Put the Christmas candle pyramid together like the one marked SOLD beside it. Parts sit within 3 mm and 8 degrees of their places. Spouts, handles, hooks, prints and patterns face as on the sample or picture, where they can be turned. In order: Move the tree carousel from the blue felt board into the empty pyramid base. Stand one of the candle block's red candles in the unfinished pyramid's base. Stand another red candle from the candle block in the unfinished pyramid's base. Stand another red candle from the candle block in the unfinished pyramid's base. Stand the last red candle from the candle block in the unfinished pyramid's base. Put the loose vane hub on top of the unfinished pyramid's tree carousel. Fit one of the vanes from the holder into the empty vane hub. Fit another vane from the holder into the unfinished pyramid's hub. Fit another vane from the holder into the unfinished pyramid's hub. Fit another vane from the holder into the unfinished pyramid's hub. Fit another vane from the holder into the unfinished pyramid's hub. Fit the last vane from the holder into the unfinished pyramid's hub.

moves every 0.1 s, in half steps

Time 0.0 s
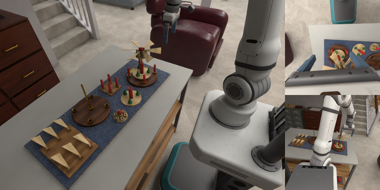C546 R534603449500600501456500410110e577503377

hold
B498500495
B492500483
B485501464
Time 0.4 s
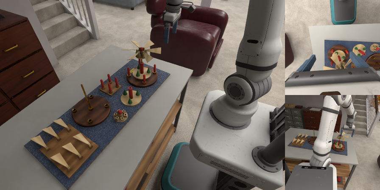C546 R535603449500600501455500411110e578503376

R504498500 B478501444
B472501426
R504500502 B468501411
B467501402
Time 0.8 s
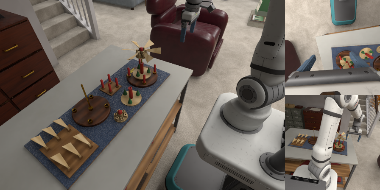C546 R557603451500600501445500417110e590503373

B469500399
B472501401
B477501410
R499500498 B485501428
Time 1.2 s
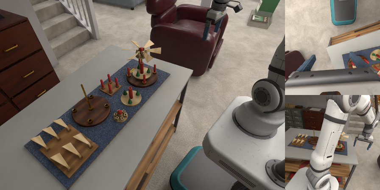C546 R591602451500600501429501429110e606503370

B493501452
R497502502 B498503472
R493498497 B499503482
B498503486
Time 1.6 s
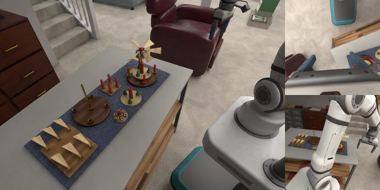C546 R597603453500600501425500434110e610503370

B497503487
B496503487
B496502487
B495502486
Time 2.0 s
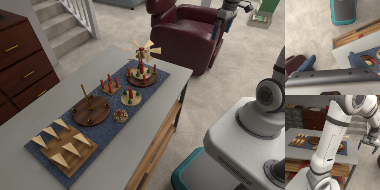C546 R601603452500600501424500435110e611503369

B495502484
B494502482
B494502481
B493502480
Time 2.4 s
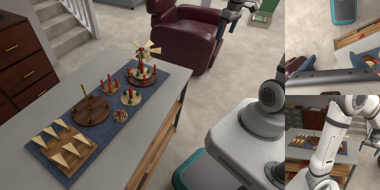C546 R607603451500600501422500438110e614503368

B493502478
B492501478
B492501477
B492501476
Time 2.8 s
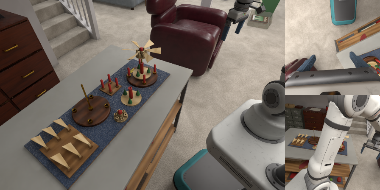C546 R613603449500600501419500441110e617503365

B492501474
B492501474
B491501474
B492500474
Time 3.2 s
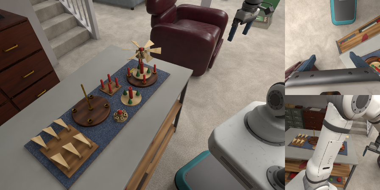C546 R622603447500600501416500446110e621503363

B492500473
B492500474
B492500474
B493500475
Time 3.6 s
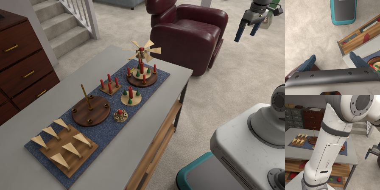C546 R629603444500600501414500450110e625503360

B493500475
B493500475
B493499476
B494499478
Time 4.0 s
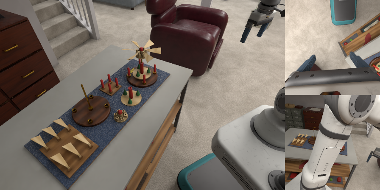C546 R636602442500600501411500454110e628503358

B494499479
B494499480
B495499482
B496498483
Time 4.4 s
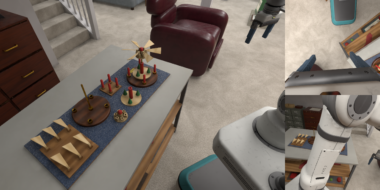C546 R641603439500600501410500457110e630503356

B497498485
B498498487
B499498489
hold
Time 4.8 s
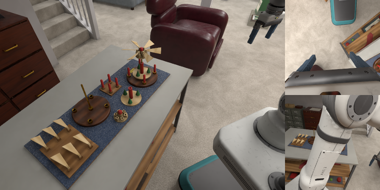C546 R644603438500600501409500459110e631503355

hold
hold
hold
hold
B500500500
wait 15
B500500502
B500500507
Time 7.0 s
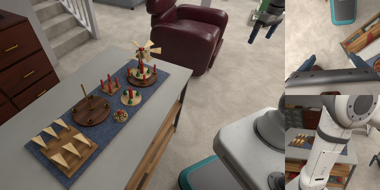C546 R644603438500600501409500459110e631503355

B501500514
B501500524
B501500535
R497500499 B501500545
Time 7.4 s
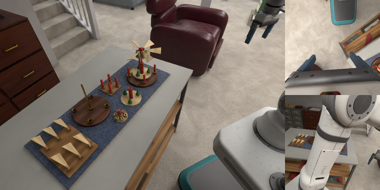C546 R639603439500600501410500455110e630503355

B502501553
B502501561
B502501569
R500500500 B502502577
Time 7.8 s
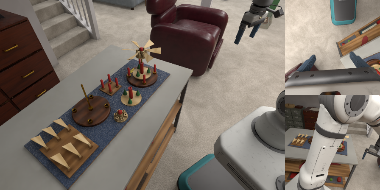C546 R627603440500600501415500447110e626503356

B503502584
B503502591
R500500500 B503503598
B504504605
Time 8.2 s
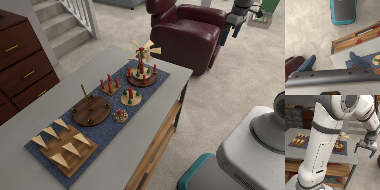C546 R606603438500600501426500433110e619503355

R496500500500498500500 B505505611
R497500499 B504504615
B504506618
B504508616
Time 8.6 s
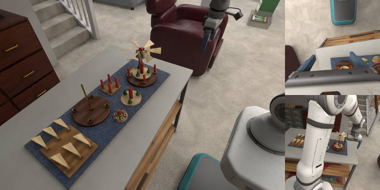C546 R574603429500600501446500416110e609503352

B503507620
B502509624
B506514617
B504512612
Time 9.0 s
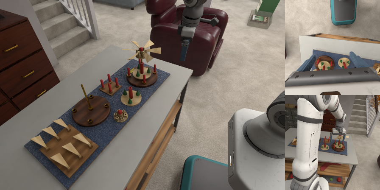C546 R547603412500600501468500405110e599503346

B501509612
B504515605
B505517600
B502513601
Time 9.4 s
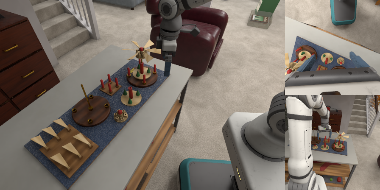C546 R524603388500600501494501400110e593503340

B504517602
B508522591
B506517585
B506517585
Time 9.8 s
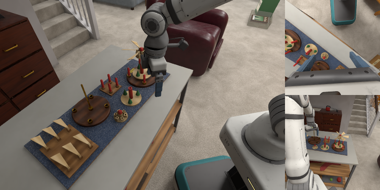C546 R509603359499600500523500403110e588503331

B508522573
B506520564
R500500504 B503518563
R506498517498502501500 B504521560
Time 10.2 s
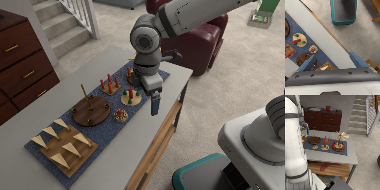C546 R502602338499600500540500408110e584503323

B504523554
B502521551
B501522547
B502524537
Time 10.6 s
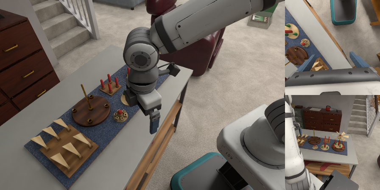C546 R499603322499600500550501413110e583503317

B500523532
B500524527
R500500504 B499525517
hold
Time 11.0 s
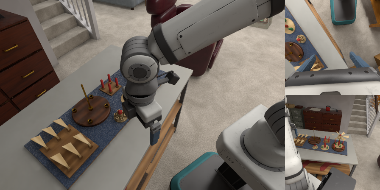C546 R498603314499600500554501416110e582503315

R501500502 B499525502
B501525493
B504525479
R497500499 B506525463
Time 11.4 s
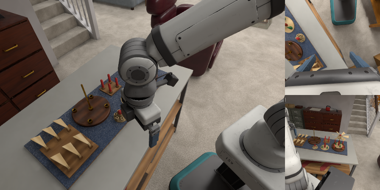C546 R497603313499600500555501417110e581503314

B509525444
R500500504 B511524424
B514523407
R499502503 B516522392
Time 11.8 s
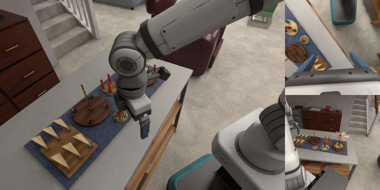C546 R492603322499600500547501412110e576503314

R499500503500502500500 B518520379
B519519369
B520517361
R501500502 B522514354
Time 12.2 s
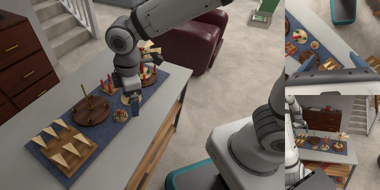C546 R489603343499600500528501404110e570503318

B524511350
B525510347
B524509344
B526505348
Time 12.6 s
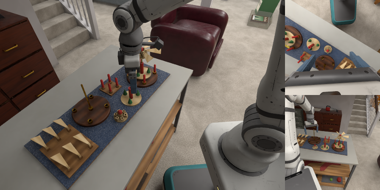C546 R491602368499600501504501400110e564503325

R498500504 B526502353
B523503358
B522501368
R502498496 B524495391
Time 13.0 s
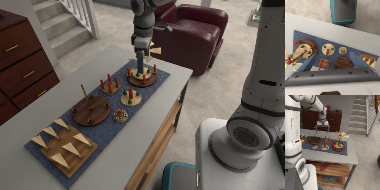C546 R502602396499600501477501403110e559503334

B521496403
R500500496 B517498414
B516494430
B513492447
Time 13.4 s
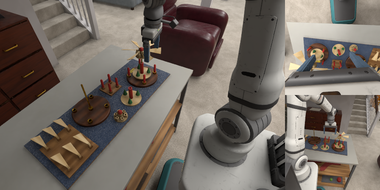C546 R510603412500600501460500408110e557503341

R496504505 B508494457
R501494490 B505492471
R500498496500498500500
R497504502
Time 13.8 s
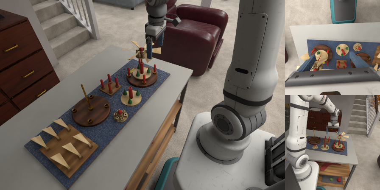C546 R514603416500600500455500411110e556503343

hold
hold
hold
hold
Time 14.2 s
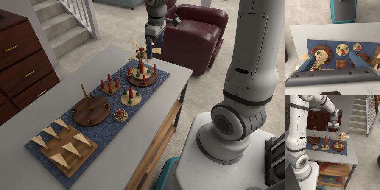C546 R514603416500600500455500411110e556503343

hold
hold
hold
hold
R499502498500500500460 B500500500
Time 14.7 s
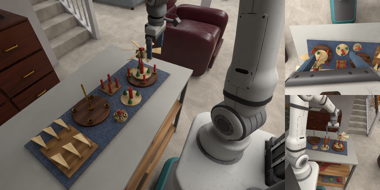C546 R514603416500600501455500411110e556503343

R492512498499500498460
R478528495498498497460
R457552492496496491460
R439574487492494484460
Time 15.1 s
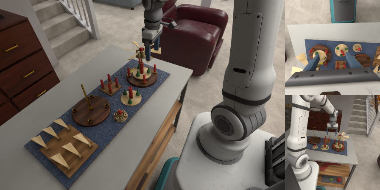C546 R510608415503600499456500410080e552504347

R423590483489490476466
R417596482486488471500
R418598479486486466500
R422600481486486464500
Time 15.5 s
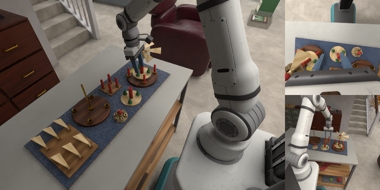C546 R493627411523597491463500407046e532516361

R434602486488486467500
R450596489492490472500
R474574493494494483500
R491550497497496492500
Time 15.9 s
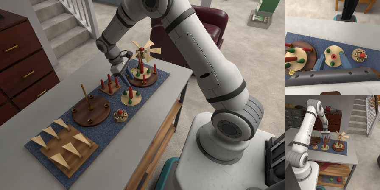C546 R483646409543590487470500404046e512534370

R500524500499498498500
R502508499
hold
hold
hold
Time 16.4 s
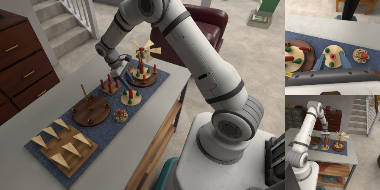C546 R483649409543589487471500404046e510536371

R500510500
R502522499
R502538499
R502546499
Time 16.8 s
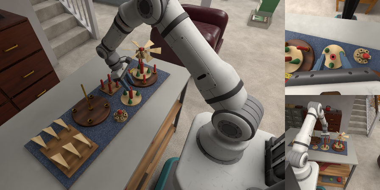C546 R483653409543589487471500404046e509538372

R501542497
R500528500
R500512500
R500504500
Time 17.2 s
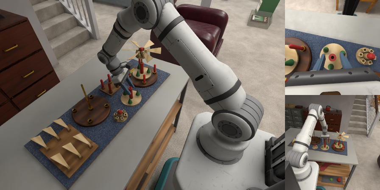C546 R483659409543589487471500404046e507541373

hold
R500500500500500500467
hold
hold
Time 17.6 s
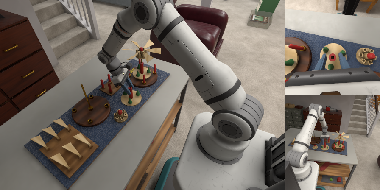C546 R483660409543589487471500404039e507541373

hold
hold
hold
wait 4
R502486499
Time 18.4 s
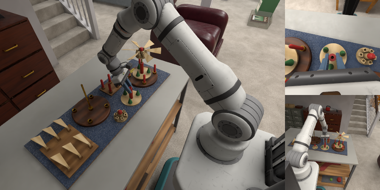C546 R483660409543589487471500404021e507541373

R499470498500502500500
R488446496500510500500
R472430494500518500500
R452412488500528500500
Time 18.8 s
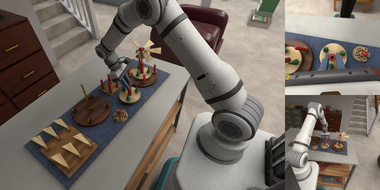C546 R481652408543589485467500406021e509537371

R434398486500536500500
R424392482500538500500
R420394483500538500500
R418396484500536500500
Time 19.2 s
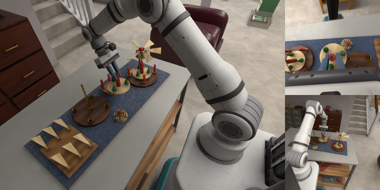C546 R468632405538589476446500416021e509535368

R418398484500532500500
R423404483500526500500
R434412486500520500500
R450434489497512499500
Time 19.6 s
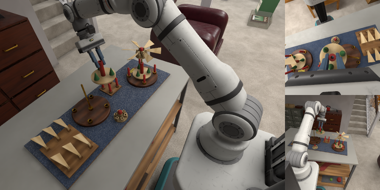C546 R451610402532589468428500430021e506537367

R470458493497508499500
R486482497
hold
R500500500
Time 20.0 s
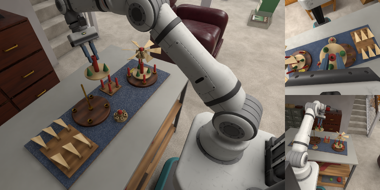C546 R446604401531589466426500433021e504540367

hold
hold
R492500491
R477502479
R454504458
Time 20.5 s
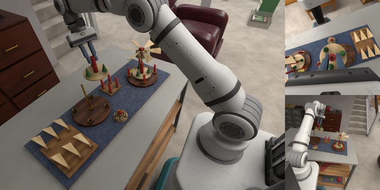C546 R445605399531589466426500433021e502541366

R440504443
R441504441
R450502451
R465504468
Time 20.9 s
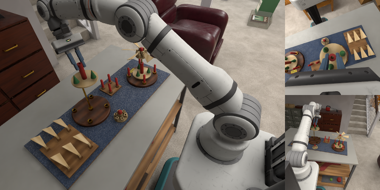C546 R433605388531589466426500433021e496546362

R480506480
R490510488
R497516495
R499520498
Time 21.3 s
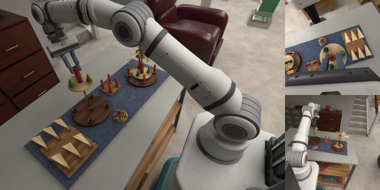C546 R430608385531589466426500433021e494548361

R500520500
R500514500
R501510502
R501506502
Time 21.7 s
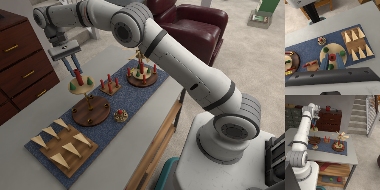C546 R430611385531589466426500433021e493548361

hold
hold
R502498499
hold
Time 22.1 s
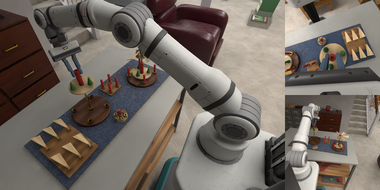C546 R430611385531589466426500433021e493548361

hold
R500516500
R500540500
R500574500
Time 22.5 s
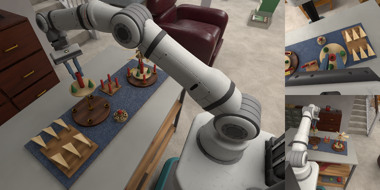C546 R430617385531589466426500433021e493549361

R500600500
R502618499
R502620499
R502606499
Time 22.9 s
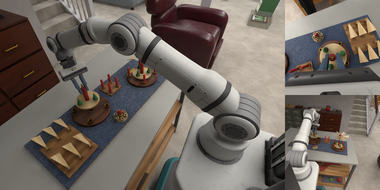C546 R430637385531589466426500433021e490556363

R502586499
R500556500
R500534500
R500518500
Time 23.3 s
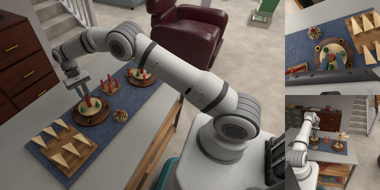C546 R430650385531589466426500433021e487562364

R502510499
R500504500
hold
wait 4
R502498499
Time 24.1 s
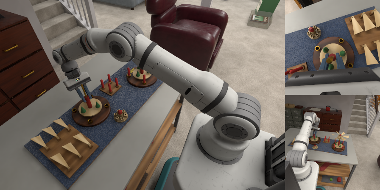C546 R430652385531589466426500433021e487563364

hold
hold
R502498499500500500513
hold
hold
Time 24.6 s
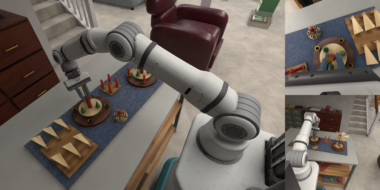C546 R430652385531589466426500433025e487562364

hold
hold
hold
R499498503
R496488505
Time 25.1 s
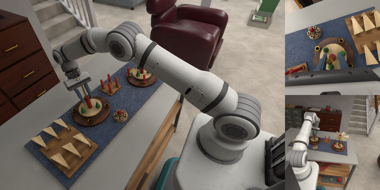C546 R430652385531589466426500433034e487562364

R492476510
R488462515501500502500
R486458526504502502497
R487464551510502508500
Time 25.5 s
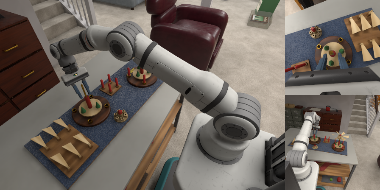C546 R428645388530590467426500433034e488563365

R494478580516504514500
R510490605522506519500
R533500614527506523500
R563512602530506524500
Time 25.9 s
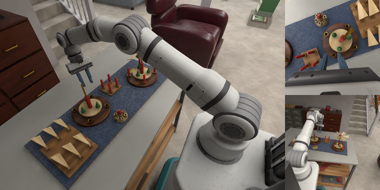C546 R430643407518596479423500436031e493558371

R589518579530506524500
R596526550526506522500
R587530528522504516500
R557532511514504510500
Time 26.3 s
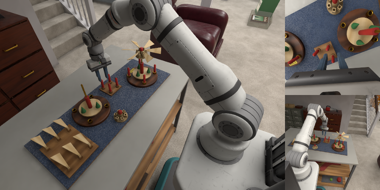C546 R447648419503600496421500439031e507540371

R529528505509502506500
R508518502
hold
R499500498
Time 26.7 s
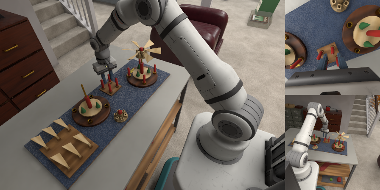C546 R451652420500600500420500440031e509538371

R500500500
hold
hold
R502510499
R502524499
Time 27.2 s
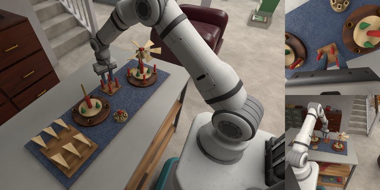C546 R451653420500600500420500440031e508538371

R502542499
R500550500
R502544499
R500528500
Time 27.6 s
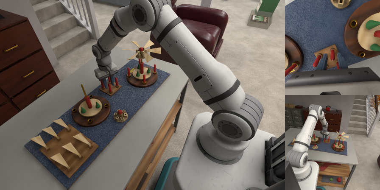C546 R451662420500600500420500440031e506543374

R500512500
hold
hold
R500500500500500500476
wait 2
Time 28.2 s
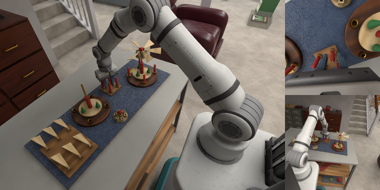C546 R451663420500600500420500440030e505544374

hold
hold
hold
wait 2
R502496499
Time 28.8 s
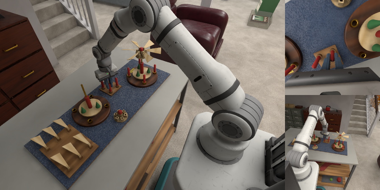C546 R451663420500600500420500440013e505544374

R502492499
R500484500
R500474500
R500474500
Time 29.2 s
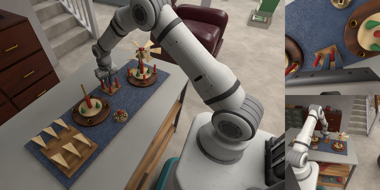C546 R451660420500600500420500440013e506542373

hold
hold
hold
hold
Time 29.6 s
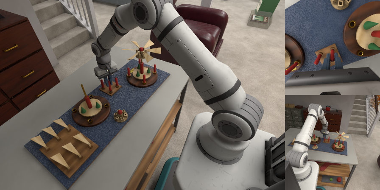C546 R451658420500600500420500440013e507541373

R501484494
R502468484
R509448454500502500500
R516440421
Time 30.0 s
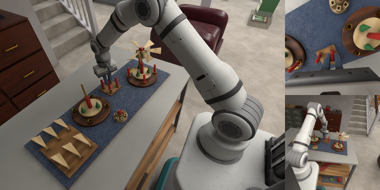C546 R451654418500600500420500440013e509537370

R514442391500504500500
R504452376499506498500
R485466369499506498500
R465480371499506498500
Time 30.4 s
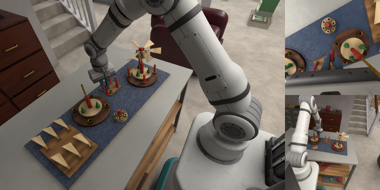C546 R453644396500600500418500442013e513524355

R443496378
R427514390498504501500
R427540412498504501500
R436558434500504500500
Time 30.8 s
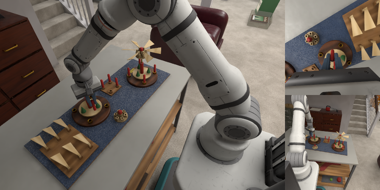C546 R439645370500600500416500445013e505526345

R459560462500504500500
R480546484
R496524498
hold
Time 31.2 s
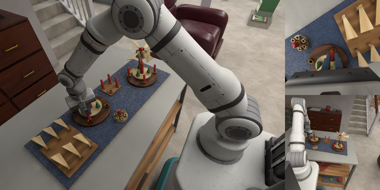C546 R433654365500600500415500447013e498533344

hold
hold
R500500500
R498504501
R496508500
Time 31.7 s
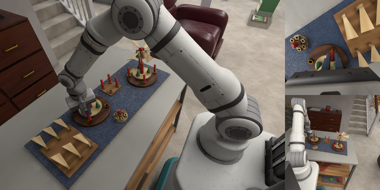C546 R433655365500600500415500447013e498533344

R496510500
R497510499
R500512500
R500512500
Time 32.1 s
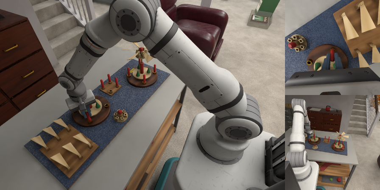C546 R433657365500600500415500447013e497535344

R500512500
R500514500
R500516500
R500518500
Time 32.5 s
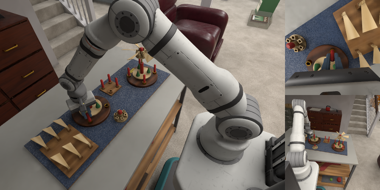C546 R432659365500600500415500447013e496536344

R500520500
R501520502
R501520502
R500500500
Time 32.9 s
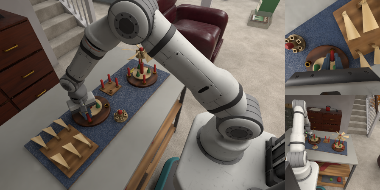C546 R432660365500600500415500447013e495536345

hold
hold
hold
hold
hold
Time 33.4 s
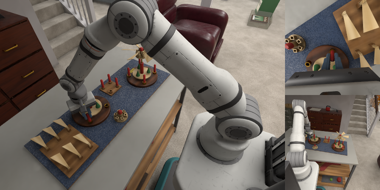C546 R432660365500600500415500447013e495536344

hold
R501498502
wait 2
R502498499500500500513
hold
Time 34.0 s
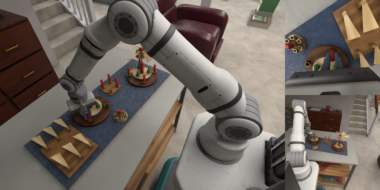C546 R432660365500600500415500447013e496536345

hold
R500498500
hold
hold
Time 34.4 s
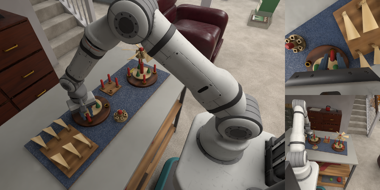C546 R432660365500600500415500447026e496536345

R500492500
R500476500
R501456502500500500506
R503440505
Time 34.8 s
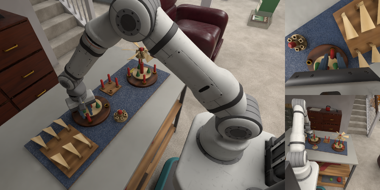C546 R432656366500600500415500447026e497534344

R515432524
R533428552
R549440587500502500500
R555462612
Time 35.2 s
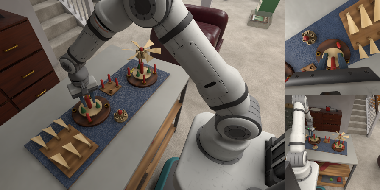C546 R438642375500600500415500447032e506526347

R546486627500504500500
R530500635
R510512638
R491522639502502499500
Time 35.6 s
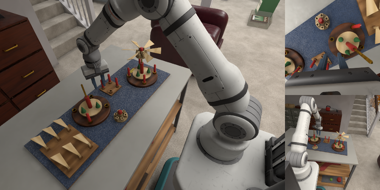C546 R445641402500600499414499448032e509530360

R476532629
R466540617500502500500
R467540590500502500500
R478538555
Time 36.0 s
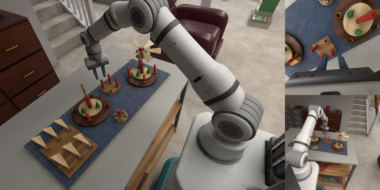C546 R440648425500600499414500450032e504546374

R488528522
hold
hold
hold
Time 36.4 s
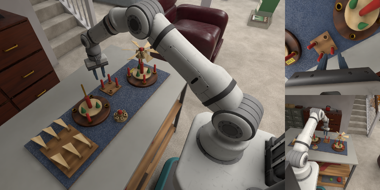C546 R438652428500600500413500450032e502550376

R502510499
R502524499
R502540499
R500546500
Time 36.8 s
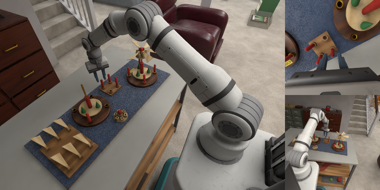C546 R439657428500600500413500450032e501552376

R500542500
R500528500
R500512500
hold
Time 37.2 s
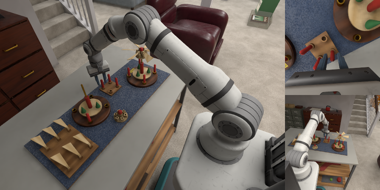C546 R439662428500600500413500450032e500555378

hold
R500500500500500500475
hold
hold
hold
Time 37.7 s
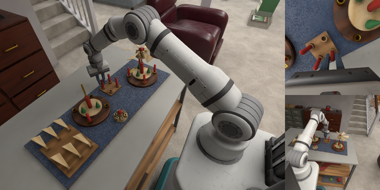C546 R439663428500600500413500450014e500556378

hold
hold
hold
R500494500
R500488500
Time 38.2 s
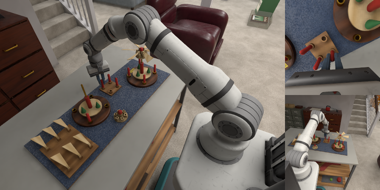C546 R438662428500600500413500450013e500556378

R500478500
R502474499
R502480499
hold
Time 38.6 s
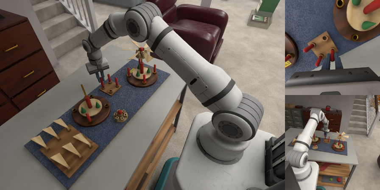C546 R439658428500600500413500450013e501553377

hold
hold
hold
R491486497
R474474488500502500500
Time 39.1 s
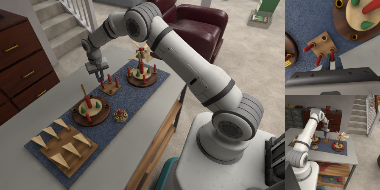C546 R437657428500600500413500450013e501553377

R439466468
R412470447500502500500
R395476422500502500500
R400482403
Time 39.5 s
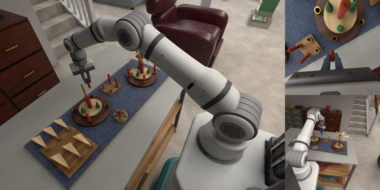C546 R420651416501600500413500452013e494557371

R418488384500502500500
R440494372500504500500
R463504372
R481514381498502501500
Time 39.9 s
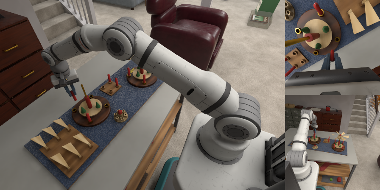C546 R409650394501600500412501453013e487557358

R492522417498502501500
R498526456
R500518486
hold
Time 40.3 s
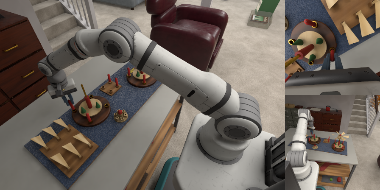C546 R408655382500600499411500454013e486555352

hold
hold
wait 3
R502504499
R503508498
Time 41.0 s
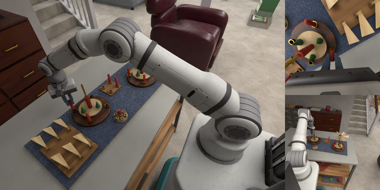C546 R408655382500600499411500454013e486555353

R504512500
R503512501
R500512500
R500512500
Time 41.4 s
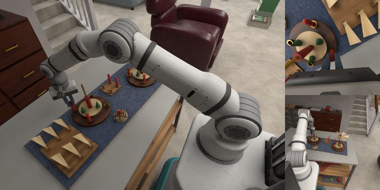C546 R408657382500600499411500454013e485556353

R500514500
R500516500
R500516500
R500518500
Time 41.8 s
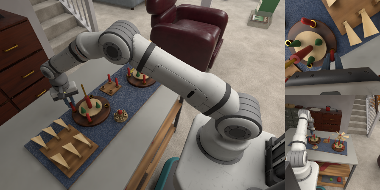C546 R408659382500600499411500454013e485557353

R502518499
R500518500
R500522500
R498502501500500500500
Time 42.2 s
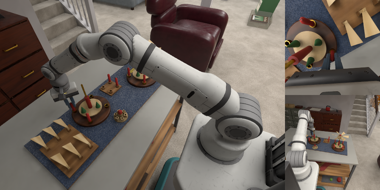C546 R408660382500600499411500454013e484558353

R500502500
hold
hold
hold
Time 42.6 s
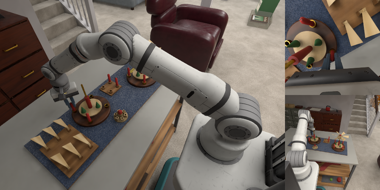C546 R408660382500600499411500454013e485557353

hold
R500500500
R500498500
hold
hold
R500498500500500500513
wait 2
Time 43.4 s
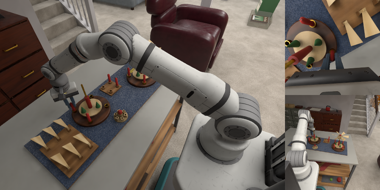C546 R408660382500600499411500454015e485557353

hold
hold
hold
R502492499
R502476499
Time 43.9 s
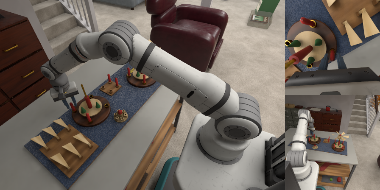C546 R408659382500600499411500454026e485557353

R500458504
R499446510500496500500
R502446537500490500506
R503450574500480500500
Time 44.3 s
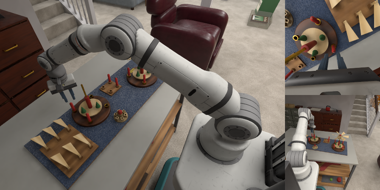C546 R408649387500600500413500450026e487553353

R512462611500474500500
R521476629500470500500
R538484633500468500500
R558490627500464500500
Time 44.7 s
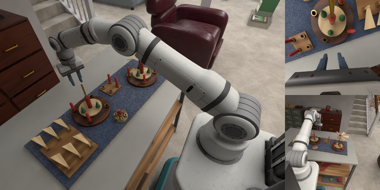C546 R414644412500600499426500432032e490558365

R580496613500462500500
R602504592500462500500
R619508566501462502500
R632510546501464502500
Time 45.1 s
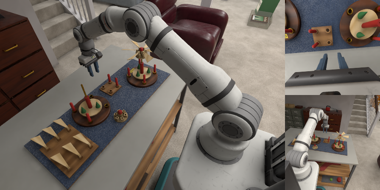C546 R432645429500600499444499417032e500552375

R633514526502468499500
R625522513502472499500
R596526505500476500500
R559528503500484500500
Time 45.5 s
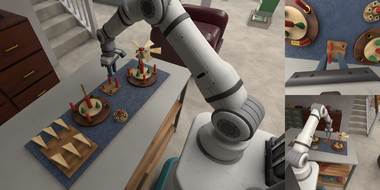C546 R458649432499600500464500407032e512540377

R526522500
R506512498501498497500
R502502499
hold
hold
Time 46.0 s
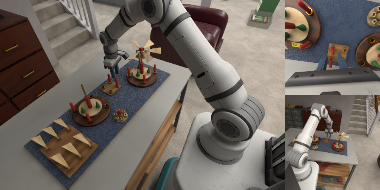C546 R460652432500600500465500406032e513540378

R499512498
R499524498
R500540500
R500546500
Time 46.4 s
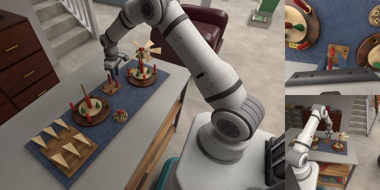C546 R459656432500600500465500406032e512542379

R502542499
R502528499
R502514499
hold
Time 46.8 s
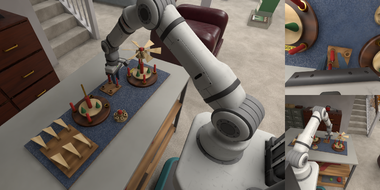C546 R460663432500600500465500406032e510545380

hold
R500498500500500500475
hold
hold
hold
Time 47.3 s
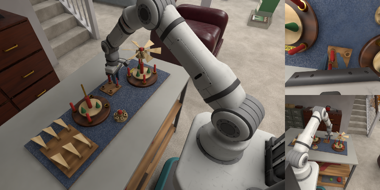C546 R460663432500600500465500406026e510545380

hold
hold
hold
R500494500
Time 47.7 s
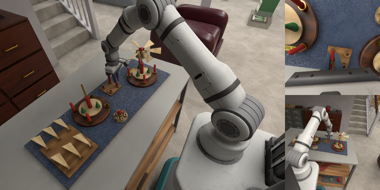C546 R460663432500600500465500406013e510545380

R500488500
R500480500
R500474500
R500480500
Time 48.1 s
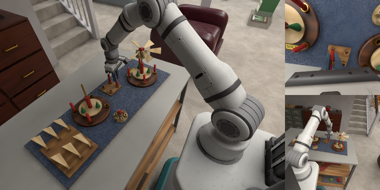C546 R460659432500600500465500406013e511543379

hold
hold
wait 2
R498486489500498500500
R495474474500494500500
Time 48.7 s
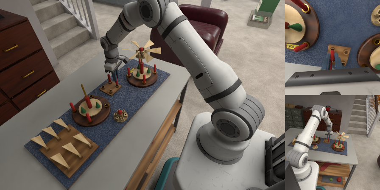C546 R460658432500600500465500406013e511542379

R487464439500490500500
R479466404500486500500
R472472375500482500500
R470484365500480500500
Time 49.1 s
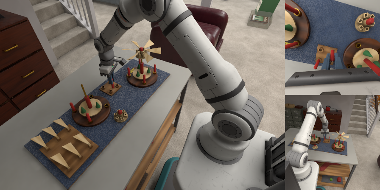C546 R456652418500600501473501404013e511533368

R472500371497482499500
R474512386497484499500
R483522421497488499500
R492526458
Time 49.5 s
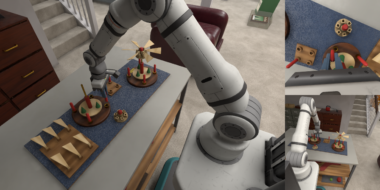C546 R450653392501600500486500401013e508530357

R499520487500498500500
hold
R500500500
hold
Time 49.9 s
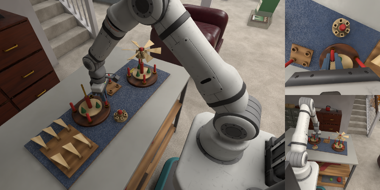C546 R450655390501600500486500401013e506531357

hold
hold
hold
R500504500
R499508498
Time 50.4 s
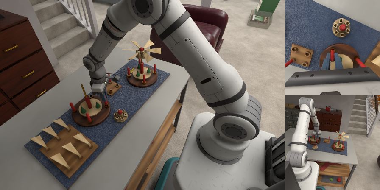C546 R450656390501600500486500401013e506531357

R499512498
R500512500
R500512500
R500512500
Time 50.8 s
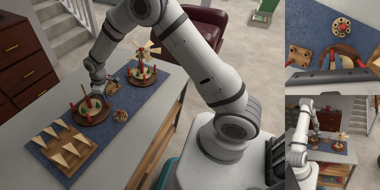C546 R450658390501600500486500401013e505532357

R500514500
R500516500
R500518500
R500520500
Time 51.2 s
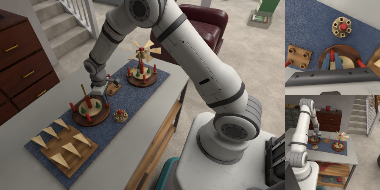C546 R450660390501600500486500401013e504533358

R500520500
R500518500
R500500500
hold
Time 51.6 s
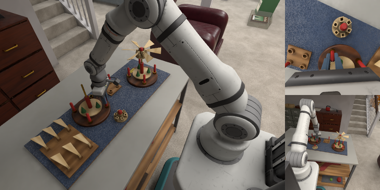C546 R450660390500600500486500401013e504533358

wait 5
R500498500
hold
hold
R500498500500500500513
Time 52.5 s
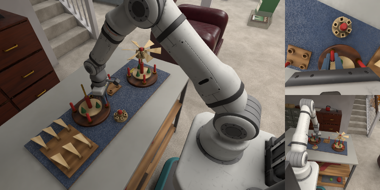C546 R450660390501600500486500401013e504533358

hold
hold
hold
hold
hold
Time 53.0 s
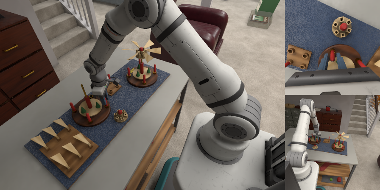C546 R450660390501600500486500401026e504533358

R500492500
R500478500
R501462502
R502452506
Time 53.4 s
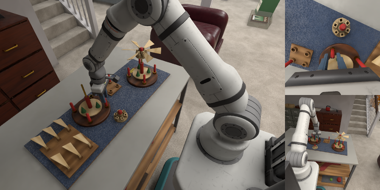C546 R449656390501600500486500401026e506531357

R499452529500500500506
R495458563
R494468599498500501500
R492478621
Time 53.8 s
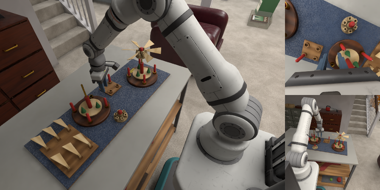C546 R449647404500600500486500401032e509530361

R493488633
R491498634
R492508629
R495516618
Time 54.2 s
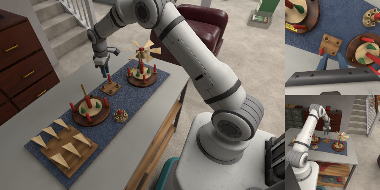C546 R448647431500600499486499401032e508542374

R496522590
R497528552
R499524520
hold
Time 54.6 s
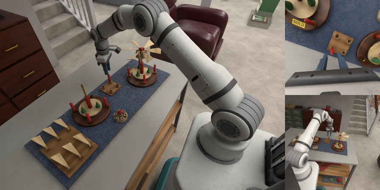C546 R447652441500600499487499401032e507552382

hold
hold
hold
R500512500
R500524500
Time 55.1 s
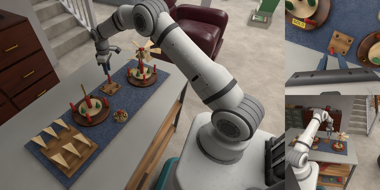C546 R447652441500600500487500401032e506552382

R500542500
R500548500
R500542500
R500528500
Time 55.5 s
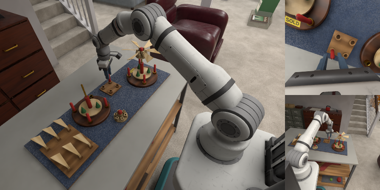C546 R447661441500600500486500401032e505556384

R500514500
hold
hold
R502498499500500500475
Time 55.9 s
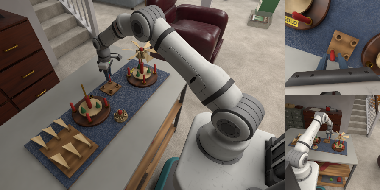C546 R447663441500600500486500401032e504557384

hold
hold
hold
R500500500
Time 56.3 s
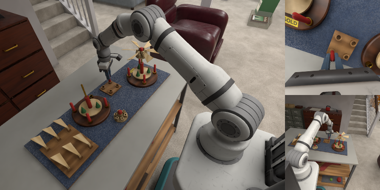C546 R447663441500600500486500401014e504557384

hold
hold
R500494500
R500488500
R500478500
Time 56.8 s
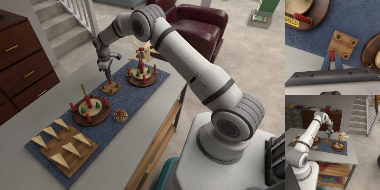C546 R447661441500600500486500401013e505557384

R500474500
R500480500
hold
hold
hold
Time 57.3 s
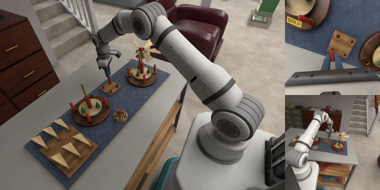C546 R447658441500600500486500401013e505555383

hold
R496486493
R488474481
R469464451
R451464420
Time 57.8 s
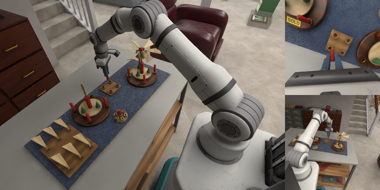C546 R444654437500600500486500401012e505552380

R434472397
R429484389
R432500394
R440512406
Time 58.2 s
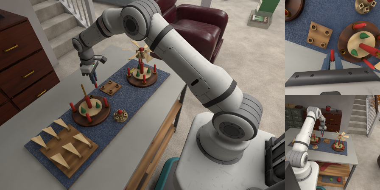C546 R432650418500600500487500401012e498548369

R459524436
R479528468
R495518492
R501506497
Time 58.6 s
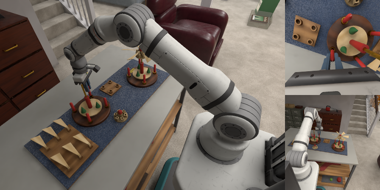C546 R425655407500600500486500401012e494551365

hold
hold
R500500500
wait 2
R501504502
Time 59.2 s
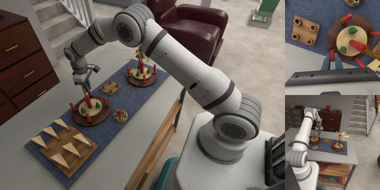C546 R425655407500600500486500401012e494550365

R503508501
R503510501
R502510499
R500510500
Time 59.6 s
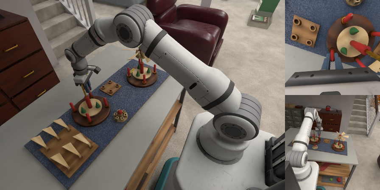C546 R425657407500600500486500401012e494551365

R500512500
R500514500
R500516500
R500516500
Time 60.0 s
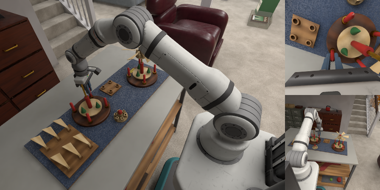C546 R425659407500600500486500401012e493552366

R500518500
R500520500
R500520500
R500522500
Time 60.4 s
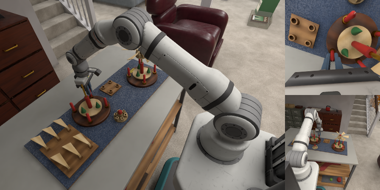C546 R425660407500600500486500401013e493553366

R498502501
R500502500
hold
hold
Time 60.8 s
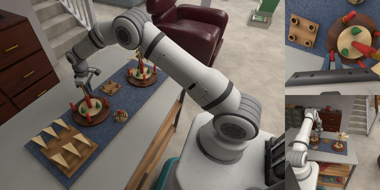C546 R425660407500600500486500401012e493553366

hold
hold
R500500500
R500498500
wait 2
R500498500500500500513
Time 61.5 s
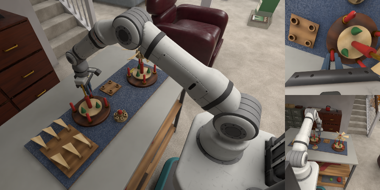C546 R425660407500600500486500401012e493553366

hold
hold
hold
R502492499
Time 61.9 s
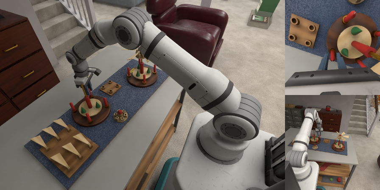C546 R425660407500600500486500401025e493553366

R502476499
R504462500
R509452503
R533456510500504500518
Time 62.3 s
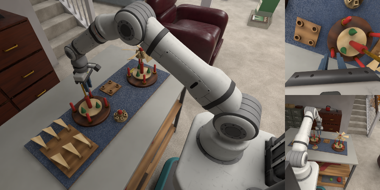C546 R427652407500600500486500401025e495549365

R568466521500508500500
R605480523500510500500
R628488518500512500500
R635498492500514500500
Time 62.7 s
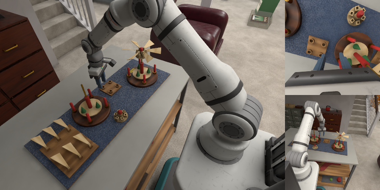C546 R448649411500600500479500402043e506537366

R628504458500516500500
R606510420502516499500
R577514391501516497500
R549522376499514498500
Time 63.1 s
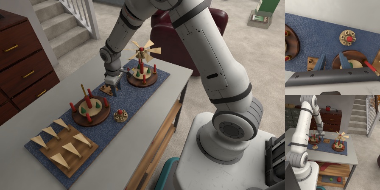C546 R467651394500600500468500405043e517523359

R528526380499512498500
R515528405500508500500
R507528441
R503524475499502498500
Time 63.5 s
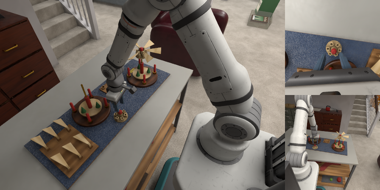C546 R470657377500600501464500407043e516521351

R500512493499502498500
hold
hold
hold
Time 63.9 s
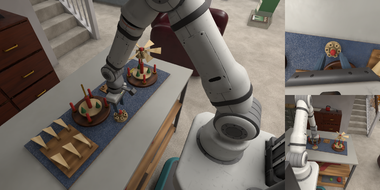C546 R470658377500600500463500407043e515521351

hold
hold
R499512498
R497526499
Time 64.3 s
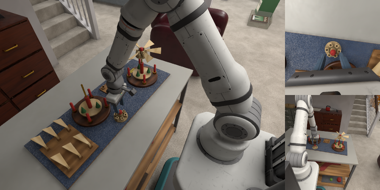C546 R470659377500600500463500407043e514522351

R496540498
R496546498
R499542498
R500530500
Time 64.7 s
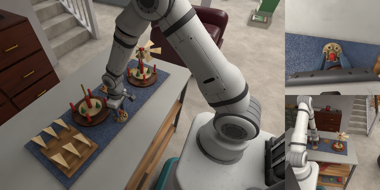C546 R469668376500600500463500407043e509527354

hold
hold
hold
R500500500500500500469
hold
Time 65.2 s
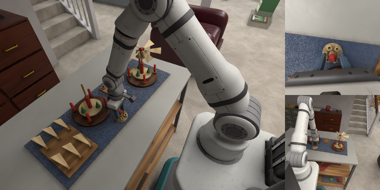C546 R469669376500600500463500407043e508528354

hold
hold
hold
hold
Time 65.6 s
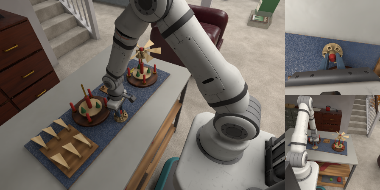C546 R469669376500600500463500407021e508528354

hold
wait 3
R500480500
R498456501
R492418503
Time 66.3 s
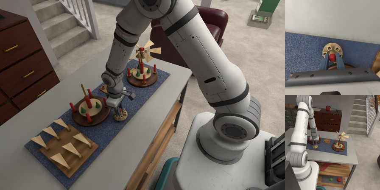C546 R469663377500600500463500407021e510526353

R483390504
R468370506
R456364509
R443366515
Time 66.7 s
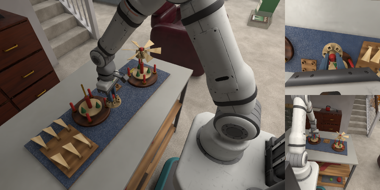C546 R462637378500600500463500407021e521516346

R431372518
R414386522
R399402524
R387438527
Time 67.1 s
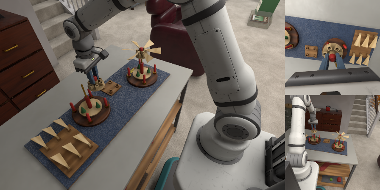C546 R447617382500600500463500407021e521515345

R385474529
R413510520500500500500
R448526512
R482522505
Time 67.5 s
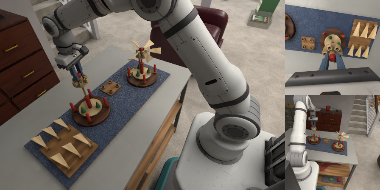C546 R429616386501600500463500407021e509525349

hold
hold
hold
R500504500
R497510499
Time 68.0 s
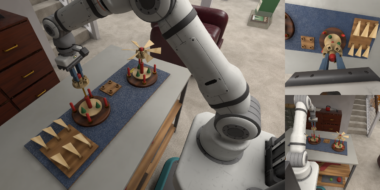C546 R429617386500600500463500407021e508526349

R497516499
R499520498
R502530499
R500540500
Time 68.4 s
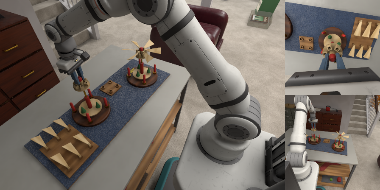C546 R429622386501600500463500407021e506527350

R500538500
R500526500
R500512500
hold
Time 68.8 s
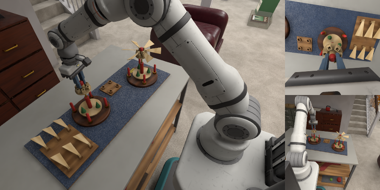C546 R429627386501600500463500407021e505529350

hold
R500498500500500500513
hold
hold
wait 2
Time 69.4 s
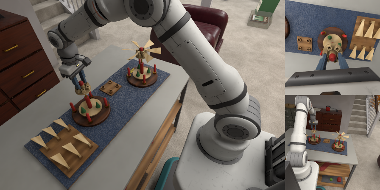C546 R429627386501600500463500407034e505529350

hold
R500498500
R500486500
R500472500500500500488
R497454495502502499500
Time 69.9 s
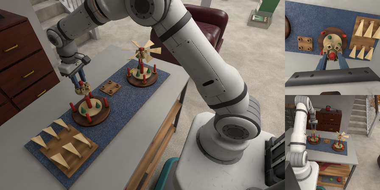C546 R429624386501600500463500407034e506528350

R491448487503504498500
R473460462505510497500
R457486437507514493500
R445526419511516491500
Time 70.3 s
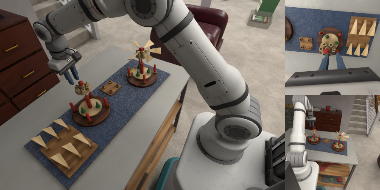C546 R425617381502600503459503409022e504528346

R443560415511516491500
R450586423509514492500
R457598433507512493500
R462608441508512495500
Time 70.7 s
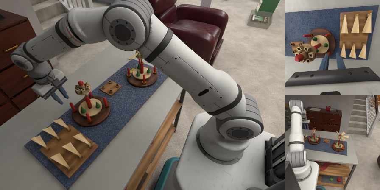C546 R414632364510599509449513415022e492539338

R467612448507512496500
R476610459504508495500
R483602470502506496500
R492578484503504498500
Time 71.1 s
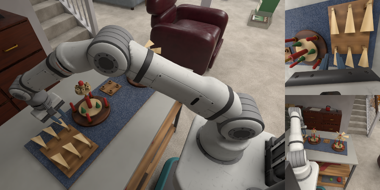C546 R408654355515598512444518419022e481554334

R500550493502504499500
R502522499
R501506502
hold
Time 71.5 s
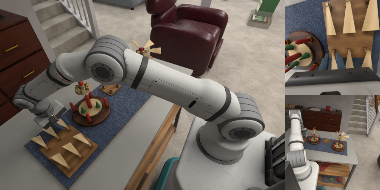C546 R408661354516598513443519420022e479558334

hold
R501516502
R502534503
R503542505
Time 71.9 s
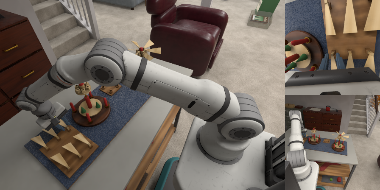C546 R408665355516598513443519420022e478560334

R503532505
R504518502
hold
hold
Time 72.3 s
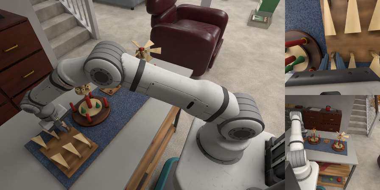C546 R408669355516598513443519420022e478562335

R500498500501500502478
hold
R500500500500500500500
hold
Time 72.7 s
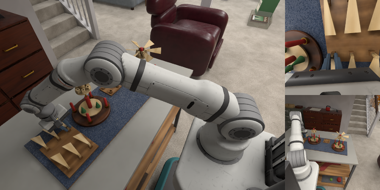C546 R408669355515598513443519420011e478562335

R500500500
hold
R500500500501500502500
R500498500504500507500
R502496499506500510500
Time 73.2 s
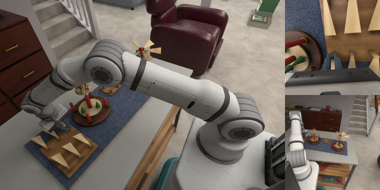C546 R408669355513598514442519421010e478561334

R502492499505500508500
R502486499
R500476500
R500470500
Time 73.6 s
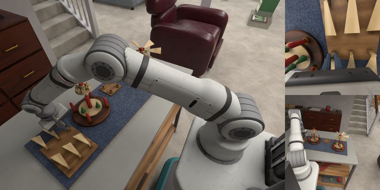C546 R408665355510598516442519421010e480557334

R500476500
hold
hold
hold
hold
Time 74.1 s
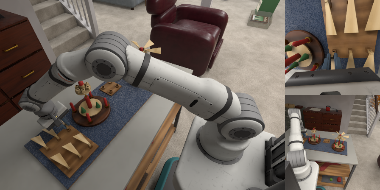C546 R408663355510598516442519421010e480555333

R501484502500504500500
R502466503500508500500
R509436511500518500500
R515412519500528500500
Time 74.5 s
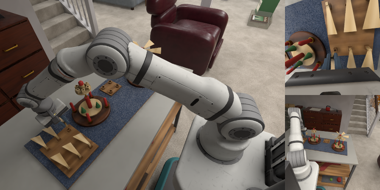C546 R409657356511598516437519425010e482552334

R521392529499538498500
R527384538499546498500
R532382546499554498500
R536384553499562498500
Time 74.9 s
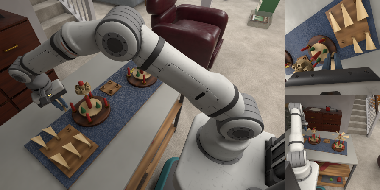C546 R414634363515598511417519447010e490541338

R541390560498568497500
R545400566498576497500
R548416574497582499500
R550436577497588499500
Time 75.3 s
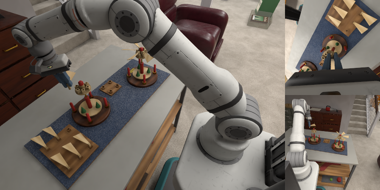C546 R423614376519598500402519495010e497535346

R549470576497588499500
R545504571497584499500
R533534552500566500500
R521550532500546500500
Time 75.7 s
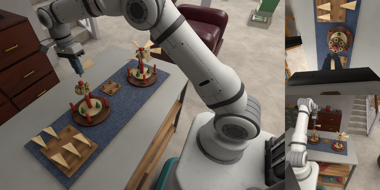C546 R432613390515598488415519548010e503533355

R508550512500524500500
R502536506500510500500
R501518502
hold
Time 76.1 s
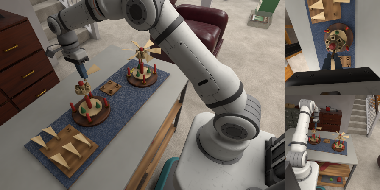C546 R433620392514598486421520558010e503534357

hold
hold
hold
R502504499
R502508499
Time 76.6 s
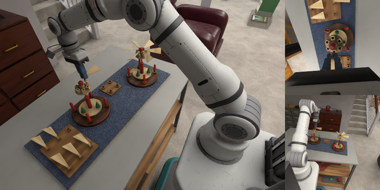C546 R433621392514598486421519558010e503534357

R502512499
R502512499
R502512499
R500512500
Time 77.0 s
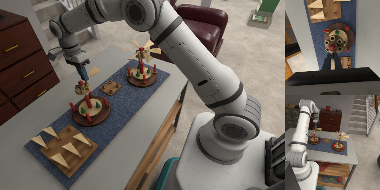C546 R433623392514598486421519557010e502535357

R500510500
R500510500
R500510500
R499514498502500499500
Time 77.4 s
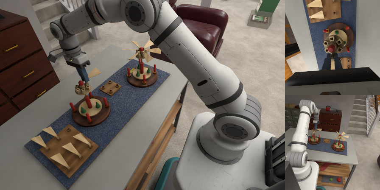C546 R433625392514598486420519558010e502536357

R499516498
R501518497
R500518500
R500520500
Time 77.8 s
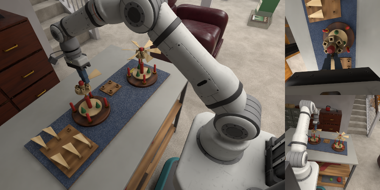C546 R433627392514598487421519558010e501536357

R500520500
R500522500
R500522500
R500500500
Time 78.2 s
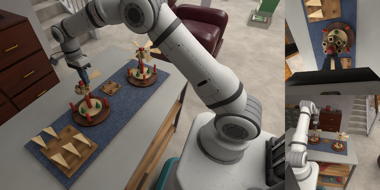C546 R433628392514598487421519558010e501537358

R499500498
hold
hold
hold
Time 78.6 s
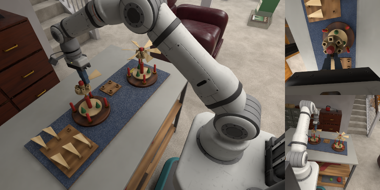C546 R433628392514598487421519558010e501536358

hold
R501500497500500500510
R501500497500500500503
R499498498
R498484501
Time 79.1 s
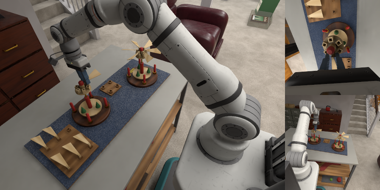C546 R433628391514598487421519558020e501536357

R495466503500498500500
R488448500500490500500
R479440490498476501500
R462450463498454501507
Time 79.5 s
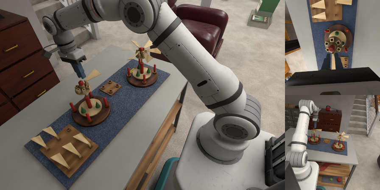C546 R431619391515598488417519552013e501536356

R447470432498434501500
R435506406499422498500
R434536400499418498500
R437562402497418499500
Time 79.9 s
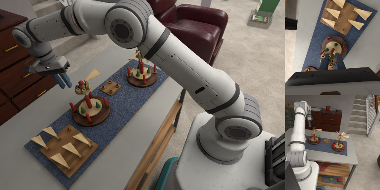C546 R417620373520598497402520497022e493540347

R441574405498422501500
R447586410498428501500
R450594415498434501500
R453602423498438501500
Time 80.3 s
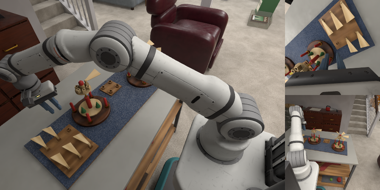C546 R407635357519598505413520455022e484550337

R456606428498442501500
R464602437498446501500
R473590451500454500500
R484564472500468500500
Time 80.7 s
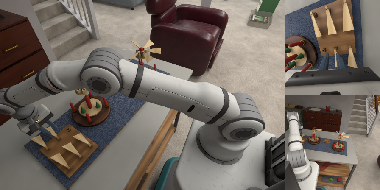C546 R399657343516598512438520424022e476563329

R494542487500480500500
R499520498
hold
R500498500498500501500
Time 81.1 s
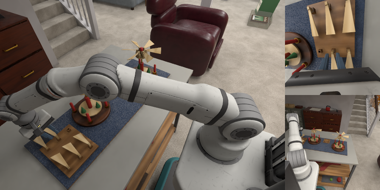C546 R399661342515598513443520420022e475567327

hold
hold
R500502500
R501516502
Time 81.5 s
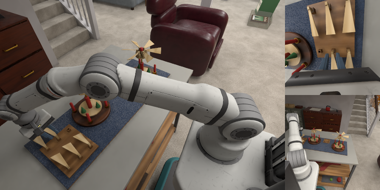C546 R399661342515598513443519420022e475566328

R505532504
R506538506
R505532504
R504518502
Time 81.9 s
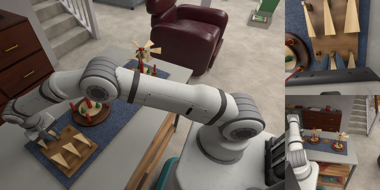C546 R400668343515598513443519420022e474569328

hold
hold
R500498500500500500478
hold
R500500500
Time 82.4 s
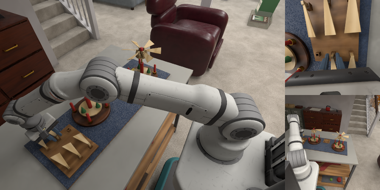C546 R400668343515598513443519420016e474569328

hold
hold
hold
hold
R500500500506500506500
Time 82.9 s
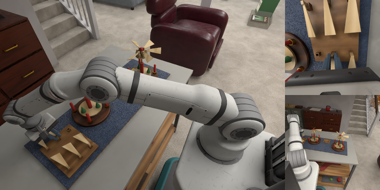C546 R400668343515598513443519420010e474569328

R502498499509500511500
R502492499
R502486499
R500476500
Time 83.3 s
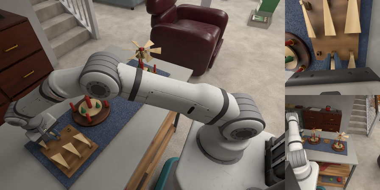C546 R400667343510598517442520421010e476565327

R500468500
R500476500
hold
hold
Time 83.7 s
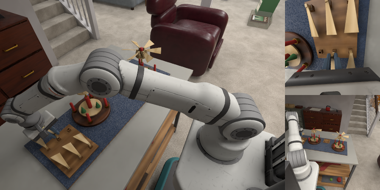C546 R400663343511598517442520421010e476563327

hold
hold
R500482507498502501500
R499464517498506501500
R499434543500512500500
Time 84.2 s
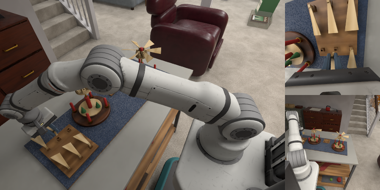C546 R400658345511598516440519423010e477561328

R500418567499518498500
R501402587499522498500
R509398596499522498500
R520396599499524498500
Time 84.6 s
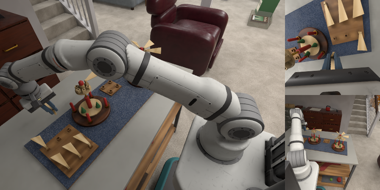C546 R401639363514598513429519432010e480556336

R532398598499526498500
R549404595499526498500
R562410589499526498500
R579422582498528497500
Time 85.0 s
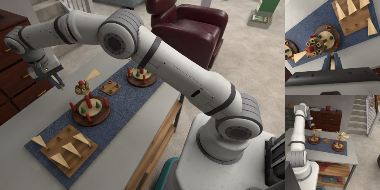C546 R410622379516598510419519444010e488547346

R586440575498528497500
R577478557499524498500
R557512537499518498500
R531532518
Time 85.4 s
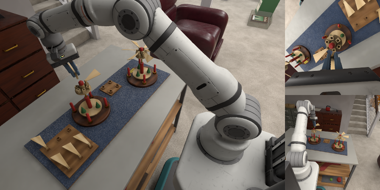C546 R426617392519598505411519459010e497538352

R512532507
R503520501
hold
R499500498500502500500
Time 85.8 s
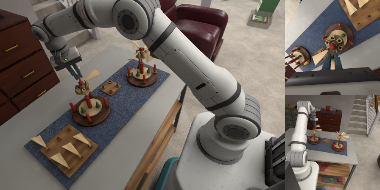C546 R426621393519598505411519459010e497538353

hold
hold
hold
R500502500500496500500
R498506501500490500500
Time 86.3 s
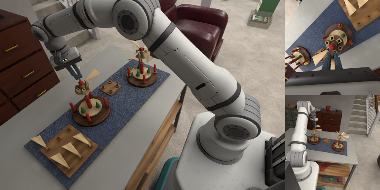C546 R426621392519598505410519460010e497538353

R497510499500486500500
R497512499500488500500
R500512500
R500512500
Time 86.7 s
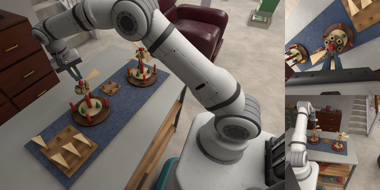C546 R426623392519598506414520453010e496539352

R500510500
R502510499500502500500
R503510501501508502500
R504512500501512502500
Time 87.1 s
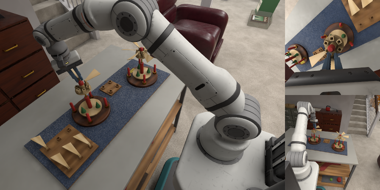C546 R426625392518598506413519455010e496539353

R504514500501512502500
R503516501502508499500
R503518501
R502520499
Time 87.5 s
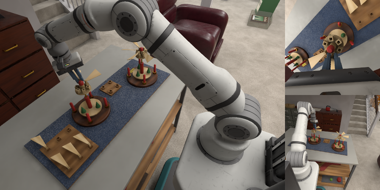C546 R426627392518598506410519460010e496539353

R502520499
R503518501
R503520501
R498500501500500500500
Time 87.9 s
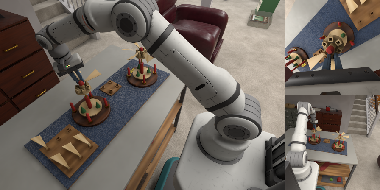C546 R426628392518598506410519460010e496540353

R500500500
hold
hold
hold
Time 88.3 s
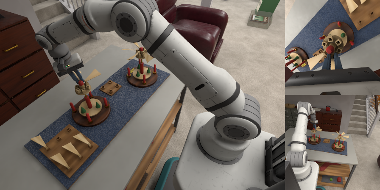C546 R426628393518598506410519460010e496540353

hold
R502500499499500498510
R502500499499500498503
hold
R502490499
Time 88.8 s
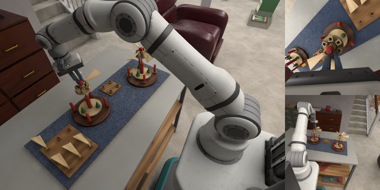C546 R426628393519598506410520460010e496540353

R498476497500500500512
R495458489498498501500
R493448478498494501500
R499450446500486500500
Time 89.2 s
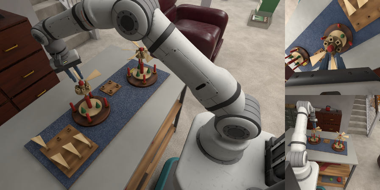C546 R425621390518598506411519458022e497538351

R508462409500478500500
R517488382499472498500
R523512376499470498500
R525540379499472498500
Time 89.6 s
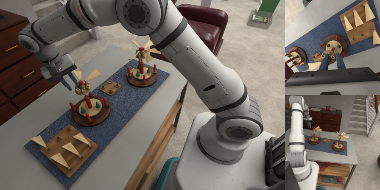C546 R427617373518598508418519446022e502528340

R524558385497474499500
R525574394497476499500
R524584404499476498500
R523596414499478498500
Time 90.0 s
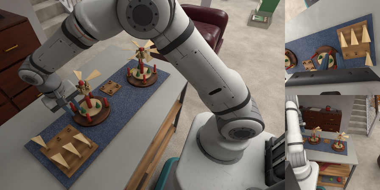C546 R432632348516598511431520430022e502526330

R523604421497480499500
R522606438497484499500
R520604454500486500500
R516584473500490500500
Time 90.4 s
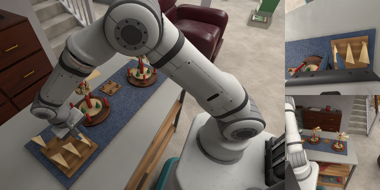C546 R437653334516598513441520422022e496532324

R510560489
R506530498498498501500
R503512501
hold
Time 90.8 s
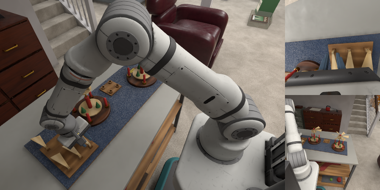C546 R438661333515598513443519420022e493535323

hold
R501514502
R503530501
R504538502
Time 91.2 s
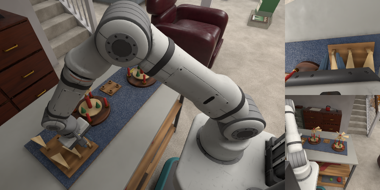C546 R438664333515598513443519420022e491537323

R504532502
R504518502
hold
hold
R500500500500500500478
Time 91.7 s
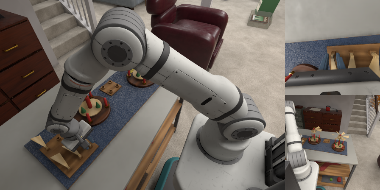C546 R439668333515598513443519420022e490539323

hold
hold
hold
hold
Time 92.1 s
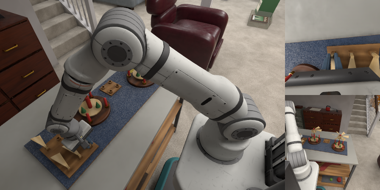C546 R439668334515598513443519420011e489539323

hold
hold
R502498499502500503500
R502496499504500507500
R502492499504500507500
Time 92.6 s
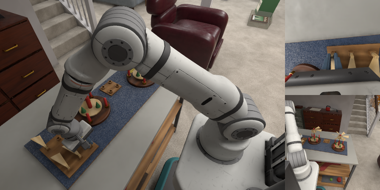C546 R439668333513598514442519421010e490538323

R500486500
R500476500
R501470502
R501478502
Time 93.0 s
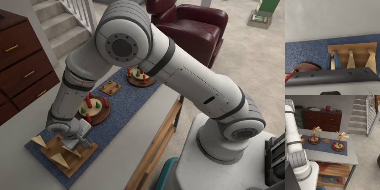C546 R439664333512598515442519421010e492535323

R500490500
hold
hold
hold
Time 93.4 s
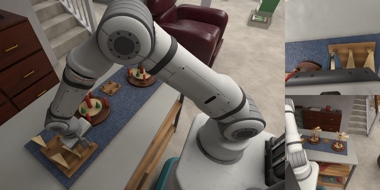C546 R439663333512598515442519421010e493535322

R502488503500508500500
R504474507500518500500
R515452519500538500500
R524436534500558500500
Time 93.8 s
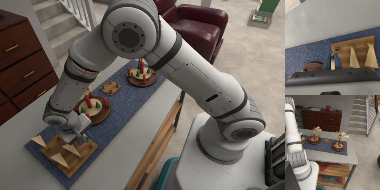C546 R441656336514598513428519433010e495532324

R532426553499578498500
R533424567499590498500
R529426572499596498500
R524430570499598498500
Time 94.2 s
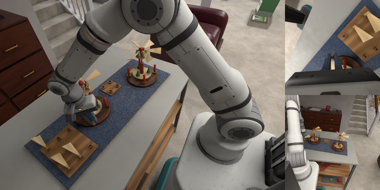C546 R447641349519598501403519488010e504524333

R514436570499598498500
R505442571502598499500
R495444570502598499500
R488446570500598500500
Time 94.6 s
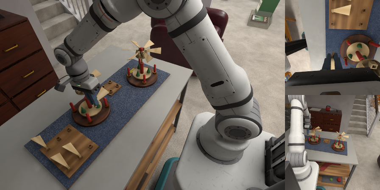C546 R448629363515598488417519552010e511521341

R477448572500598500500
R468452573500598500500
R460458571500598500500
R458466568501596502500
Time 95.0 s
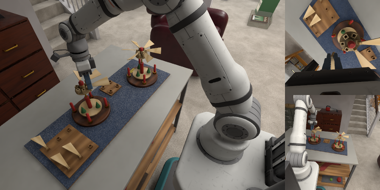C546 R442621376506598481461520590010e513522349

R461480558501584502500
R470492543501568502500
R481508522500542500500
R493518507500520500500
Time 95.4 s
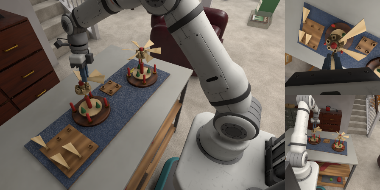C546 R436619385495598481509520598010e513524353

R498514501500506500500
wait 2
R502500499
hold
R502502499
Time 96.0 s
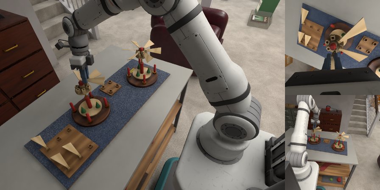C546 R436621385495598481510520598010e512524354

R500506500500496500500
R501512502500494500500
R501512502
R501512502500498500500
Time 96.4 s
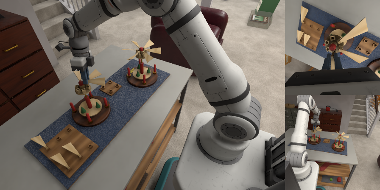C546 R436622385495598481507520598010e511525354

R502512499
R502512499
R500510500
R500512500
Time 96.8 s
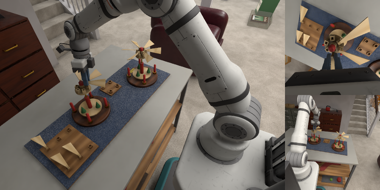C546 R436624385495598481507520598010e511525354

R500514500501500497500
R500516500
R500518500
R500520500
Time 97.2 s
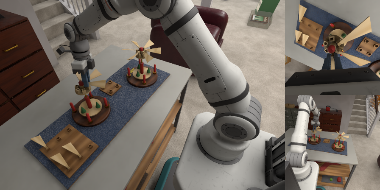C546 R436626385496598481507519598010e510526355

R500520500
R502518499
R502520499
R498500501500500500500
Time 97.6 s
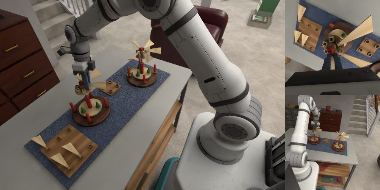C546 R436628385495598481507519598010e510527355

R498500501
hold
R499500498500500500500
R499500498
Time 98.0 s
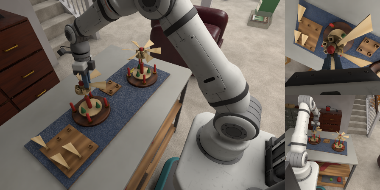C546 R436628386496598481507519598010e510527355

hold
R500500500500500500510
R500500500500500500503
hold
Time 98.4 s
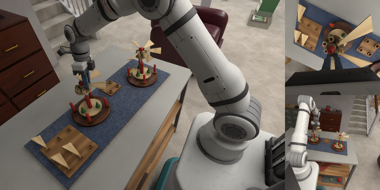C546 R436628385496598481507519598015e509527355

R501488502
R502472503500500500505
R502456503500488500500
R502448496500474500500
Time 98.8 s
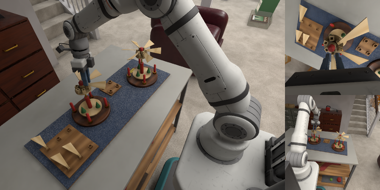C546 R436623386497598481505519598021e511526355

R500460474500448500500
R497482443499424503500
R493510419498406501500
R493530407498400501500
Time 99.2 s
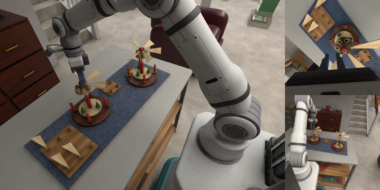C546 R435618376505598481459519589022e509525350

R494546402498400501500
R494554402498400501500
R493560400498398501500
R491564401498398501500
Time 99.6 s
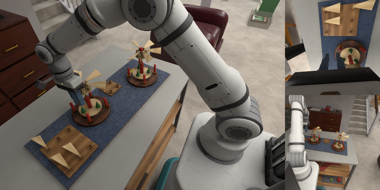C546 R434629357516598489411519541022e503527340

R490568402498398501500
R490572402498400501500
R488576400498400501500
R490582402497400499500
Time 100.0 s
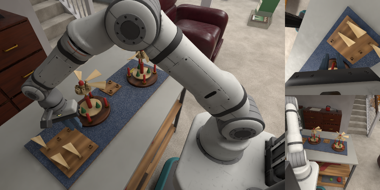C546 R431644337520598501406519473022e496532328

R490578414499406498500
R492572429500418500500
R496556453498438501500
R499540477498460501500
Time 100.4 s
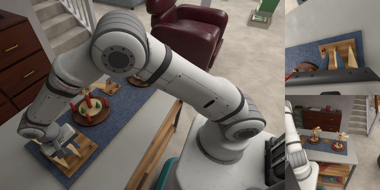C546 R430658321517598512436520426022e490539317

R500522493498480501500
hold
hold
hold
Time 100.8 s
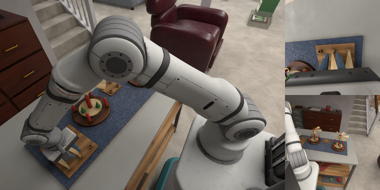C546 R430661321515598513443519420022e489540316

hold
R501516502
R502532503
R506538506
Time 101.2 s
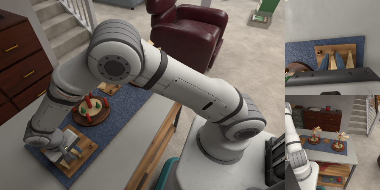C546 R430665321515598513443519420022e488542316

R505532504
R504518502
hold
hold
R501500502500500500478
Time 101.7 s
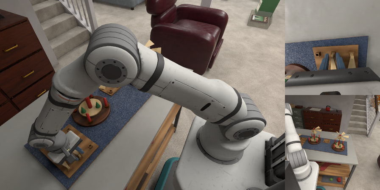C546 R431668321515598513443519420022e486544317

hold
R500500500
hold
hold
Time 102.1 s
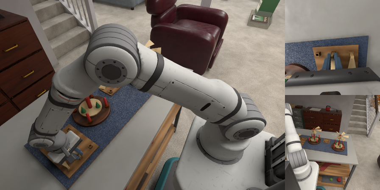C546 R430669322515598513443519420010e486544317

hold
R502498499501500502500
R502498499504500507500
R502494499504500507500
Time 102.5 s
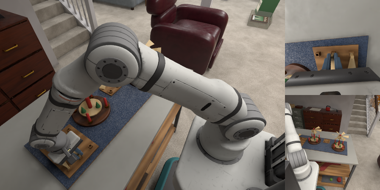C546 R431669321513598514442519421010e487543316

R502490499
R500480500501500502500
R500472500
R500472500
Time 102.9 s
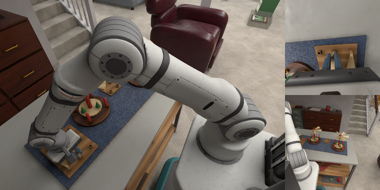C546 R431664321511598515442519421010e489540316

R500484500
hold
hold
hold
R497484507500498500500
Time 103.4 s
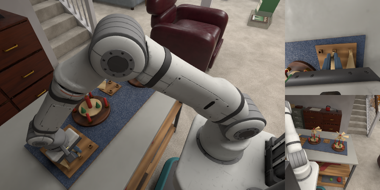C546 R431663321511598515442519421010e490539316

R489466516500494500500
R472440542499488498500
R456424569499482498500
R448414590499478498500
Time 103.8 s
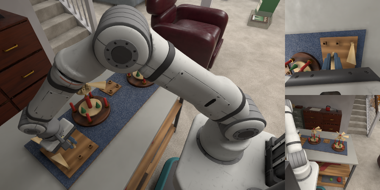C546 R426653329511598515448519416010e492536320

R451410601500476500500
R458408605502474499500
R467412611502474499500
R481416619502472499500
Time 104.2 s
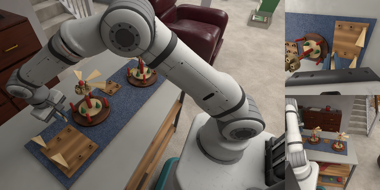C546 R417634350509598517464519409010e494534330

R495420622500472500500
R511424624499472498500
R521436622499474498500
R526462607501476497500
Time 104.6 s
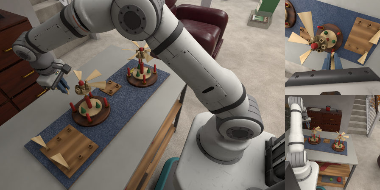C546 R418621372507598518480519404010e499531340

R525486584502478499500
R516510547502486499500
R507522519
R501520502500498500500
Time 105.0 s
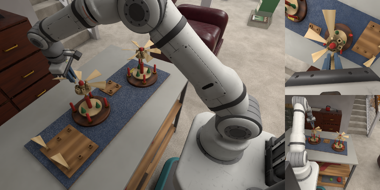C546 R422620387505598519493519402010e501530345

hold
hold
R502500499
hold
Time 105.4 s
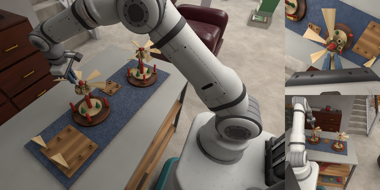C546 R422621387505598519493519402010e501530345

R500502500
R499506503500502500500
R499510503500504500500
R500512500
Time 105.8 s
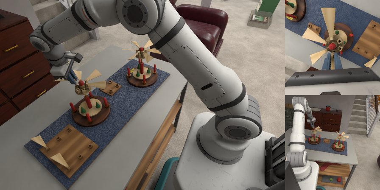C546 R422622387505598519492519402010e501531346

R500510500
R502512499
R500512500
R500512500
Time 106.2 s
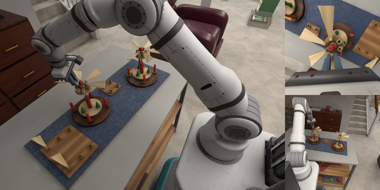C546 R422624387505598519491519402010e500532346

R500512500501500502500
R502516499
R502516499
R502518499
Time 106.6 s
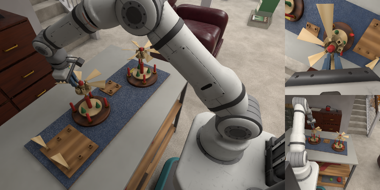C546 R422626387504598520491520402010e500532346

R502520499
R502522499
R500522500
R500522500
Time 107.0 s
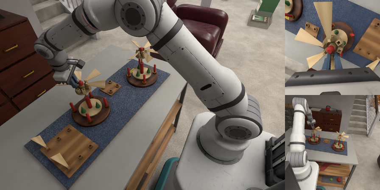C546 R422628387504598520491520402010e499532346

R500500500
hold
hold
hold
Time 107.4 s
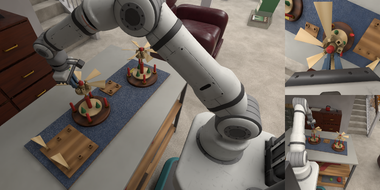C546 R422628387504598519491520402010e499532346

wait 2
R503500501500500500510
R503500501500500500503
R502496499
R501482497
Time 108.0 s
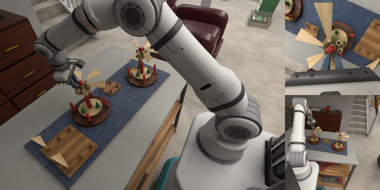C546 R422627387504598519491520402013e500532346

R495466489500500500509
R487460473
R475470450
R454490418500504500500
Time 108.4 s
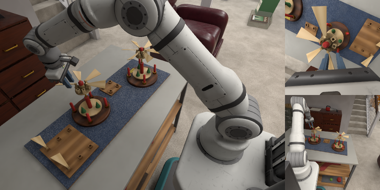C546 R419621380504598519491520402022e500531343

R439514394500512500500
R433538384499520498500
R434556386499526498500
R439570390499532498500
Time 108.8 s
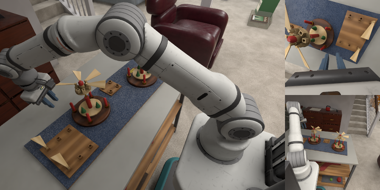C546 R407627360507598518479519404022e490540334

R442582395500534500500
R446592401500536500500
R449598409499536498500
R455600419499534498500
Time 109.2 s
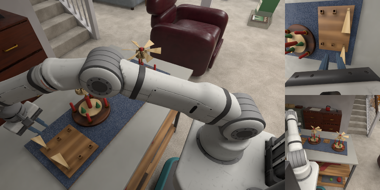C546 R394647337513598515454520413022e477561325

R465594434499530498500
R479572459498522501500
R491546482498514501500
R498520494
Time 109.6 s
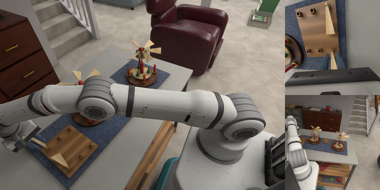C546 R390661330516598513442519421022e471579321

R501506497
hold
hold
R503514505
R508530509
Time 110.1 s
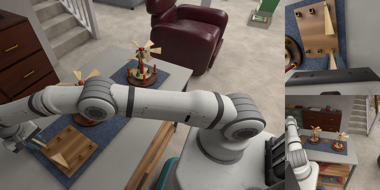C546 R390661330515598512442519421022e471579321

R508538509
R506532506
R504520502
hold
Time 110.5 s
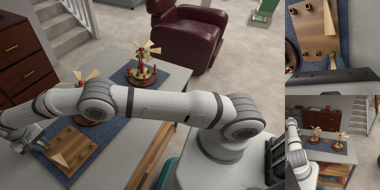C546 R392669331516598512442519421022e471581322

hold
R500498500500500500478
hold
hold
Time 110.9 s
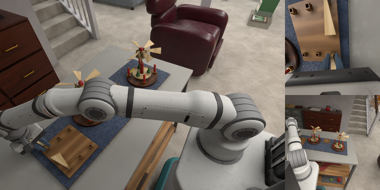C546 R392669331516598512442519421012e471581322

hold
hold
hold
R500500500501500502500
R500498500504500507500
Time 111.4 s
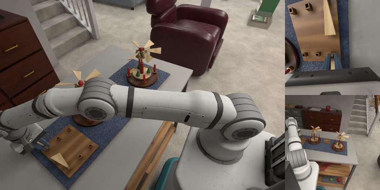C546 R392669331515598513442519421010e471581322

R502496499508500512500
R502492499
R502486499
R500476500
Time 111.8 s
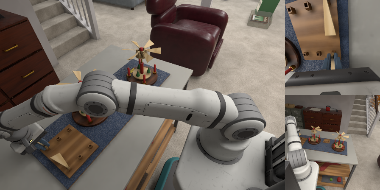C546 R392667331510598516441519421010e472575321

R500468500
R502476499
hold
R500500500
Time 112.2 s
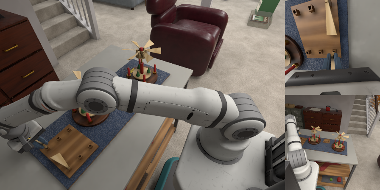C546 R392663331510598516441519421010e473572321

hold
hold
R502490503501490502500
R505478508500478500500
R517456522500458500500
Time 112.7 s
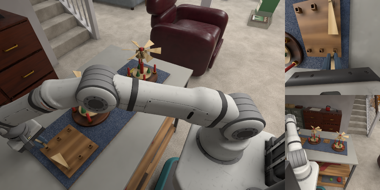C546 R392661332509598517447519417010e474569321

R529444538499440498500
R541428552499422498500
R550424563501410497500
R553422568501404497500
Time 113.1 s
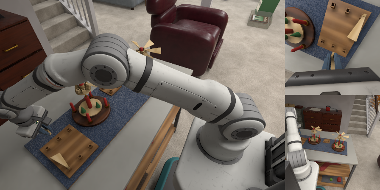C546 R398650340502598519485519403010e483549325

R554426570499402498500
R554428570499400498500
R555430567502400499500
R555434567502400499500
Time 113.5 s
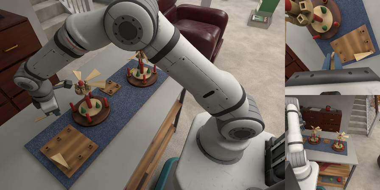C546 R409635354490598516551519416010e498531332

R554438565502402499500
R555442567502402499500
R555446564502400499500
R555452564502400499500
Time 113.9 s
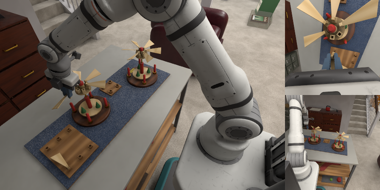C546 R422622369481598506595520475010e511520339

R553462561502404499500
R544484550502414499500
R532502534503430501500
R516518518501454502500
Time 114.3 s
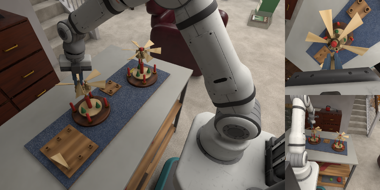C546 R431617379481598496593520533010e517518345

R507522507500478500500
R503518501
hold
hold
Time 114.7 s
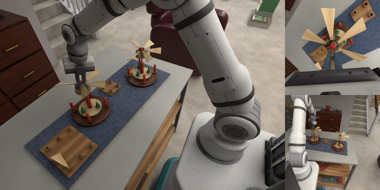C546 R432621380481598494589519541010e516519347

R500498500
hold
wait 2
R500504500500496500500
R500510500500494500500
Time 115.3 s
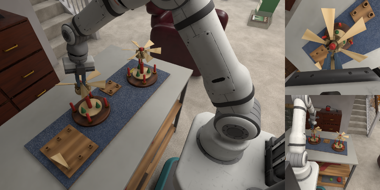C546 R432621380481598495589519541010e516519347

R500512500
R500512500500498500500
R502512499
R502512499
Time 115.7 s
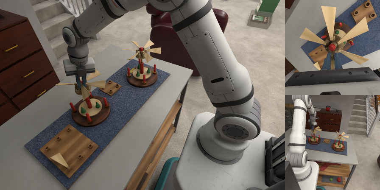C546 R432623380481598494588519544010e515520347

R499510498500502500500
R497510499500506500500
R497514499499508498500
R498514501499508498500
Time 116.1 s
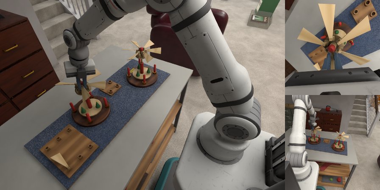C546 R432625380481598494589519541010e514520347

R498516501
R498518501
R500520500
R500518500
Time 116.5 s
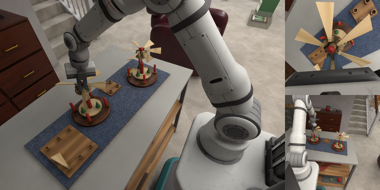C546 R431627380482598494590519540010e513521348

R500518500
R500522500
R498502501500500500500
R498500501
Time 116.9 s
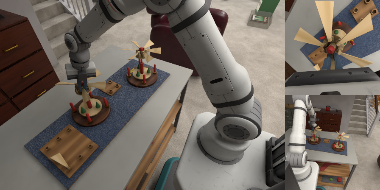C546 R432628380481598495590520540010e513521348

hold
R498502501500500500500
hold
hold
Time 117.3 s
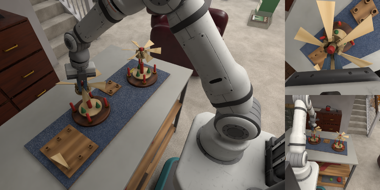C546 R431628380481598494590519540010e513521348

R500500500
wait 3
R500500500500500500510
R500500500500500500503
hold
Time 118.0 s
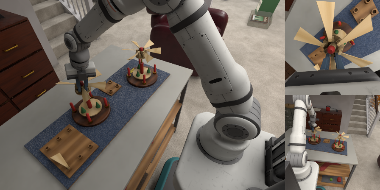C546 R431628380481598494590519540017e513521348

R501492502
R504478502500500500503
R506462501500506500500
R505450497500518500500
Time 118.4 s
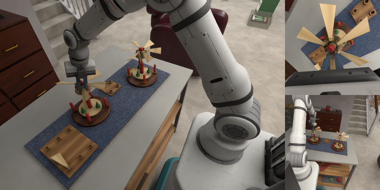C546 R432625380481598494590519539014e515520347

R494454480500538500500
R477472457502560499500
R462496437502578499500
R453516423502588499500
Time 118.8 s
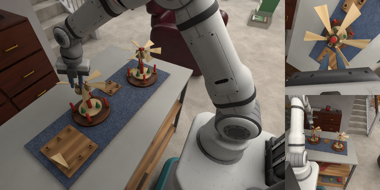C546 R428618373481598502598519503022e516517341

R455532415502594499500
R460542412502594499500
R468550409503594501500
R472554409501596502500
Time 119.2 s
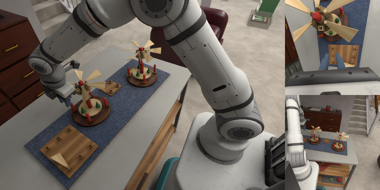C546 R421624357486598513585519450022e507522332

R482558405500596500500
R489560405500596500500
R497564402502594499500
R505568400500594500500
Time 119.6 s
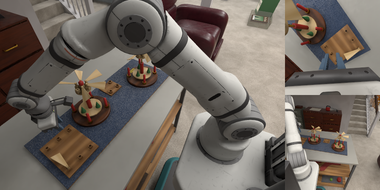C546 R417638336498598520529520406022e497531322

R511572398500594500500
R516574399500594500500
R518570410500586500500
R519564426500574500500
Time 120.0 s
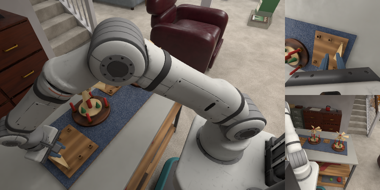C546 R419653316511598517468520408022e489541312

R515548453500554500500
R511534476497536499500
R505520492497518499500
hold
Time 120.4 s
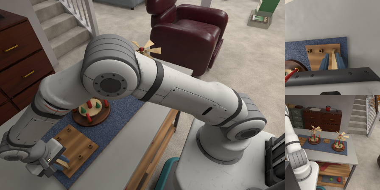C546 R422661309516598513443520420022e485546310

hold
hold
hold
R502516499
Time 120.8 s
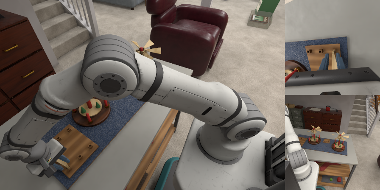C546 R422661309516598513443519420022e485546310

R503532501
R504540502500502500500
R505532504
R504518502
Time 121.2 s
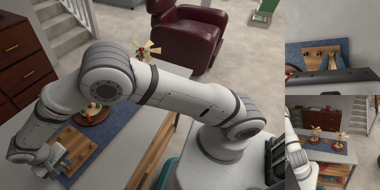C546 R422668310516598512442519421022e483549310

hold
hold
R500500500500498500478
hold
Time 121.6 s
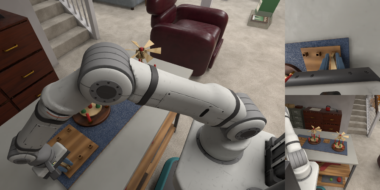C546 R422668310516598512442519421020e483550310

hold
hold
R500500500501502502500
R502498499503500505500
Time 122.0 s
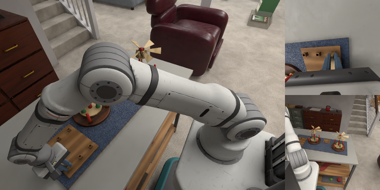C546 R422668310515598513442519421010e483550310

R502496499504500507500
R502492499504500507500
R500486500
R500476500
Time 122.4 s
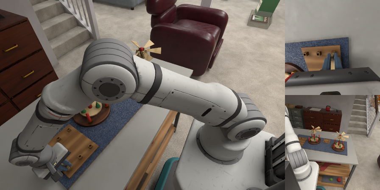C546 R422667309511598515441519421010e485547309

R501470502
R500478500
R500490500
hold
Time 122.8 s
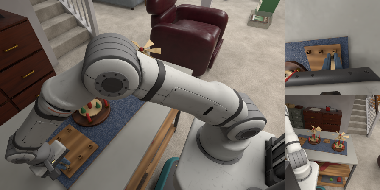C546 R422663309511598515441519421010e486545309

hold
hold
R500486504500494500500
R500470512500488500500
R502446532499474498500
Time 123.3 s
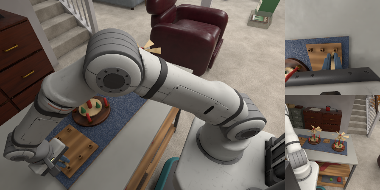C546 R423659311511598516446519418010e487543310

R501428554499462498500
R501416580499450498500
R502414596500442500500
R501416606502438499500
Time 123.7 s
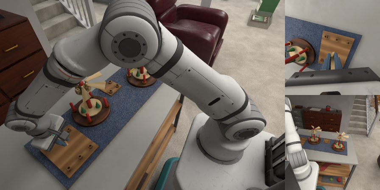C546 R423643327505598518479519404010e495532317

R504420609502436499500
R503424612501432497500
R502426615499430498500
R502430618500430500500
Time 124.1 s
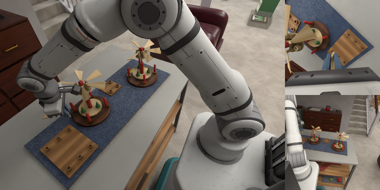C546 R424627350497598518525519405010e504524327

R502436618502430499500
R502444618502428499500
R501456613502428499500
R503478593502438499500
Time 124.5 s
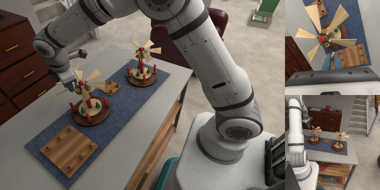C546 R424617374489598516567519428010e511520338

R501500568502450499500
R499518536502468499500
R500524514500484500500
R501518502
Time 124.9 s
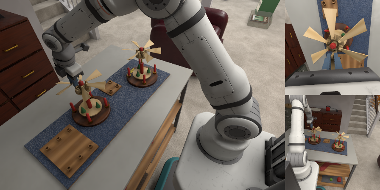C546 R424620381486598514579519442010e511521342

hold
hold
hold
R502502499500502500500
R500506500500504500500
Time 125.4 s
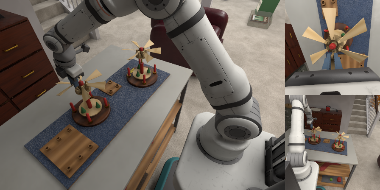C546 R424621381487598514579519442010e510522343

R498510501500504500500
R498512501
R500512500
R502512499
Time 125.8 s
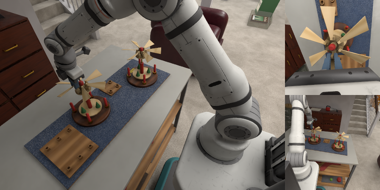C546 R424623381487598514578519441010e509522343

R500510500
R500512500
R502514499498498501500
R503516501498496501500
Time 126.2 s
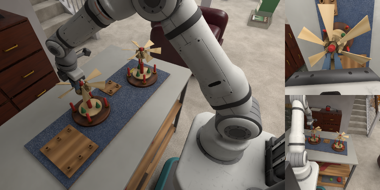C546 R424625381486598514578519441010e509523343

R503516501
R502518499
R502522499
R502522499
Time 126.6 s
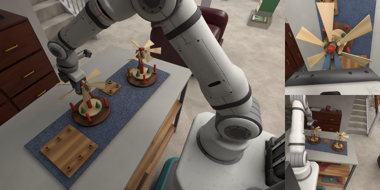C546 R424627381485598514579520442010e509523344

R500522500
R500522500
R500500500500500500500
hold
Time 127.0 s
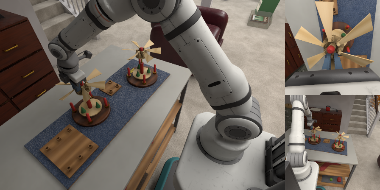C546 R424628381485598514579520442010e508523344

hold
hold
hold
hold
R501498502496500500500
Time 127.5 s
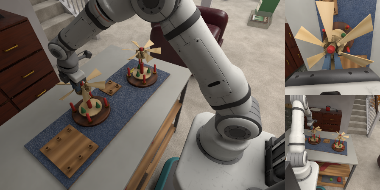C546 R424627381485598514579520442010e508523344

R501496502494500502500
hold
R500498500500500500510
R500498500500500500504
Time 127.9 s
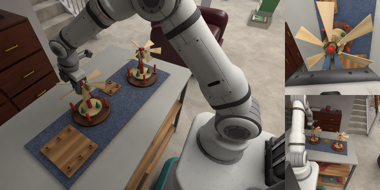C546 R424627381485598511579519441014e509523344

R502498499
R503488498
R505478497
R507464496
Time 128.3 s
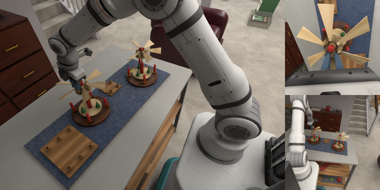C546 R425624380485598511579519441014e510522344

R510456494499500498518
R518442491495500492500
R526434488491500487500
R524442489492500488500
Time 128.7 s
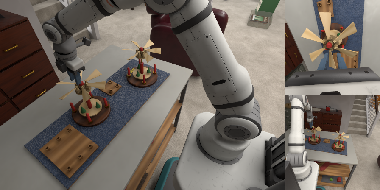C546 R429612379490599507580512441031e514519342

R519460493
R509480496498500497500
hold
hold
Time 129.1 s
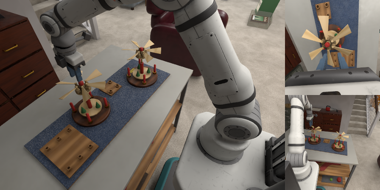C546 R431609378493600506580509441032e516517342

hold
hold
R497508507
R495518515496500498500
R492532529493500493500
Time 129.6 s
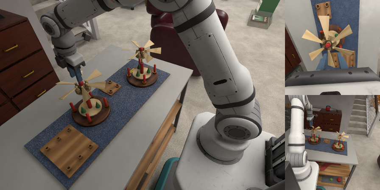C546 R430610379493600505580509441032e515519343

R492542539492500488500
R494540535494500490500
R496528524496500493500
R498510511
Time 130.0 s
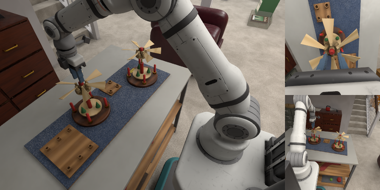C546 R429617385499600500580501440032e508525349

hold
R500500500
hold
hold
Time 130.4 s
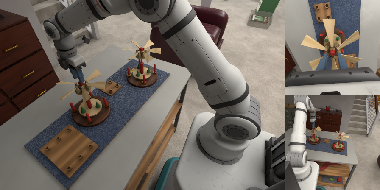C546 R429618386500600500580500440032e508526349

R500508500
R500518500
R503526501
R503524501
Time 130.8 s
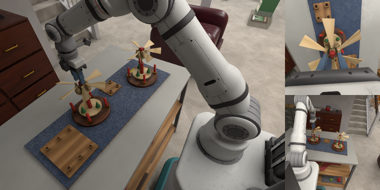C546 R429621386500600500580500440032e507527349

R500514500
R500506500
hold
R502500499500500500485
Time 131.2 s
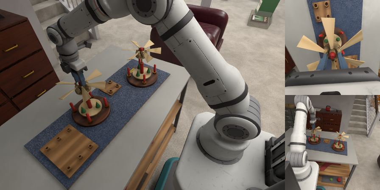C546 R429623386500600500580500440032e506527350

hold
hold
hold
hold
hold
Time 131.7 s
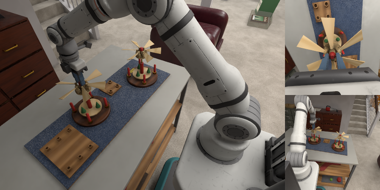C546 R429623386500600500580500440021e506527350

hold
hold
R500500500500500500495
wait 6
R498502501500498500500
R498502501500496500500
hold
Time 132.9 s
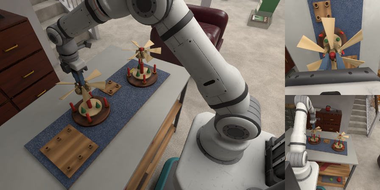C546 R429623386500600500581500442021e506528350

hold
R501502502500500500511
hold
hold
R500500500
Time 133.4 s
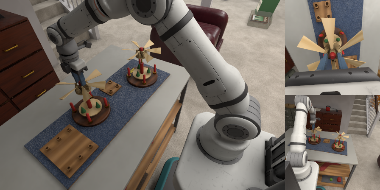C546 R429624386500600500581500442030e506528350

hold
hold
R500496500
R500486500
R500470500
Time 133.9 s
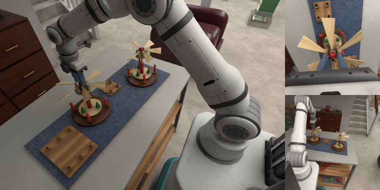C546 R429623386500600500581500442032e506527350

R500448500
R500432500
R502438499
R502456499
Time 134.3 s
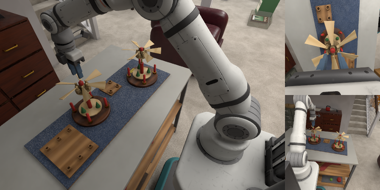C546 R429613386500600500581500442032e509524348

R500478500
hold
hold
hold
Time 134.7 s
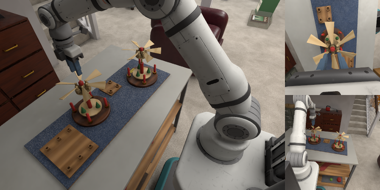C546 R429608386500600500581500442032e510524348

R503506498501490502488
R507512496502478503500
R509518492503456508500
R510522489503436512500
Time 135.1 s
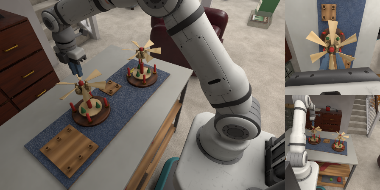C546 R430611385497600501589503455020e511522347

R511524488503420515500
R510522486502414518500
R510522486499414517500
R510522486498422516500
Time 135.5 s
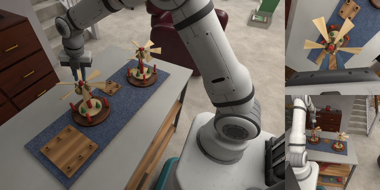C546 R432615383486599498598514510020e516519347

R509520487498442511500
R508516490498464508500
R504508495499484503500
hold
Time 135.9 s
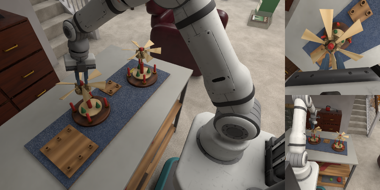C546 R433619381482598492590519538020e517518347

hold
R500500500500500500500
R502500499
hold
R499504498
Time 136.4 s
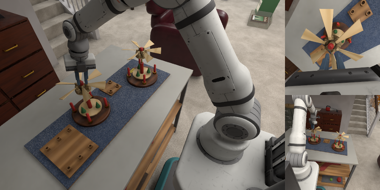C546 R433619381482598492590519538020e517518347

R497512499
R496524498
R495532496
R493532497
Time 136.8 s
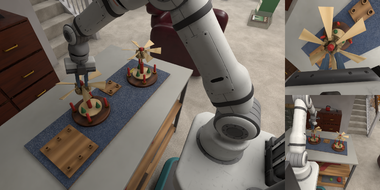C546 R433622381482598492590519538020e515520348

R494528499500498500500
R497520499
hold
hold
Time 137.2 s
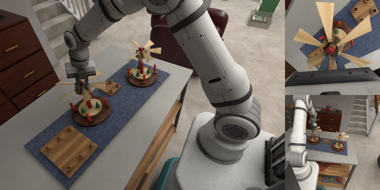C546 R432627380483598492590519539020e513522349

hold
R500500500500500500480
hold
hold
hold
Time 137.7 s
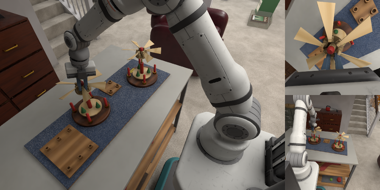C546 R432627380483598492590519539013e513522349

hold
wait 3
R500502500500502500500
R500504500501504502500
R500508500
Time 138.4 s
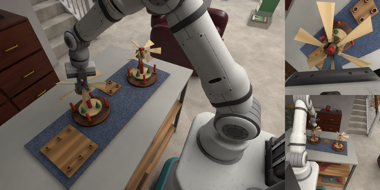C546 R431627380482598493590520538010e513521349

R500512500500502500500
R500516500
R500522500
R498502501500500500500
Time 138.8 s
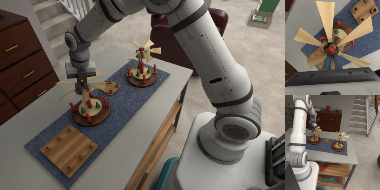C546 R431628380481598493590520538010e513521349

hold
R499500503
hold
hold
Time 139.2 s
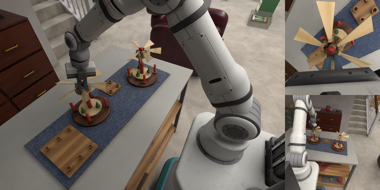C546 R431628380481598493590520538010e513521349

hold
R501498502495500496500
R501496502494498494500
R501498502494498494500
R500498500497500499510
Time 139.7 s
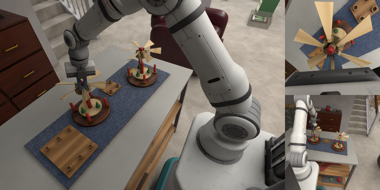C546 R431627380484598489591519538010e512523350

R500498500500500500504
R500496500
R501488502
R504478502
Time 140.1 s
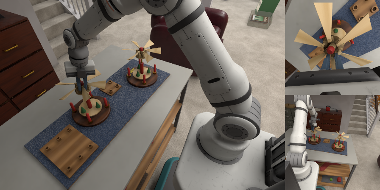C546 R431627380484598489591519538014e512522350

R508464505
R511456502501500497518
R519444497503500491500
R525434491506500487500
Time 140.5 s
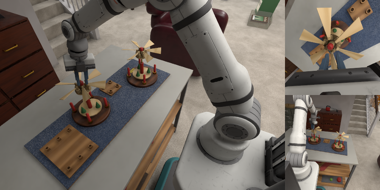C546 R433620381486598489591518538022e516519348

R524442489507500488500
R519460493505500492500
R511482498
R503492501499500498500
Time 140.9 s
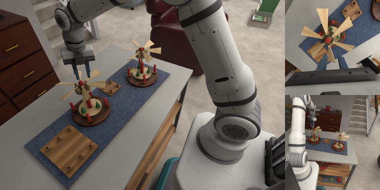C546 R438609379492599493592510538032e520516345

hold
hold
hold
R492508505502502499500
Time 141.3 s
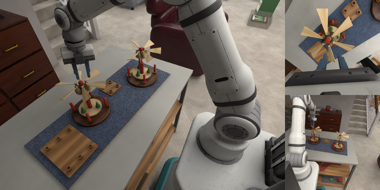C546 R438609379493599493592510538032e519516345

R483518514503504498500
R468534525507510493500
R460542530511516488500
R463538528510514489500
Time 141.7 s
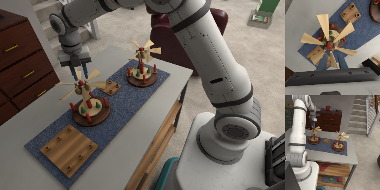C546 R433613383496600496594505534032e512522348

R474528519506508494500
R490512511
hold
hold
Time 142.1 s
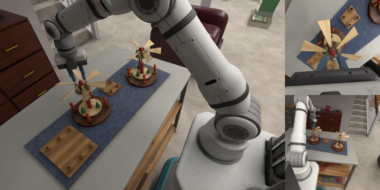C546 R429618386500600500596500529032e508526349

R500500500
hold
R500504500
R500514500
R502522499
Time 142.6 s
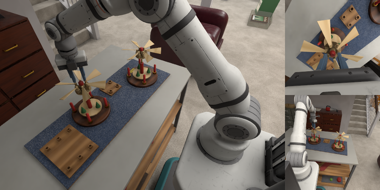C546 R429620386500600500596500529032e507526349

R502524499
R500518500
R500510500
hold
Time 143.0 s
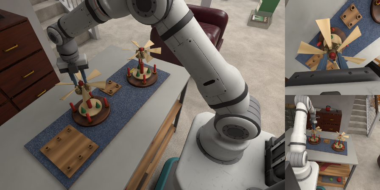C546 R429623386500600500596500529032e506527350

hold
R502500499500500500485
hold
hold
hold
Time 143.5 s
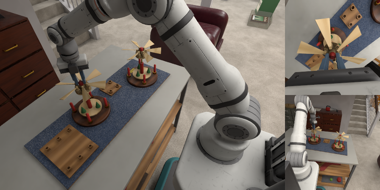C546 R429624386500600500596500529021e506527350

hold
hold
R500498500500500500496
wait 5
R500500500500504500500
R500500500500506500500
R500500500500506500500
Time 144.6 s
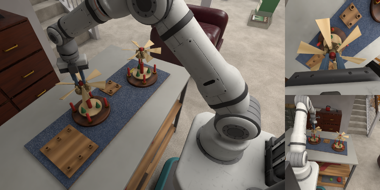C546 R429623386500600500596500527021e506527350

hold
hold
R500498500500500500511
hold
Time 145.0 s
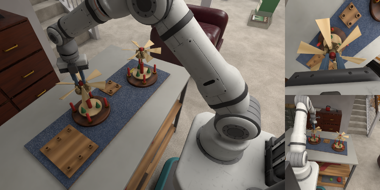C546 R429623386500600500597500526021e506527350

hold
hold
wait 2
R500498500
R500488500
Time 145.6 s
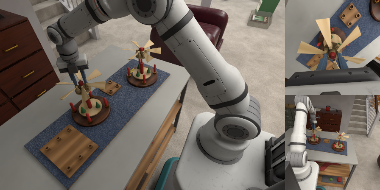C546 R429623386500600500597500526032e506527350

R500472500
R502448499
R500432500
R500436500
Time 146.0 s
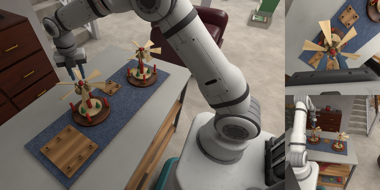C546 R429614386500600500597500526032e509525349

R500456500
R500478500
hold
hold
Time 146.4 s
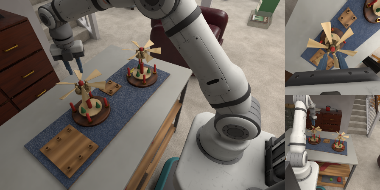C546 R429608386500600500597500526032e510524348

hold
R500518500
R500538500
R501550502
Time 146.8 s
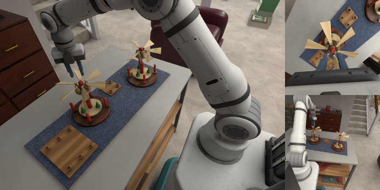C546 R429613386500600500597500526032e509525349

R503546501
R502530499
hold
R500500500
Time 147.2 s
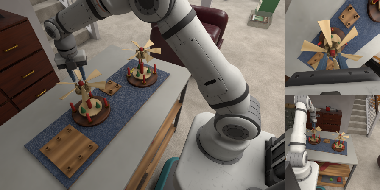C546 R429619386500600500597500526032e508526349

hold
hold
hold
R500510500
R500518500
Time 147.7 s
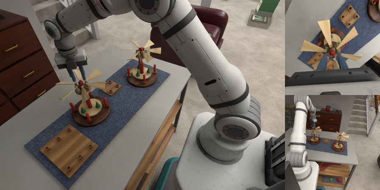C546 R429619386500600500597500526032e508526349

R500526500
R499522498
R502514499
R502506499
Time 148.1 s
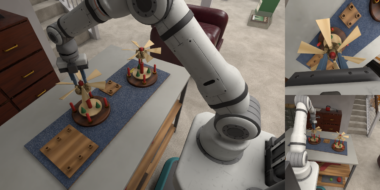C546 R429623386500600500597500526032e506527350

hold
R500500500500500500485
hold
hold
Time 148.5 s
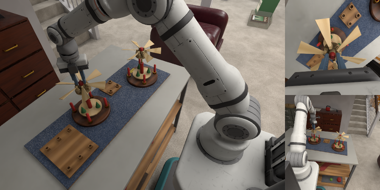C546 R429623386500600500597500526024e506527350

hold
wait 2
R500500500500498500500
hold
R500500500500498500500
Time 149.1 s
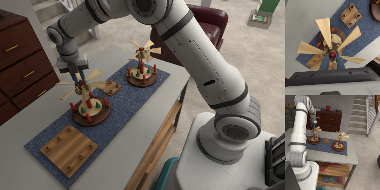C546 R429623386500600500596500527021e506527350

hold
hold
R500500500500500500511
hold
hold
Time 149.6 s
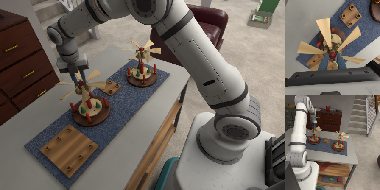C546 R429623386500600500596500527026e506527350

hold
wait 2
R500492500
R500478500
R500458500
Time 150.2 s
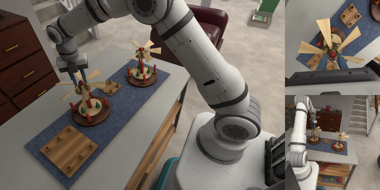C546 R429622386500600500596500527032e507527350

R500438500
R500432500
R502446499
R500468500
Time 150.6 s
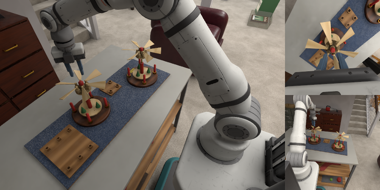C546 R429610386500600500596500527032e510524348

R500486500
hold
hold
hold
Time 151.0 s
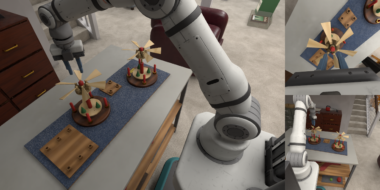C546 R429608386500600500596500527032e510524348

hold
hold
hold
hold
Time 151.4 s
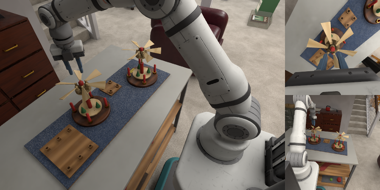C546 R429608386500600500596500527032e510524348

hold
hold
hold
hold
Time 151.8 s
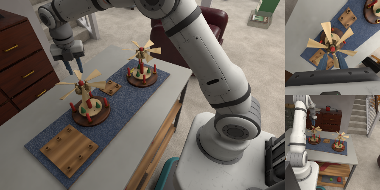C546 R429608386500600500596500527032e510524348

done
